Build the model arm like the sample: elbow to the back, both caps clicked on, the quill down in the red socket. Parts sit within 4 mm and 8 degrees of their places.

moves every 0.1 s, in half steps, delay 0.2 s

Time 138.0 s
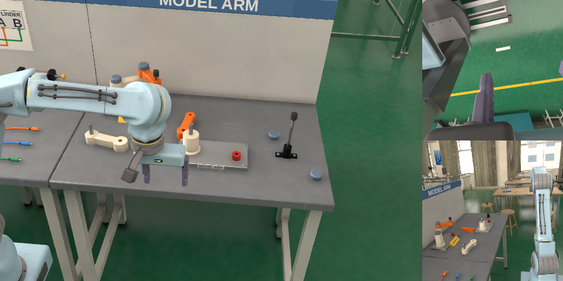C538 R473671432501600500600499491072e392626439

hold
B500497500
B500491500
B500481500
B500471500
B500463500
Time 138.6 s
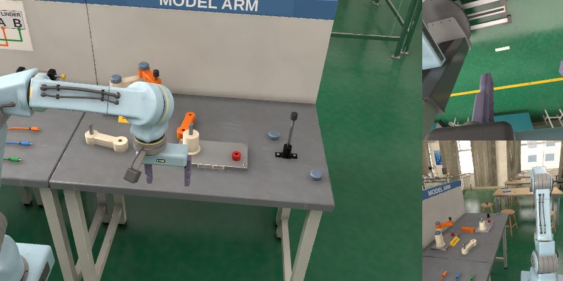C538 R476671432501600500600499491072e393626438

B499455500
B499449500
B500443500
B500439500
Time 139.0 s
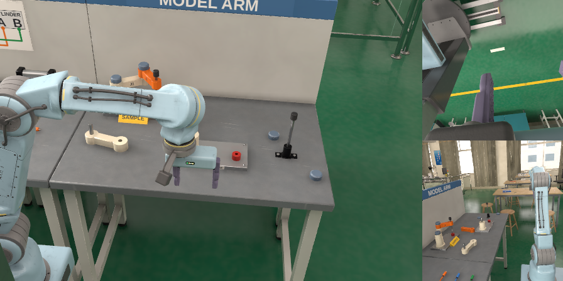C538 R493671430501600500600499491072e409626437

B499436500
B499434499
B500434499
B500436500
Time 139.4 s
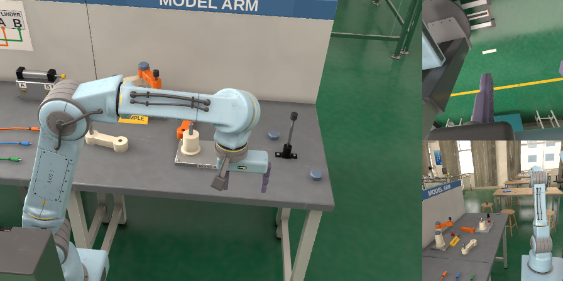C538 R520671428501600500600499491072e435626435

B500438500
B500442500
B499446500
B499452500
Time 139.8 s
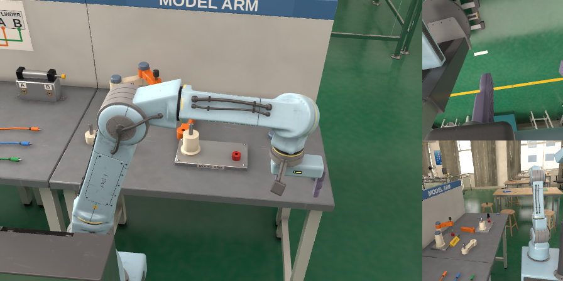C538 R545671426501600500600499491072e464626432

B500460500
B500469500
B500482500
hold
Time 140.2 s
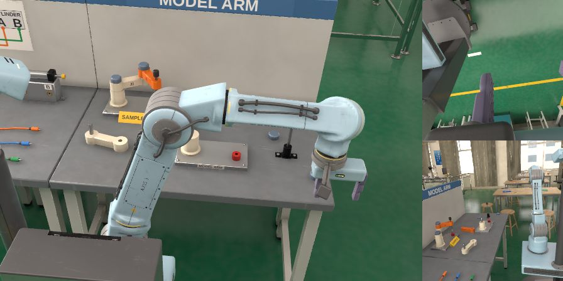C538 R568671424500600500600500491072e485626430

hold
hold
hold
hold
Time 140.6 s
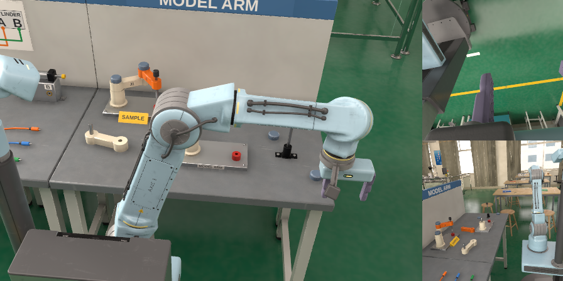C538 R571671423501600500600499491072e490626430

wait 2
R500492500e500492500
R500478500e500478500
R500464500e500464500
R500454500e500458500
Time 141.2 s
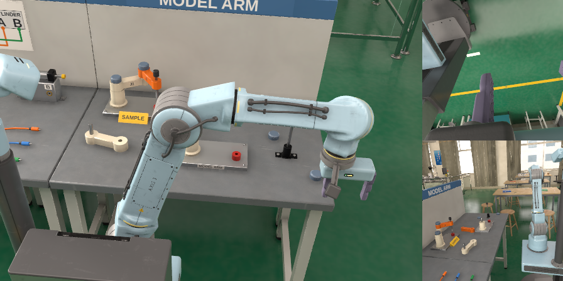C538 R571670424501600500600499491072e490625430

R500446500e500458500
R500452500e500460500
R500460500e500460500
R500462500e500458500
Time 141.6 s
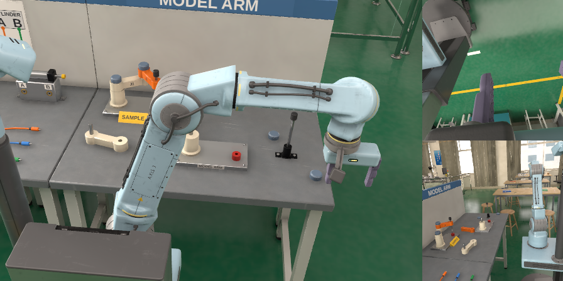C538 R571659424501600500600499491072e490617430

R500462500e500458500
R500458500e500458500
R500458500e500460500
R500458500e500460500
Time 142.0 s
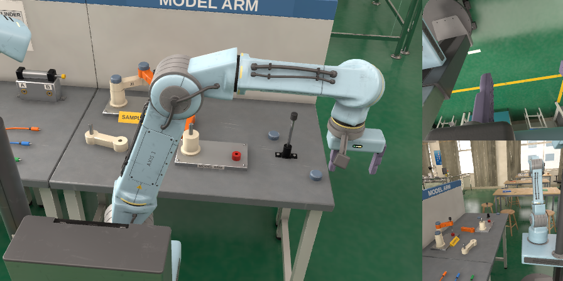C538 R571650424500600500600499491072e490608430

R500462500e500460500
R500464500e500460500
R500470500e500460500
R501482498e500470500
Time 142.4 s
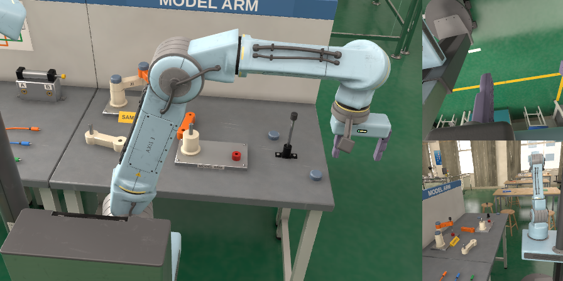C538 R571642424501600500600499491072e490599430

hold
hold
hold
hold
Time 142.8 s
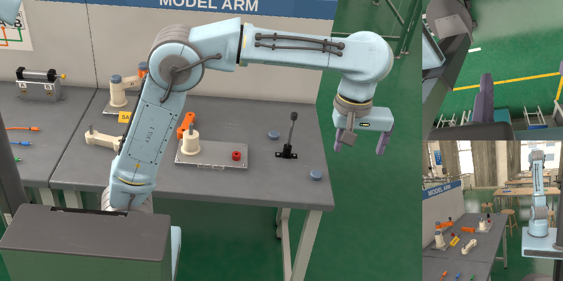C538 R571638423500600500600500491072e490593430

hold
E507505
E529523
E559546
E582564
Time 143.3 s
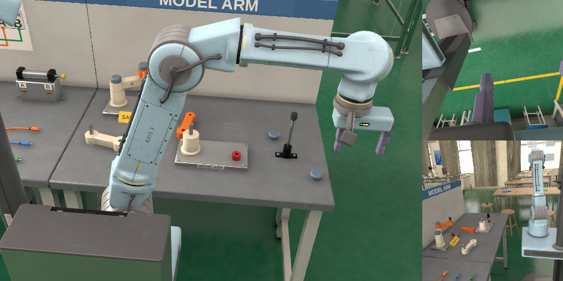C538 R571638423501600500600499491072e490593430

E587568
E568553
hold
hold
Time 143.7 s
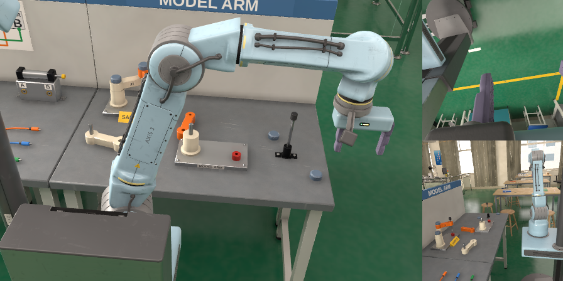C538 R571638423501600500600499491072e490593430

hold
hold
hold
hold
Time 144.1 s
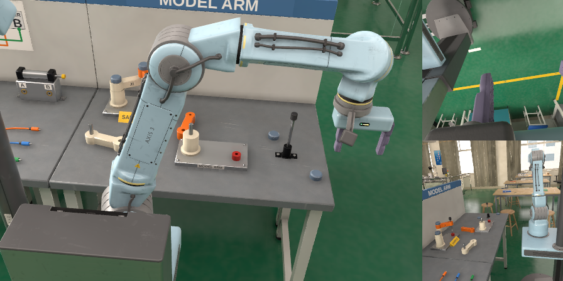C538 R571638423501600500600499491072e490593430

hold
R480512521500494500480
R458524544500488500500
R440532564500482500500
R431540574500480500500
R427544578500480500500
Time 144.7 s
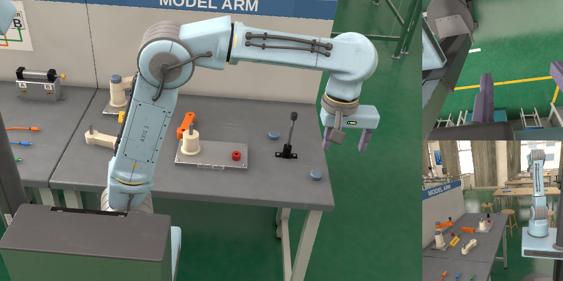C538 R565642430501600500600499497056e485592430

R425544579500478500500
R425544579500478500500
R426542576500480500500
R426544576500478500500
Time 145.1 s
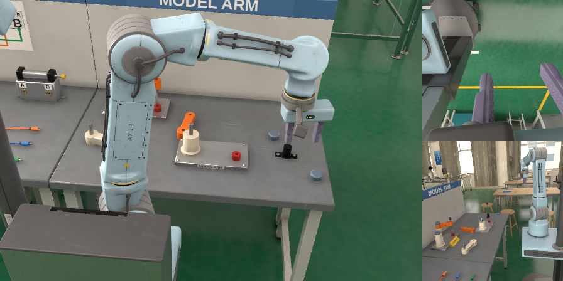C538 R549652447501600500599499514052e471589430

R427544578500478500500
R427544578500478500500
R425544579501478502500
R426544576501480502500
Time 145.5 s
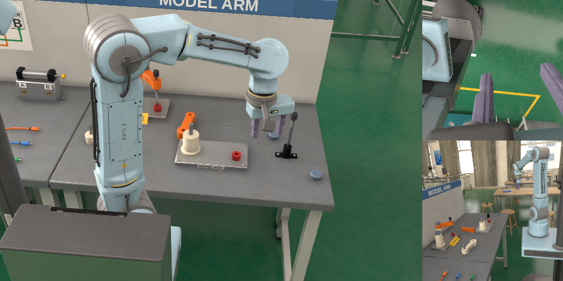C538 R533662465501600499595499530052e463589429

R428544576500480500500
R427544578500478500500
R427544578503478501500
R427544578503480501500
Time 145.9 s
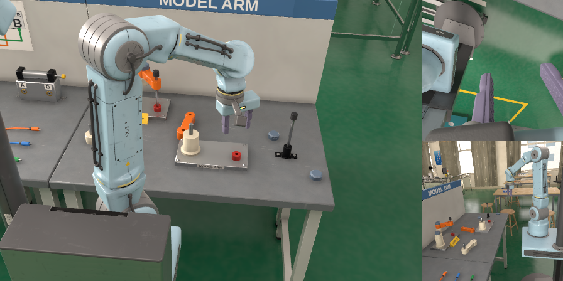C538 R517671482501600499589500545052e462589430

R426544576500480500500
R426546576500478500500
R427546574500478500500
R423548571500478500500
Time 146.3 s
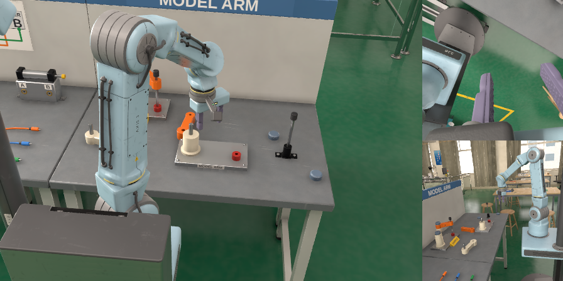C538 R502680497500600500582500557052e465589436

R421550568501478502500
R419550564501480502500e529518567
R418552563502480499500
R418554558502478499500
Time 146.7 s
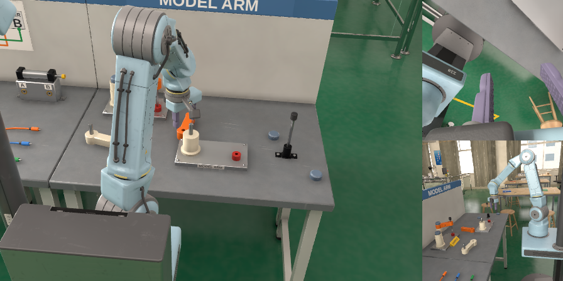C538 R483692515500600499569500572052e471592449

R414556556500478500500
R415556553501478502500
R413556549501478502500
R412556548500480500500
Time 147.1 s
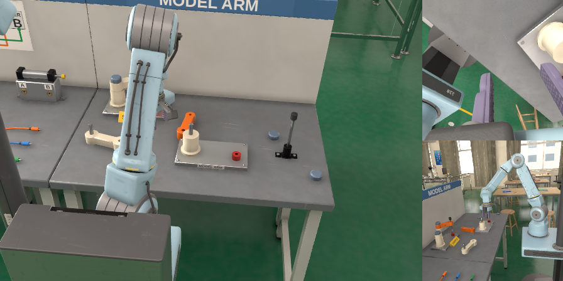C538 R467703526500600500559500581052e475597466

R412558548500480500500
R413558549502478499500
R416554546503478501500
R431544537501484502500
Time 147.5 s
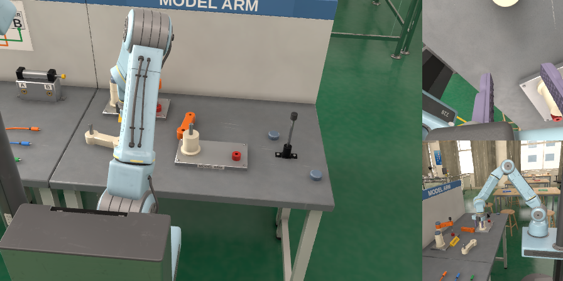C538 R448716537500600499545501589052e470607485

R453532527500488500500
R476516514
hold
hold
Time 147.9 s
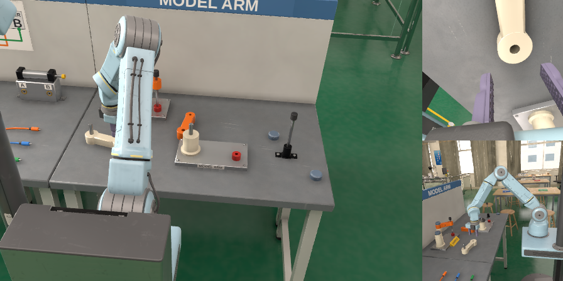C538 R432726546500600500531500595052e462616497

hold
R485518511
R470536524
R462546531
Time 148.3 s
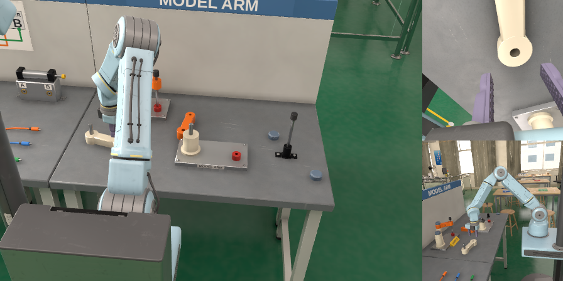C538 R431726546500600500532500595052e462617498

R465546527501502502500
R477546520
R491540512
R498536504
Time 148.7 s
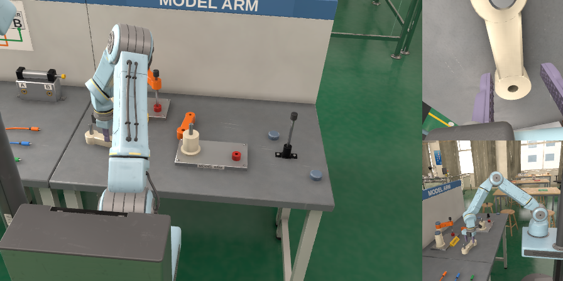C538 R423737552500600500532500595052e456625506

R499534503
R501520502
hold
R500500500
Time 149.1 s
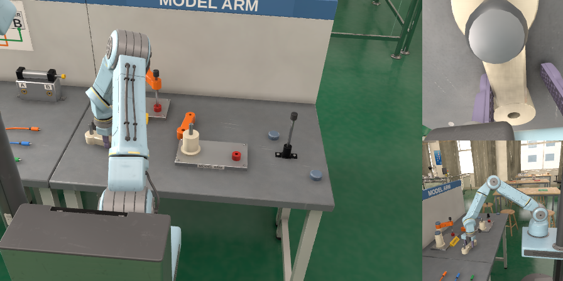C538 R423744554500600500532500595052e454631510

R500500500500500500460
R500500500500500500460
R500500500500500500460
R500500500500500500460
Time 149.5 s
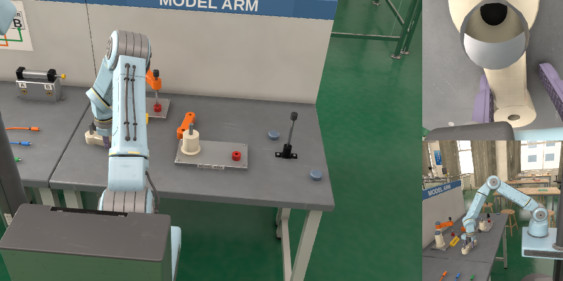C538 R423744554499600500532500595046e454631510

hold
hold
hold
hold
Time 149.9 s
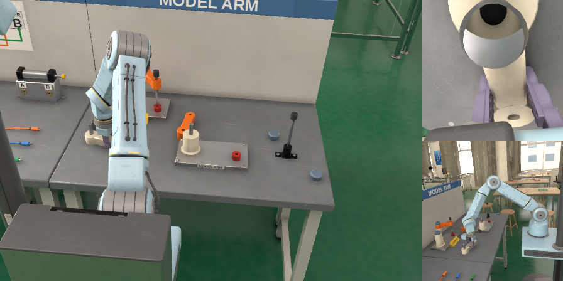C538 R423744554499600500532500595031e454631510

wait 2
R502470499
R509440500500506500500
R532430496500530500500
R559440490500552500500
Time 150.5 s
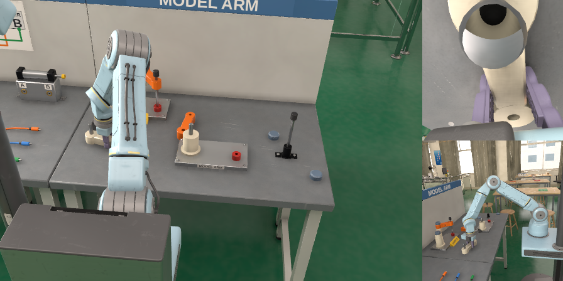C538 R423742554500600500533500595031e455630509

R574448485500566500500
R579454485500574500500
R582458486499576498500
R583456485499576498500
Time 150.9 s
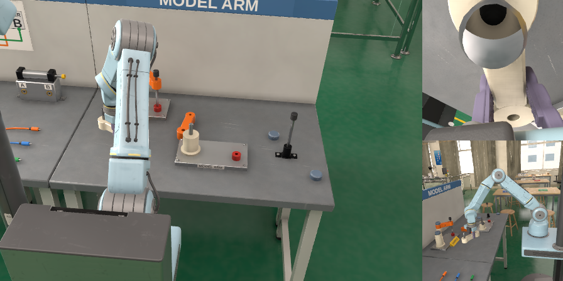C538 R434729551499600501563500578031e460619500

R586454486500578500500
R586456486500576500500
R583458485498576501500
R581458484498576501500
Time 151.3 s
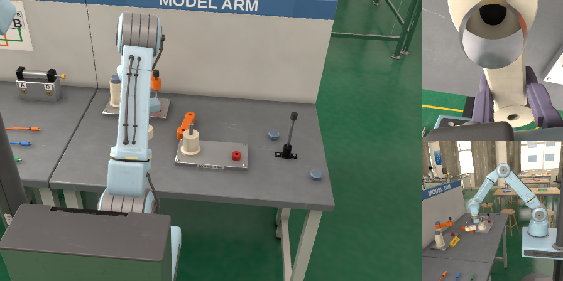C538 R453719548500600501596500529031e465611491

R583460485500576500500
R583466485499574498500
R583476485499576498500
R584488487500576500500
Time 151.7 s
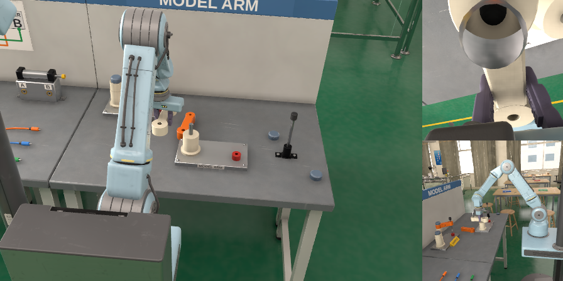C538 R471710544499600501596501471031e468605483

R580502487500570500500e525502500
R574512488500564500500
R557514491500550500500
R537510493499532498500
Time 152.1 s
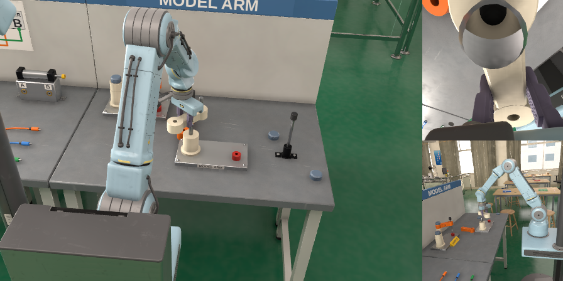C538 R489707541500600501565501424031e472604480

R519506496499516498500
hold
hold
hold
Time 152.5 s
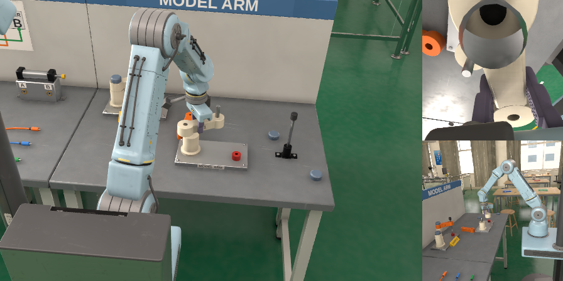C538 R498710539500600500542500409031e475605482

R500498500500500500500
R501500502
R506500522
R511502544
R513502555
R513502555
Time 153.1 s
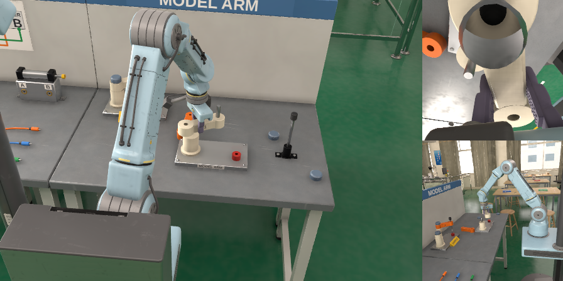C538 R499710541500600501542501409031e475606483

R511502547501500497500
R508506534
R504508519
R503512505
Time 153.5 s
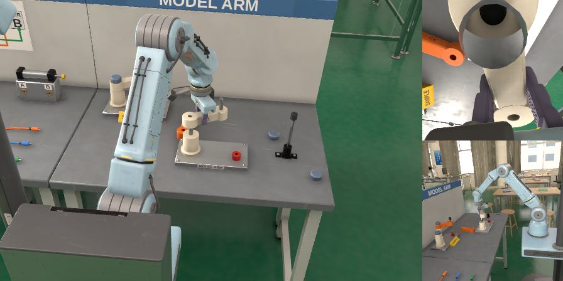C538 R501710552500600500542500409031e476612491

R500512500
R499510498
R500506500
hold
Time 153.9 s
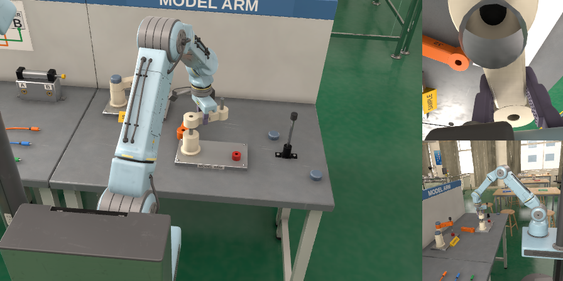C538 R502713555501600501542500409031e477614493

hold
R500516500
R500534500
R500542500
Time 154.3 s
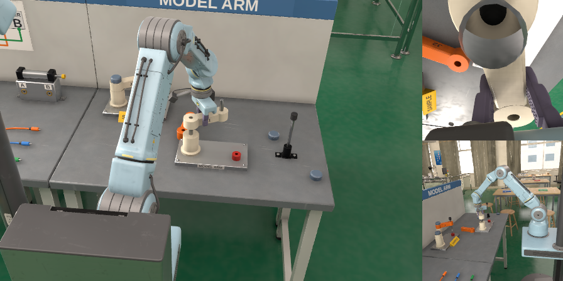C538 R502714555501600501542500409031e477615494

R499536498500500500515
R499522498
hold
hold
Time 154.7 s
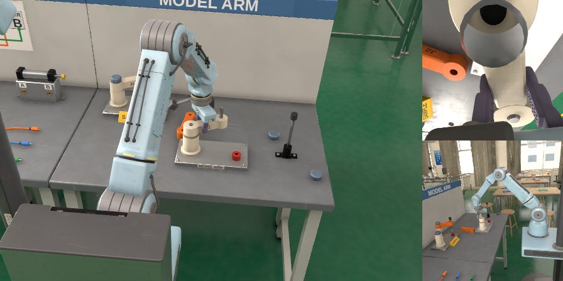C538 R502722555501600501542500409034e478618497

hold
hold
R498476505
R496452509500498500506
R482440517500488500500
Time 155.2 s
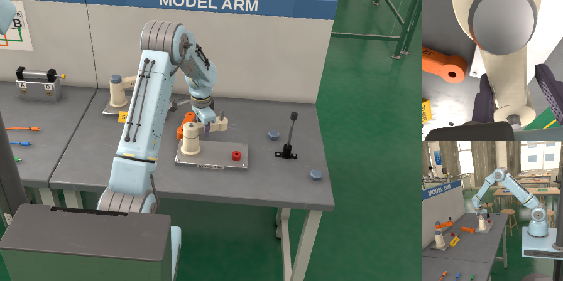C538 R502723555501600500542500409046e478619498

R467442528500474500500
R448464541500456500500
R434494549498440501500
R435534548498432501500
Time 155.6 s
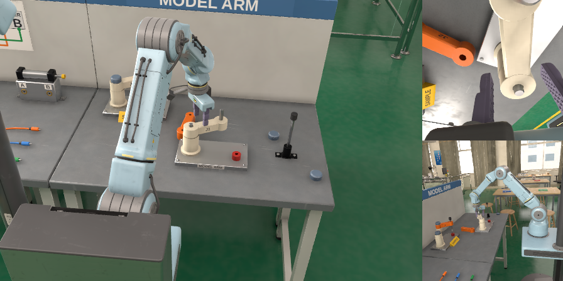C538 R498711559501600501551500414052e475615494

R450560538501434502500
R463572528501438502500
R472572523500446500500
R481554515500462500500
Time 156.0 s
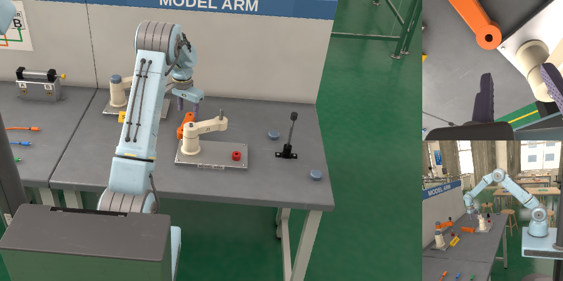C538 R485716569500600500585500447052e474621501

R487538510500474500500
R495518503
hold
hold
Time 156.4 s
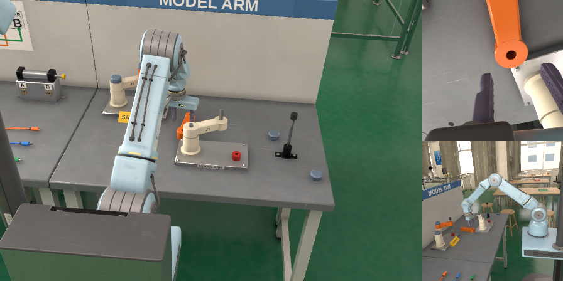C538 R481728573500600500597500476052e475629507

R500500500500500500500
R502504503
R510514517
R516524532
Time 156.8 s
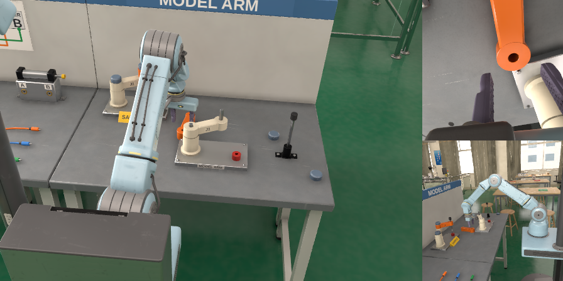C538 R480729573500600500597500477052e475629508

R520534539
R519538537502500499500
R515538526
R507534512
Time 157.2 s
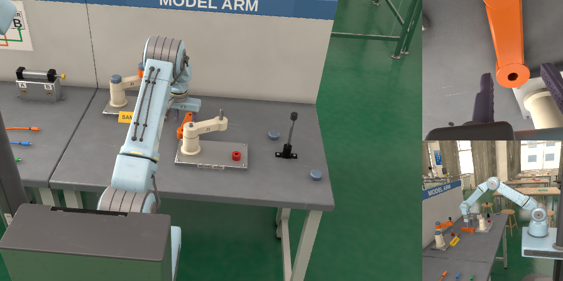C538 R483734578500600500597500478052e477636512

R504532502
R503530501
R502520499
hold
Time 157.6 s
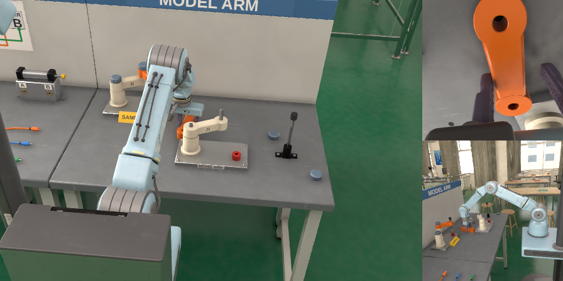C538 R486742582501600500597499478052e478643516

hold
R500500500500500500460
R500500500500500500460
R500500500500500500460
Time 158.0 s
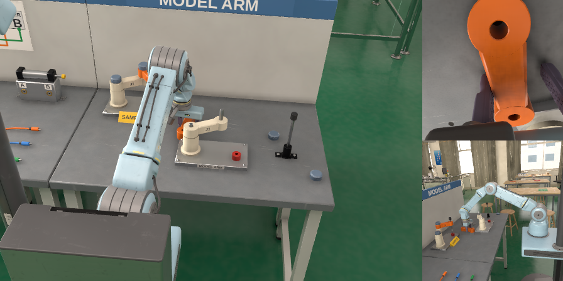C538 R486744582501600500597499478052e478645517

R500500500500500500460
R500500500500500500468
hold
hold
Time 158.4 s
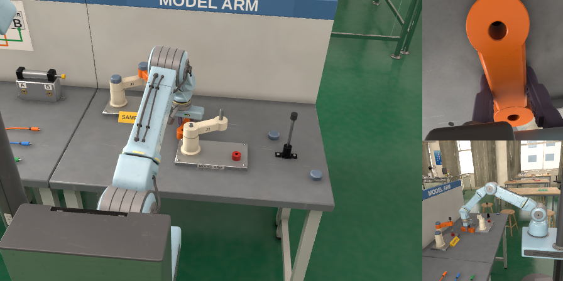C538 R486744582501600500597499478032e478645517

hold
R499470498500502500500
R501440497500508500500
R499422489500528500500
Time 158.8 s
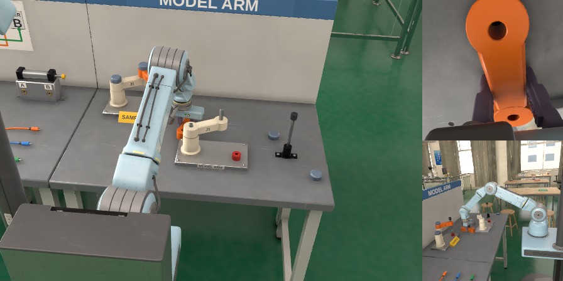C538 R486744582501600500597500478031e478645517

R498426480500550500500
R497430474500564500500
R498434471499572498500
R499438470497574499500
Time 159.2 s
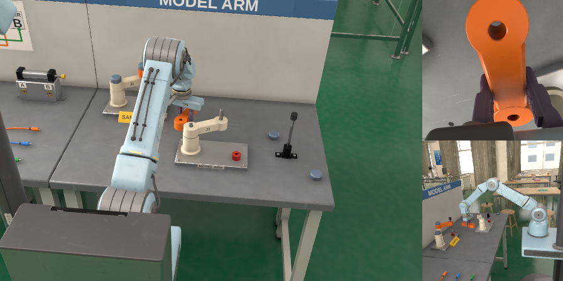C538 R486730580500600501590500457031e475634511

R504442470498574501500e481460467
R513450470498574501500e488464470
R519456469497574499500e485468474
R526462469499574498500
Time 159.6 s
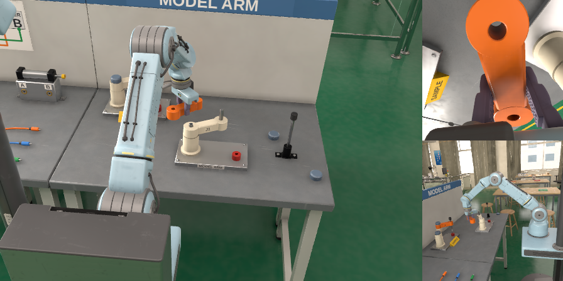C538 R486716573501600500554500416031e470624504

R535470469500574500500
R545476470498574501500
R554480469498574501500
R557484470500574500500
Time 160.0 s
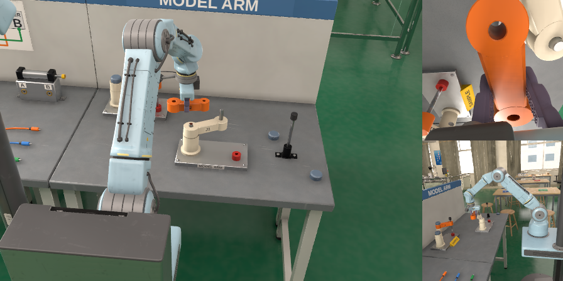C538 R491708566500600499500499400031e467618499

R558488469500574500500
R557490470498570501500
R551490473498562501500
R541490479500548500500
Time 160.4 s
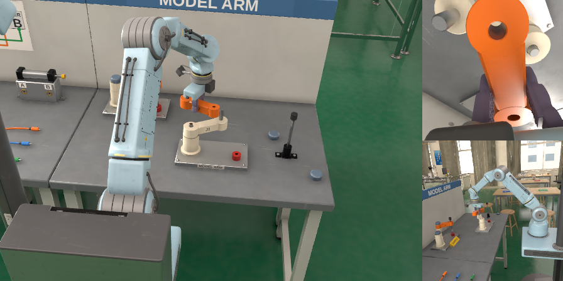C538 R503704559499600499446499416031e468616496

R529492486500534500500
R514496492500518500500
R505500497
hold
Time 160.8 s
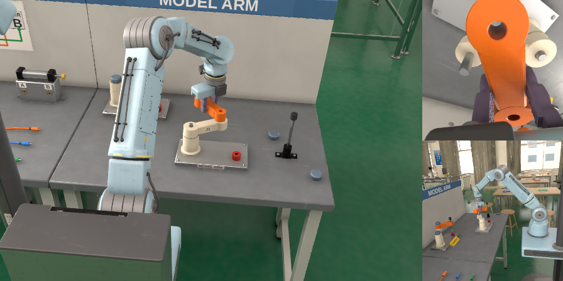C538 R512702555498600499418498442031e470615496

hold
R522500499
R545502495498502501500
R557504495
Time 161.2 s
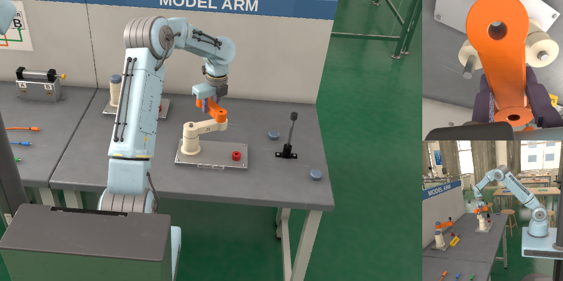C538 R514702554498600500417498444031e470615496

R557504495
R546504497
R532506496
R515508498
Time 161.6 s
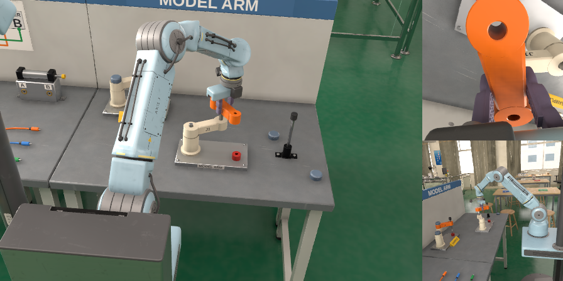C538 R526703553498600499416497445031e476618498

R504510500
R500512500
R499512498
hold
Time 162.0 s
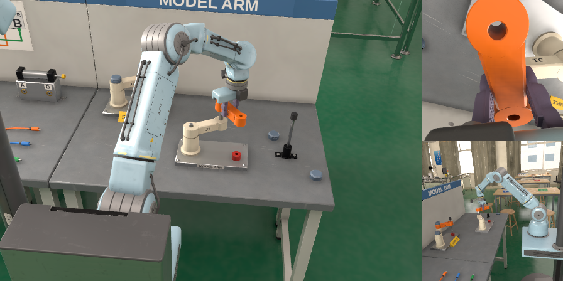C538 R529705553498600499416497445031e479620499

R500502500
hold
hold
R500516500
R498534501
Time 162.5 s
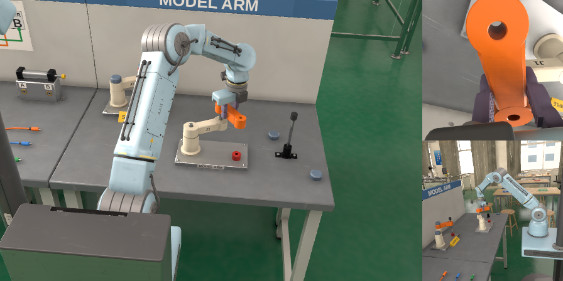C538 R529707552498600499416497445031e479621499

R498542501
R499538498500500500515
R499522498
R500506500
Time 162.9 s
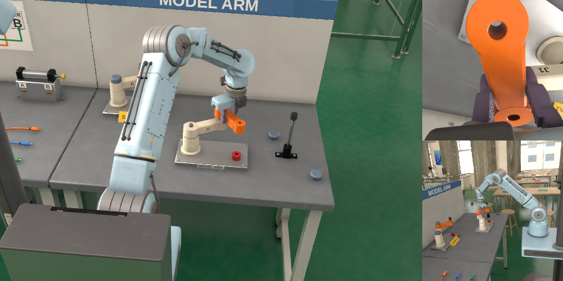C538 R529713553498600499416497445031e480623501

hold
hold
hold
R504476502
R507450501500498500514
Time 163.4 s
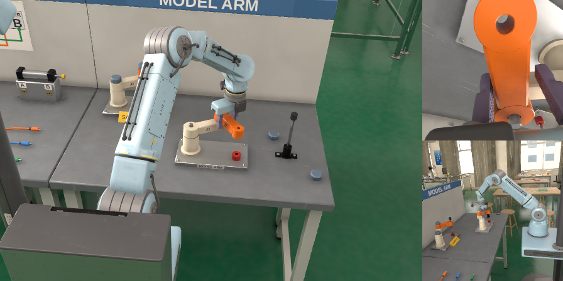C538 R529716552497600499416497445046e480624502

R515440482501488502500
R524446461501472502500
R539468439500454500500
R555494427502438499500
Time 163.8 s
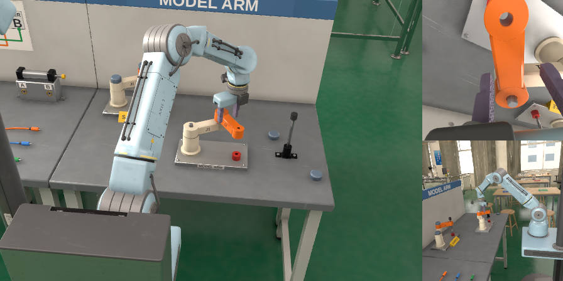C538 R530707551497600499419497442057e481620499

R571522439502432499500
R583540455502432499500
R589552466500432500500
R590552472500434500500
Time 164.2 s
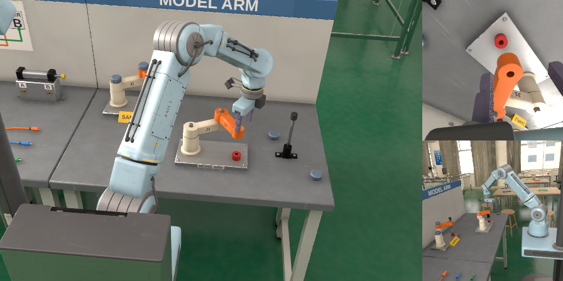C538 R540704539498600499444498417060e489615490

R591554474502432499500
R591554474502432499500
R589552475502434499500
R587552476502436499500
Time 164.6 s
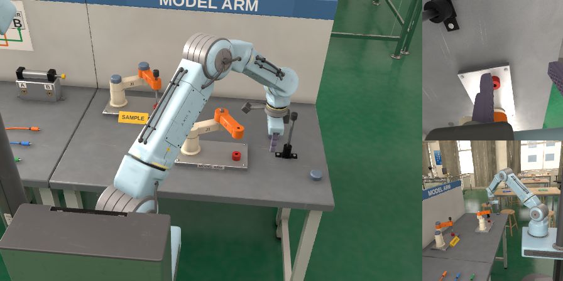C538 R562716531499600499500499400060e507623488

R583550476503440501500
R572542477503448501500
R555532483502460499500
R536522491502472499500
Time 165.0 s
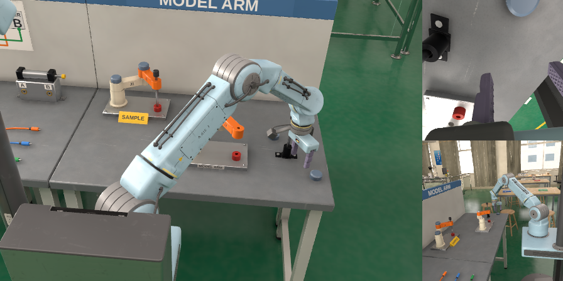C538 R581727525499600499546500411060e524635484

R517510497500486500500
hold
hold
R500500500
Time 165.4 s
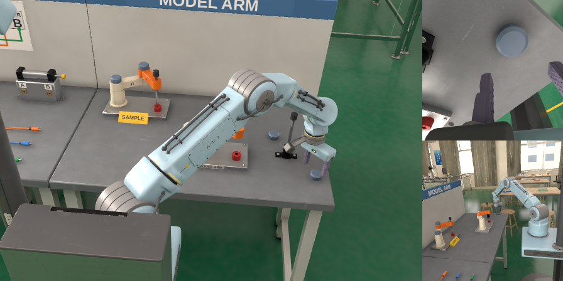C538 R589733522499600500565501424060e531642482

hold
R508510502
R521524509501500497500
R527536510
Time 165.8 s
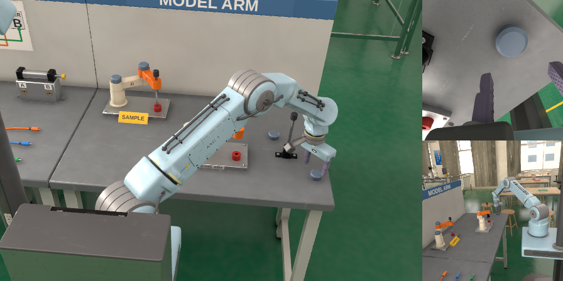C538 R590733522499600500565500424060e531642482

R521538509
R514538504
R507536501
R503524498
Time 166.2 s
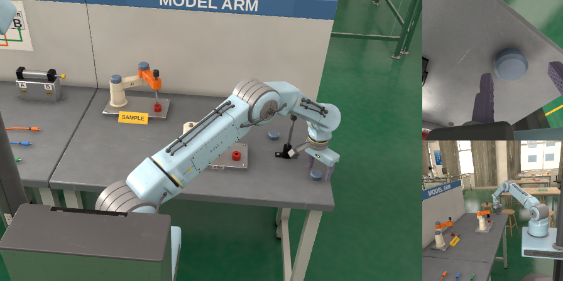C538 R594740524500600500565500424060e535649483

R502512499
R500502500
hold
R500500500500500500460
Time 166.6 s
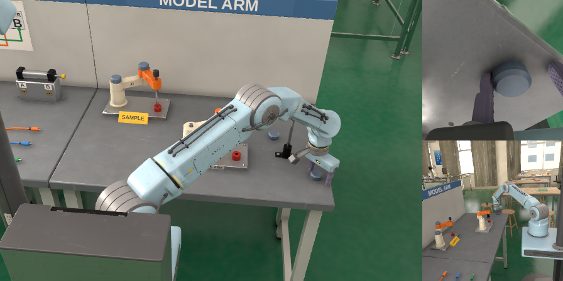C538 R595745524500600500565500424060e536653484

R500500500500500500460
R500500500500500500460
R498500501500500500460
R500500500500500500460
R500500500
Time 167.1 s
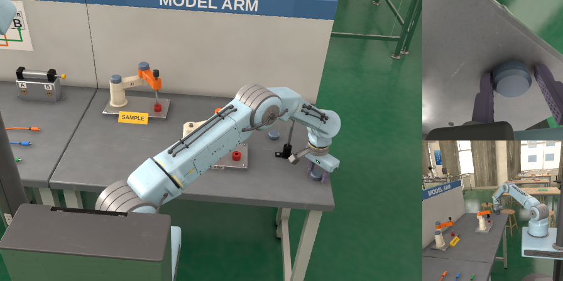C538 R595745524500600500565500424040e536653484

hold
hold
hold
hold
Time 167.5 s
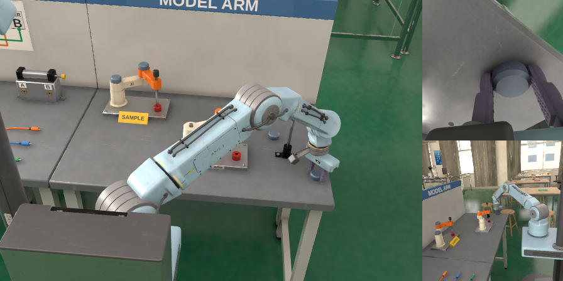C538 R595745524500600500565500424039e536653484

R498470501
R494440501
R476420502
R455416505
R438412508
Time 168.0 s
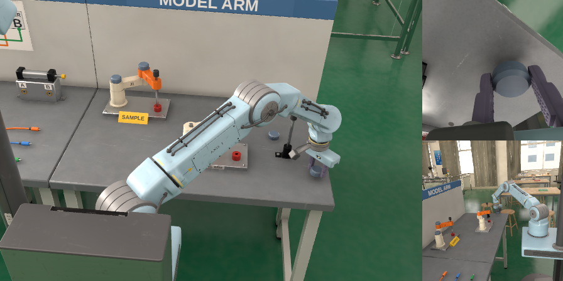C538 R595738524501600500565500424039e535649483

R430416510e448424486
R426420512
R422424517499500503500
R415430525
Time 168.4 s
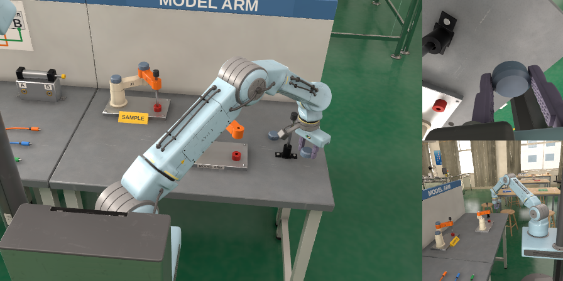C538 R582720526501600500565500424039e524632481

R412440532
R410456540498500501500
R404468550
R406484558
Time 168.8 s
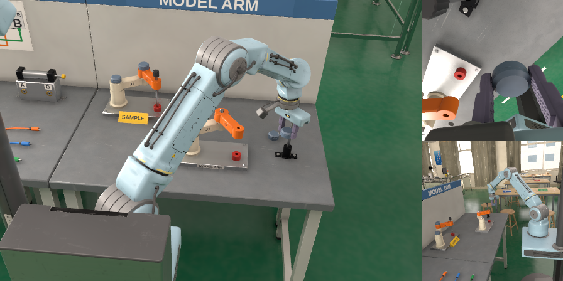C538 R564704531500600500565500424039e511619479

R408496561499500503500
R409504563
R410508565
R412508564
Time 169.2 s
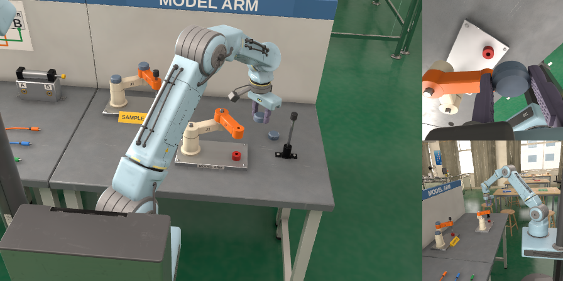C538 R544700543499600499565500424039e499616484

R415508565
R430504551
R449504536
R474502519
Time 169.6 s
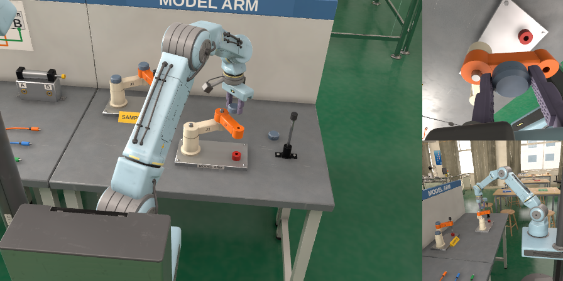C538 R524702557499600499565500424039e491617491

hold
R500500500
hold
hold
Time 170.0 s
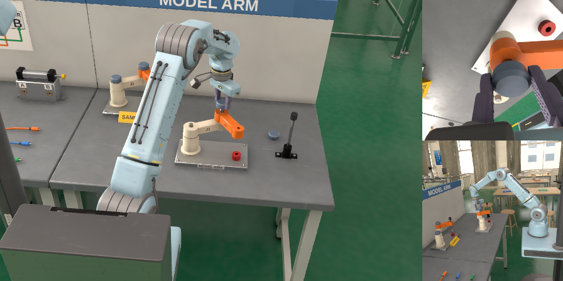C538 R517702562499600499565500424039e487619494

R503508501501500502500
R503516501
R503518501
R500514500
R500514500
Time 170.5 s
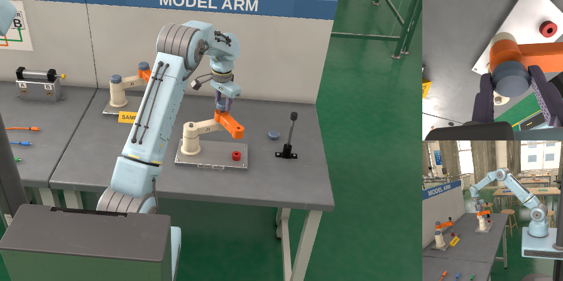C538 R517704562498600500565501424039e488619495

R500514500
R500508500
R500502500
hold
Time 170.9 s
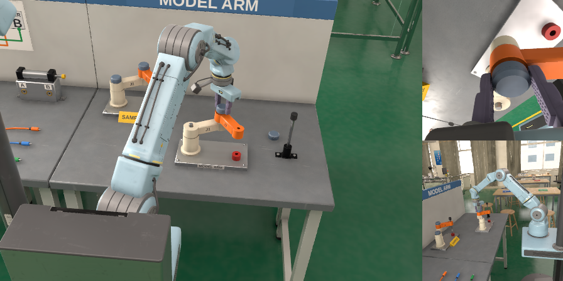C538 R517707563498600500565501424039e489621496

hold
R500500500500500500515
hold
hold
hold
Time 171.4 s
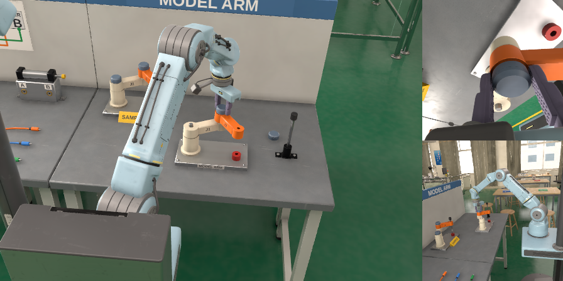C538 R517707562498600500565501424040e489621496

hold
hold
R498488501
R498468504
R504462495
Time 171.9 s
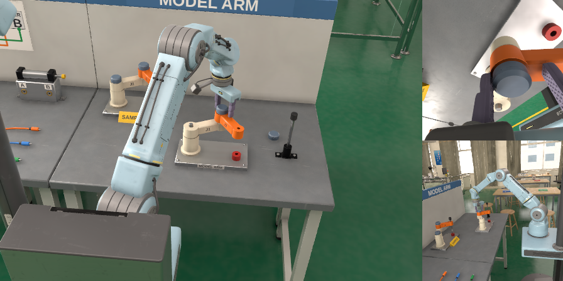C538 R517707562498600500565501424054e489621496

R519478477499500498500
R524498470500500496500
R518510478
R507518489
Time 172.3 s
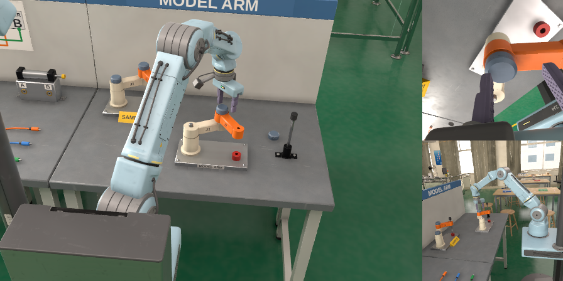C538 R519701561498600500565501424054e488618493

R504522495
R501524497
R501534497
R501530497
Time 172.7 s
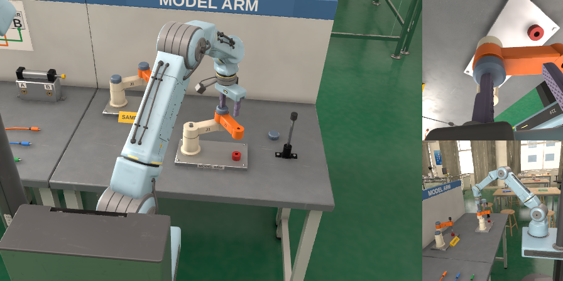C538 R521703558500600500565500424054e489617492

R501520497
R501508497
R502498499
R502492499
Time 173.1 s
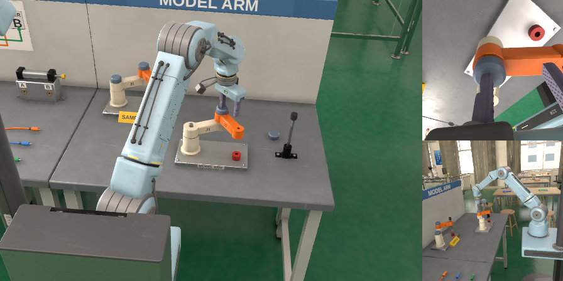C538 R521703558499600501565501424054e489617492

hold
hold
hold
R512482509502496499506
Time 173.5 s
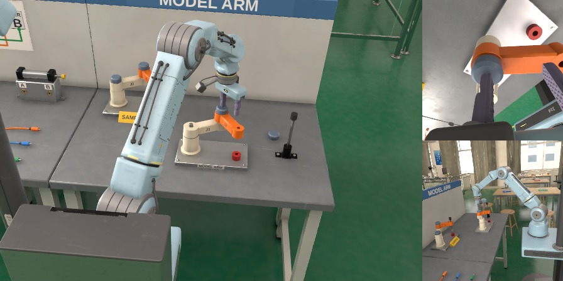C538 R521702557500600500565500424054e489617491

R531470522502492496500
R559488540506484494500
R584516558508476491500
R595536561510472490500
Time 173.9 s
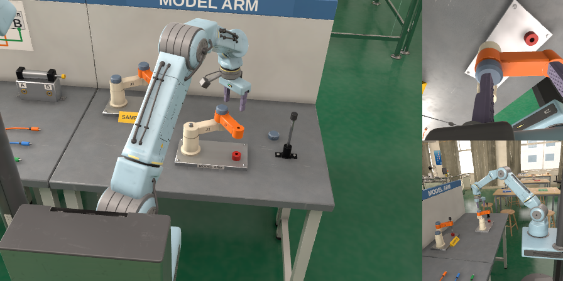C538 R526698561502600501568500427060e490618492

R596546556513470490500
R589564539514470492500
R579582522516468491500
R564594500516470491500
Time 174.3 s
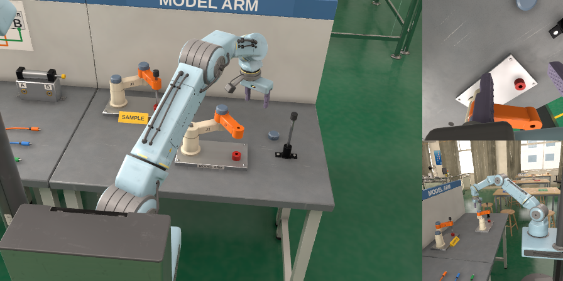C538 R546706573507599510582500443060e501631500

R549596486514474492500
R535582485511478496500
R523560487508484498500
R511532491
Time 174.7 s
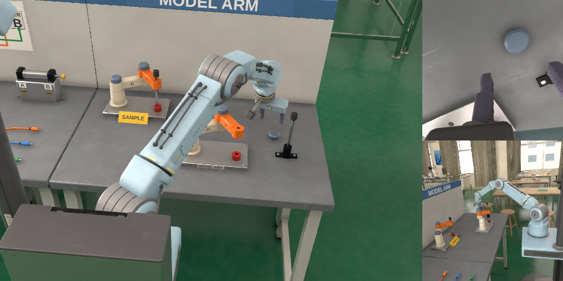C538 R559726572510597521592499462060e513642499

R502510496502498499500
hold
hold
R510516513
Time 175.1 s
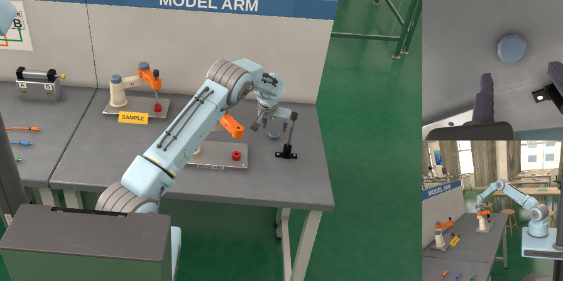C538 R561732571509597524594500467060e518645498

R518534524
R517542522
R512536514
R508534507
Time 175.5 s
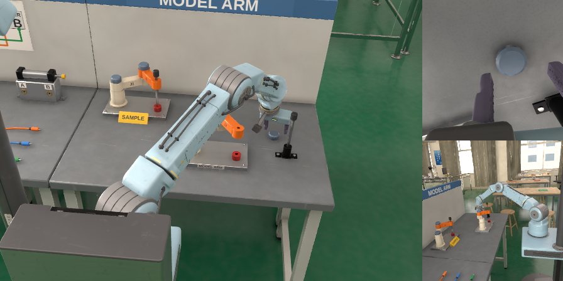C538 R564737574509597524594500467060e519650500

R505532501
R502518499
hold
hold
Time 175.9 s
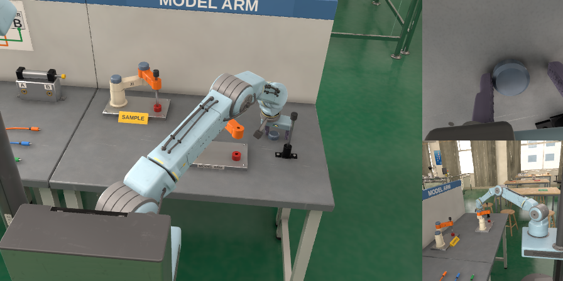C538 R566743576509597524594500467060e521657502

R500500500500502500460
R500500500500502500460
R500500500500500500460
R500500500500500500460
R500500500500500500460
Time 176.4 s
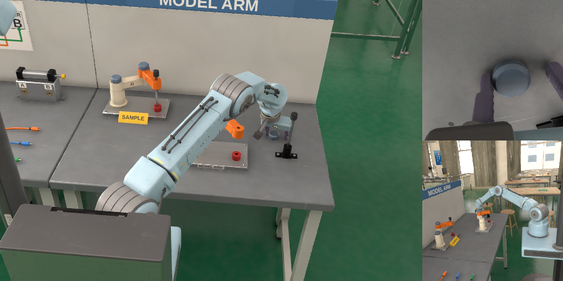C538 R566744575509597524594500466058e521658502

hold
hold
hold
hold
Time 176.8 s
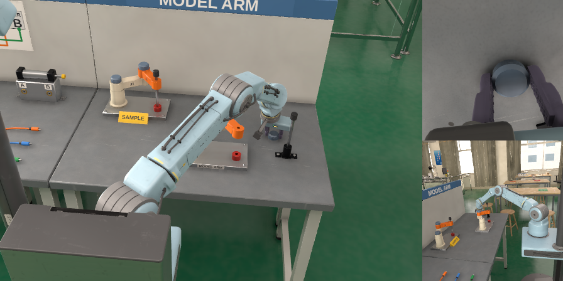C538 R566744575509597524594499466038e521658502

hold
R500468500
R496434498500498500500
R482408492500494500500e490434474
R464402486500490500500
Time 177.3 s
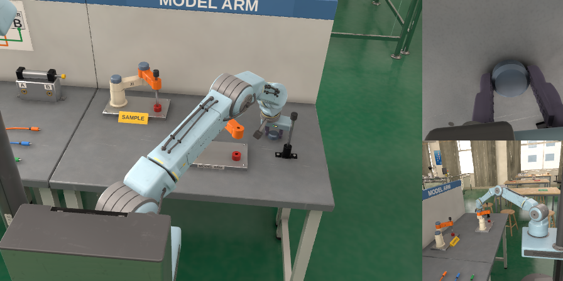C538 R566742576509597524594500466038e520656502

R453396483500486500500
R448396481500484500500
R448396481498484501500
R444394479498484501500
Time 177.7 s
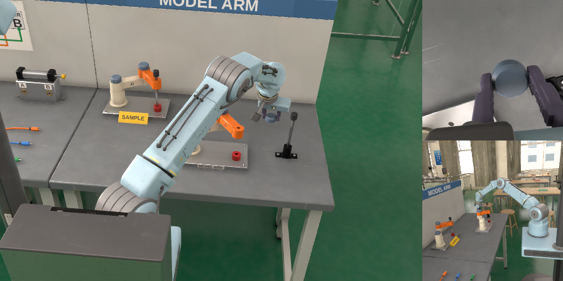C538 R559720573508596525596499473038e516639495

R433402476500482500500
R421416471500482500500
R410442464498482501500
R397466460498482501500
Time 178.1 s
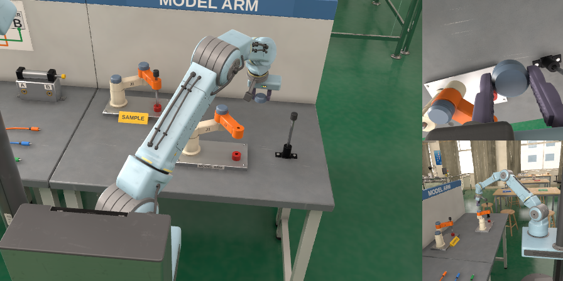C538 R548700569505597526599499483038e508622486

R391492458500482500500
R391512458500484500500
R394530459498484501500
R399544461498484501500
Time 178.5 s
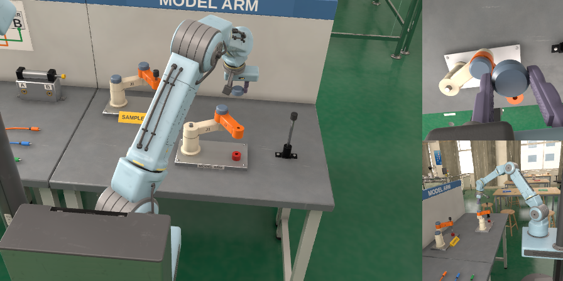C538 R524690560501597526600499498038e496609476

R405560462501484502500
R417566467501484502500
R434558473500488500500
R448546481500490500500
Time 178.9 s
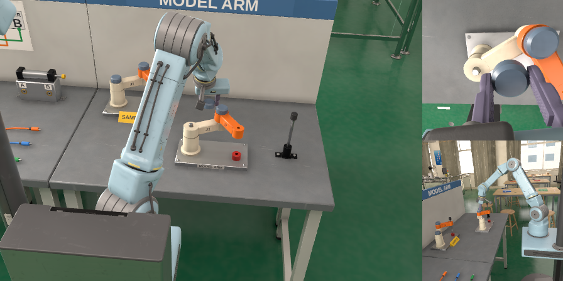C538 R502699551498597526599499510038e488603472

R473524490
R494506497
hold
hold
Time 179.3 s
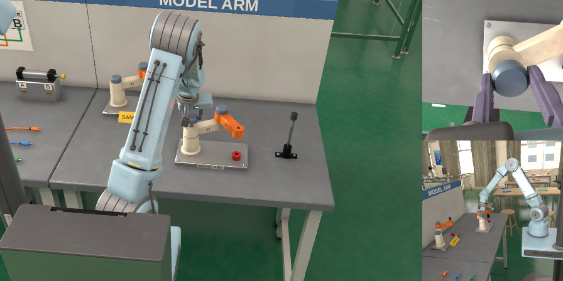C538 R490709547496596526598499518038e486604474

R499508503
R498516504
R498518504
R498514501
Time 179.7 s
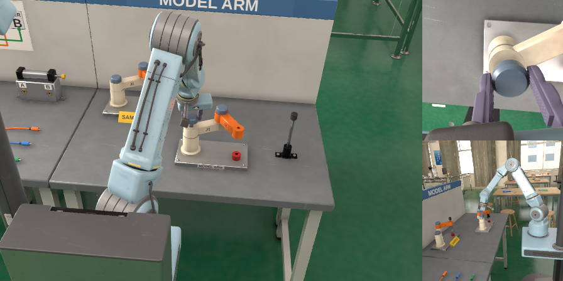C538 R490709547496596526598500518038e486604475

R500514500
R500514500
hold
R500502500
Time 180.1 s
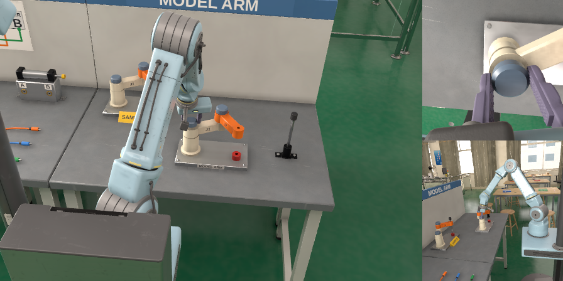C538 R490713547496596526598500518038e487606477

hold
hold
R500500500500500500516
hold
hold
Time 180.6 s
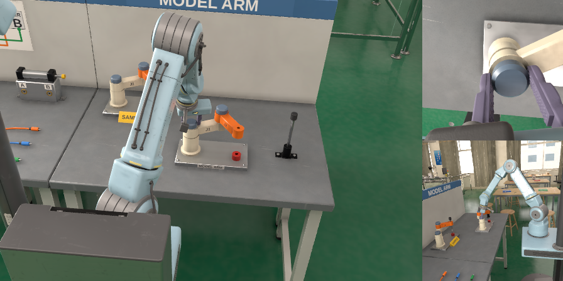C538 R490714547496596526598500518038e487606478

hold
hold
hold
R500486500
R498464501497500499500
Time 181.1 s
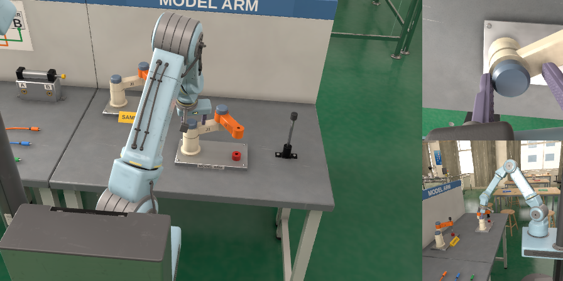C538 R490714547496596526598500518054e487606478

R509462500487500498500
R527484503469500494500
R535504505462500494500
R525514504469500494500
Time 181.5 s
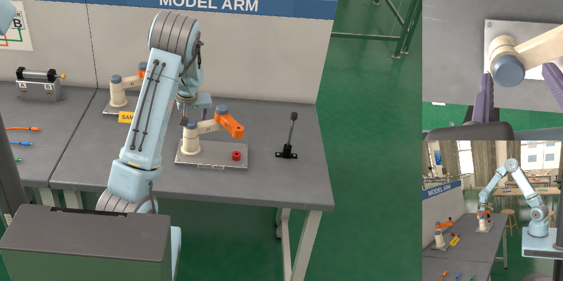C538 R490708547496597522598500518054e485604476

R514516501484500496500
R505520502495500498500
R503524501
R500532500
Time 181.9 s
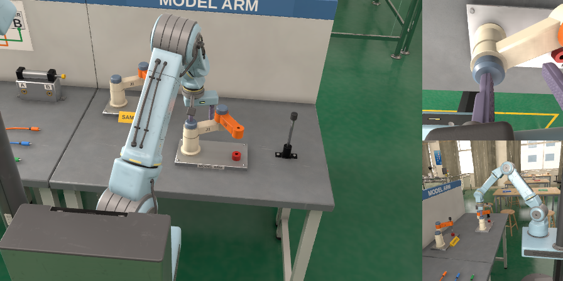C538 R496710548500600501598500518054e486610484

R500530500
R502518499
R502508499
R502496499
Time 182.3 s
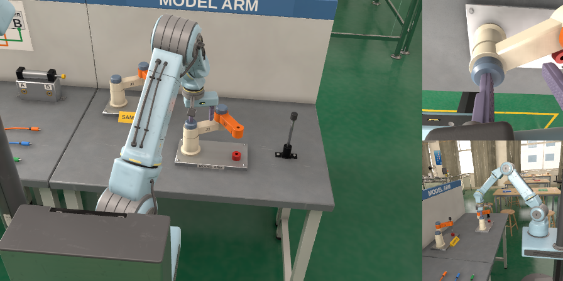C538 R496711548500600501598500518054e486610485

R502492499
R500492500
hold
hold
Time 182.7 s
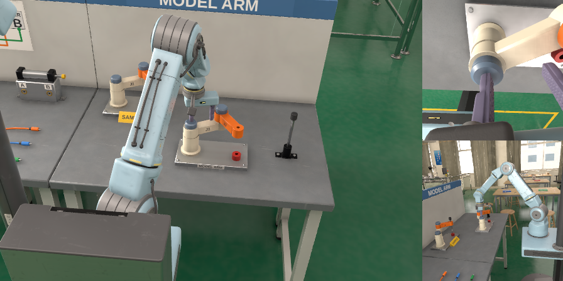C538 R496710548500600500598500518054e486610484

hold
R505472497497498499487
R512444493497496499500
R531428478493490499500
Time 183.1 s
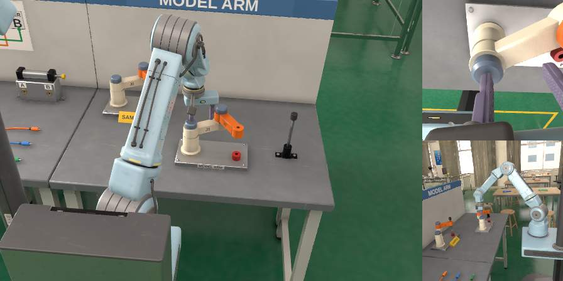C538 R496709548500600500598500518054e485609484

R551424464487482498500
R567426460486478496500
R578436463485478495500
R593460477483478494500e532508496
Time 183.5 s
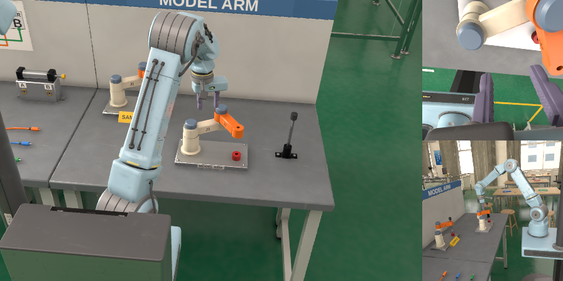C538 R505693542502600493596500528041e485605477

R602486490483476494500
R608508500485478495500
R608520508487478494500
R609526509488480491500
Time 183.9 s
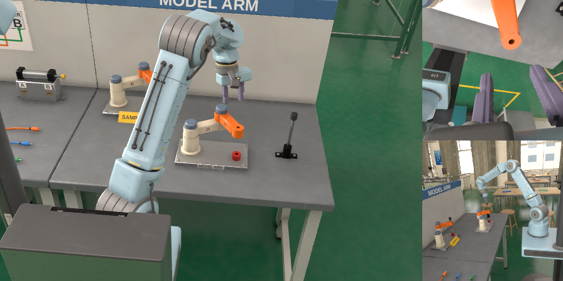C538 R522686538508598484591500542041e491606475

R606524509488480491500
R606524509488480491500
R607526510488480491500
R605524511490480490500
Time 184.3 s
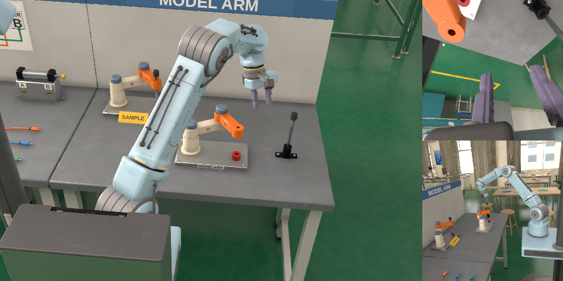C538 R549691539518595475582500557041e501616483

R600522510491480492500
R581518509493484492500
R557514507496488493500
R529506502
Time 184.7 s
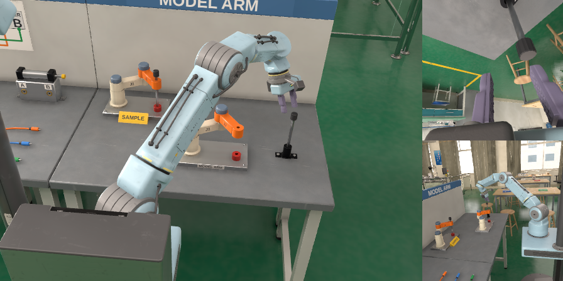C538 R572696541527592471573500568041e511629490

R509502500499498498500
hold
hold
hold
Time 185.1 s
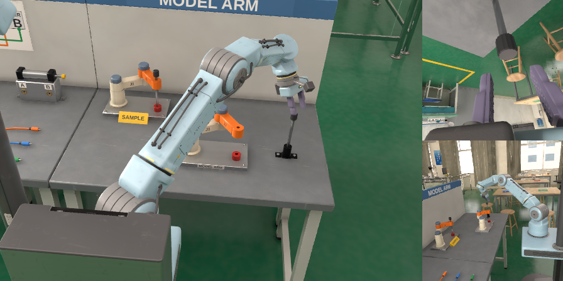C538 R577697541531590470570500571041e514634493

hold
R499500503
hold
R498500501
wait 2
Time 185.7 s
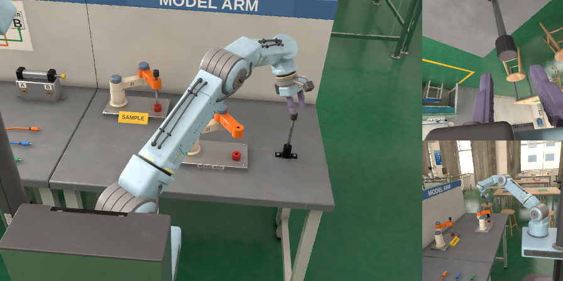C538 R577697542531590470570500571041e514634493

hold
R500512509
R501526518501500502500
R502534515
R502532508
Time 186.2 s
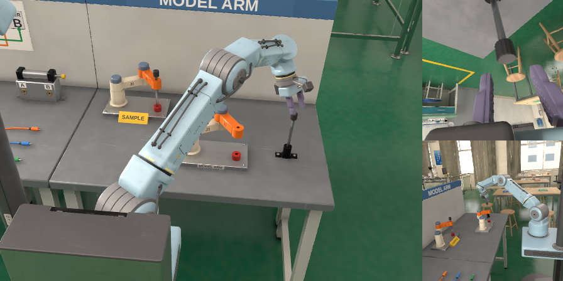C538 R577699543531590470570499571041e514635493

R502532503
R502530503
R502516499
R500504500
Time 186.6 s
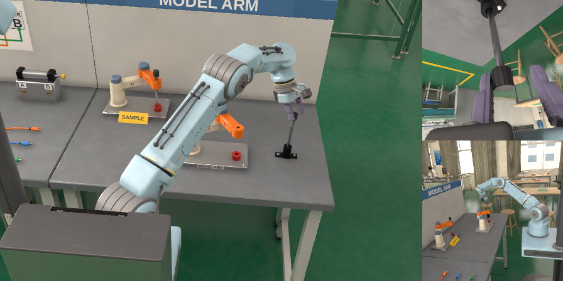C538 R577705545530591471570500571041e516639496

R500500500
R500500500500500500460
hold
hold
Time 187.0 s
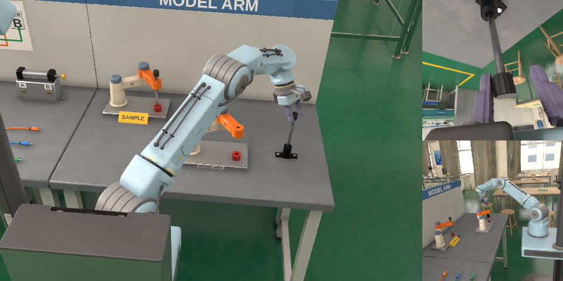C538 R577707545530591471570500571041e516640496

hold
hold
hold
hold
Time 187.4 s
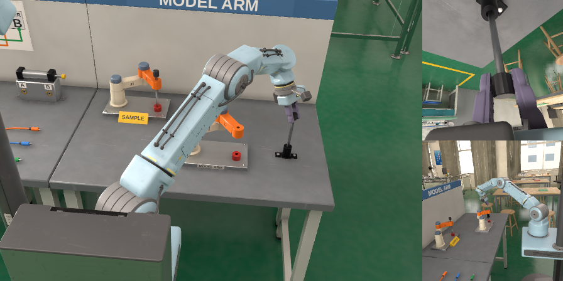C538 R577707545530591470570500571021e516640496

hold
R501470502
R501438502
R496416500
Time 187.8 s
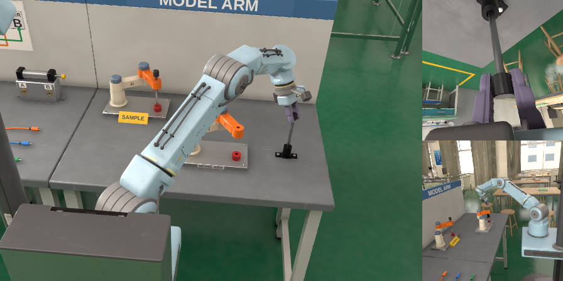C538 R577707545530591470570500571020e516640496

R486410499
R457414492e471446477
R429428488
R412440483
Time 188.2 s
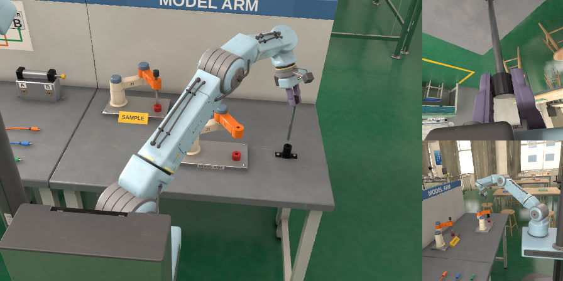C538 R576691545530591471570500571020e513635494

R403446484
R402448482
R405450483497502499500
R420458485
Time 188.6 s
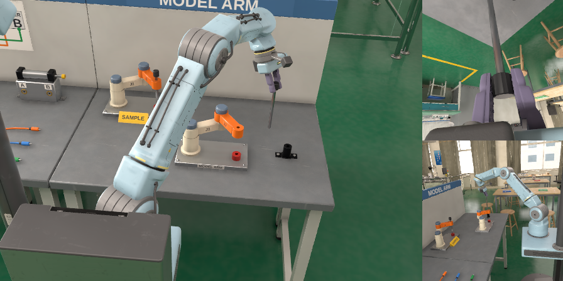C538 R555676541530591471570499571020e501619487

R441470490
R471484493
R492496498
hold
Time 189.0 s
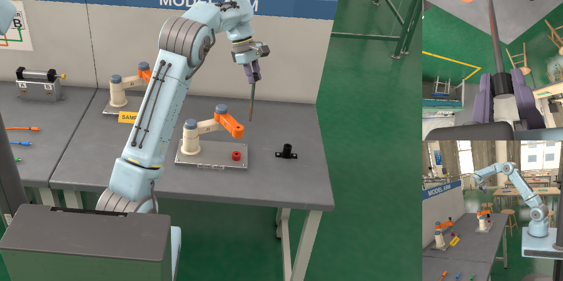C538 R540667538531590470570500571020e491609481

R500500500
R496500498
R478504490501500502500
R460506479504500502500
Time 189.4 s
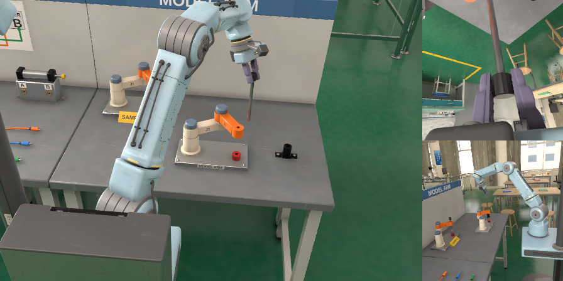C538 R539667538530590470571500571020e490609481

R463508480
R476514486
R490520494
R496522498
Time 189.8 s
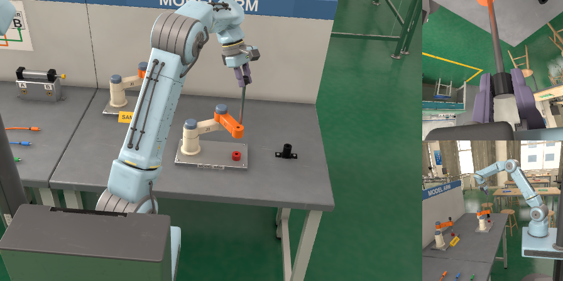C538 R533669534529591471571499571020e487605476

R500528500
R500536500
R500540500
R500542500
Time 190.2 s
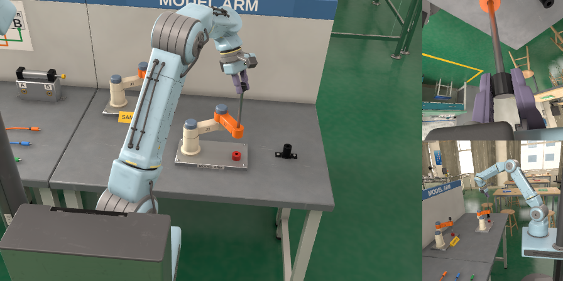C538 R532674534529591471571500571020e487605476

R501542502
R501542502
R502542503
R504542502
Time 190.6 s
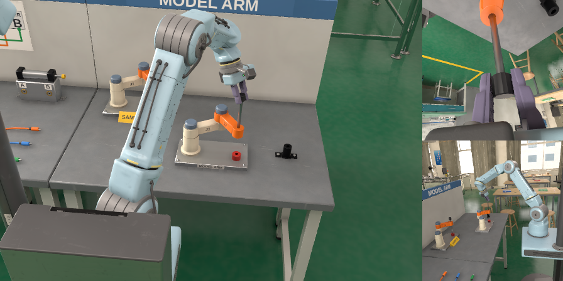C538 R532685534529591471571500571020e489607478

R504542502
R504542502e518514511
R501534502
R500528500
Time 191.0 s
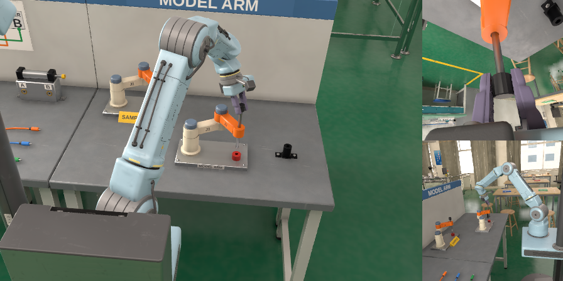C538 R533694535529591471571500571020e491610482

R498524501
R498522501
R498522501
R500522500
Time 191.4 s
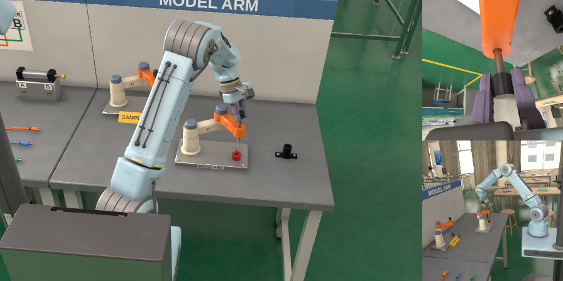C538 R533701535529591471571500571020e493612484

R500516500
hold
hold
R500500500501500502515
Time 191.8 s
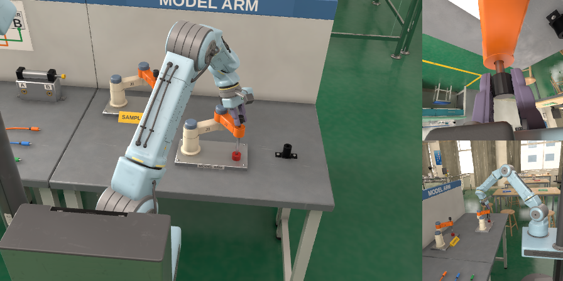C538 R533704535529591471571500571020e494614485

hold
hold
hold
hold
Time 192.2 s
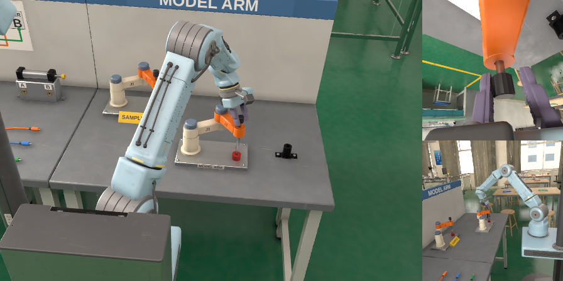C538 R533704535529591471571500571035e494614485

hold
R499484498
R495458496
R485434497505500504537
R467422503512500514500
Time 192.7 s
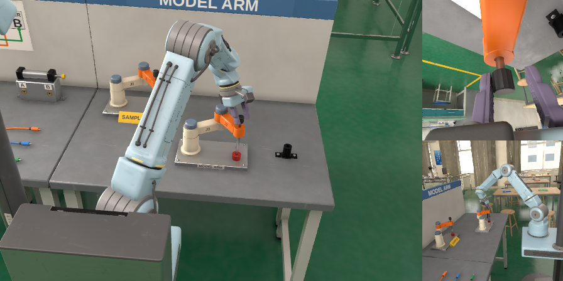C538 R532702535529591471571500571035e494613485

R459430505518500520500
R463446507520500519500
R473468506515500514500
R488488502
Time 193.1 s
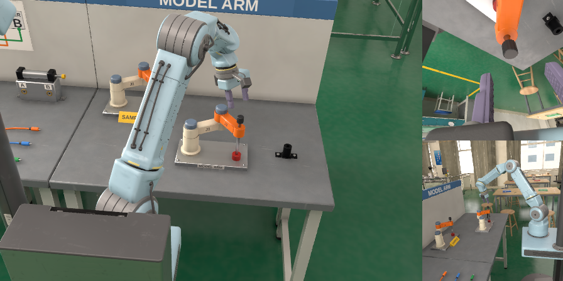C538 R527688535521596479571500571057e490606476

hold
hold
R500500500
hold
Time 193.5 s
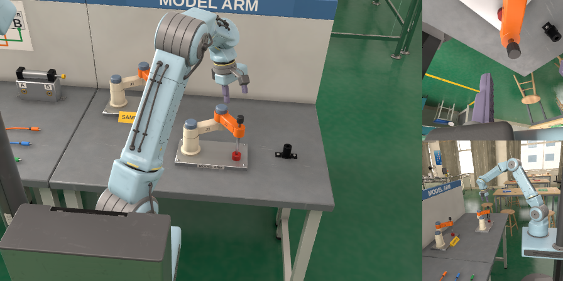C538 R523684536515598486570499571072e489604472

hold
hold
hold
hold
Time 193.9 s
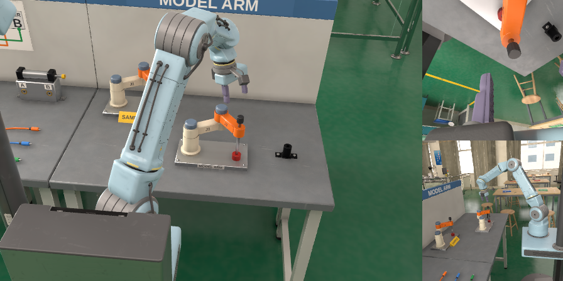C538 R523684536515598486570500571072e489604472

hold
hold
hold
hold
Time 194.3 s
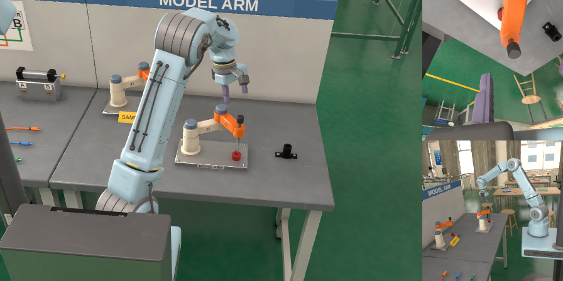C538 R523684536515598486571500571072e489604472

done
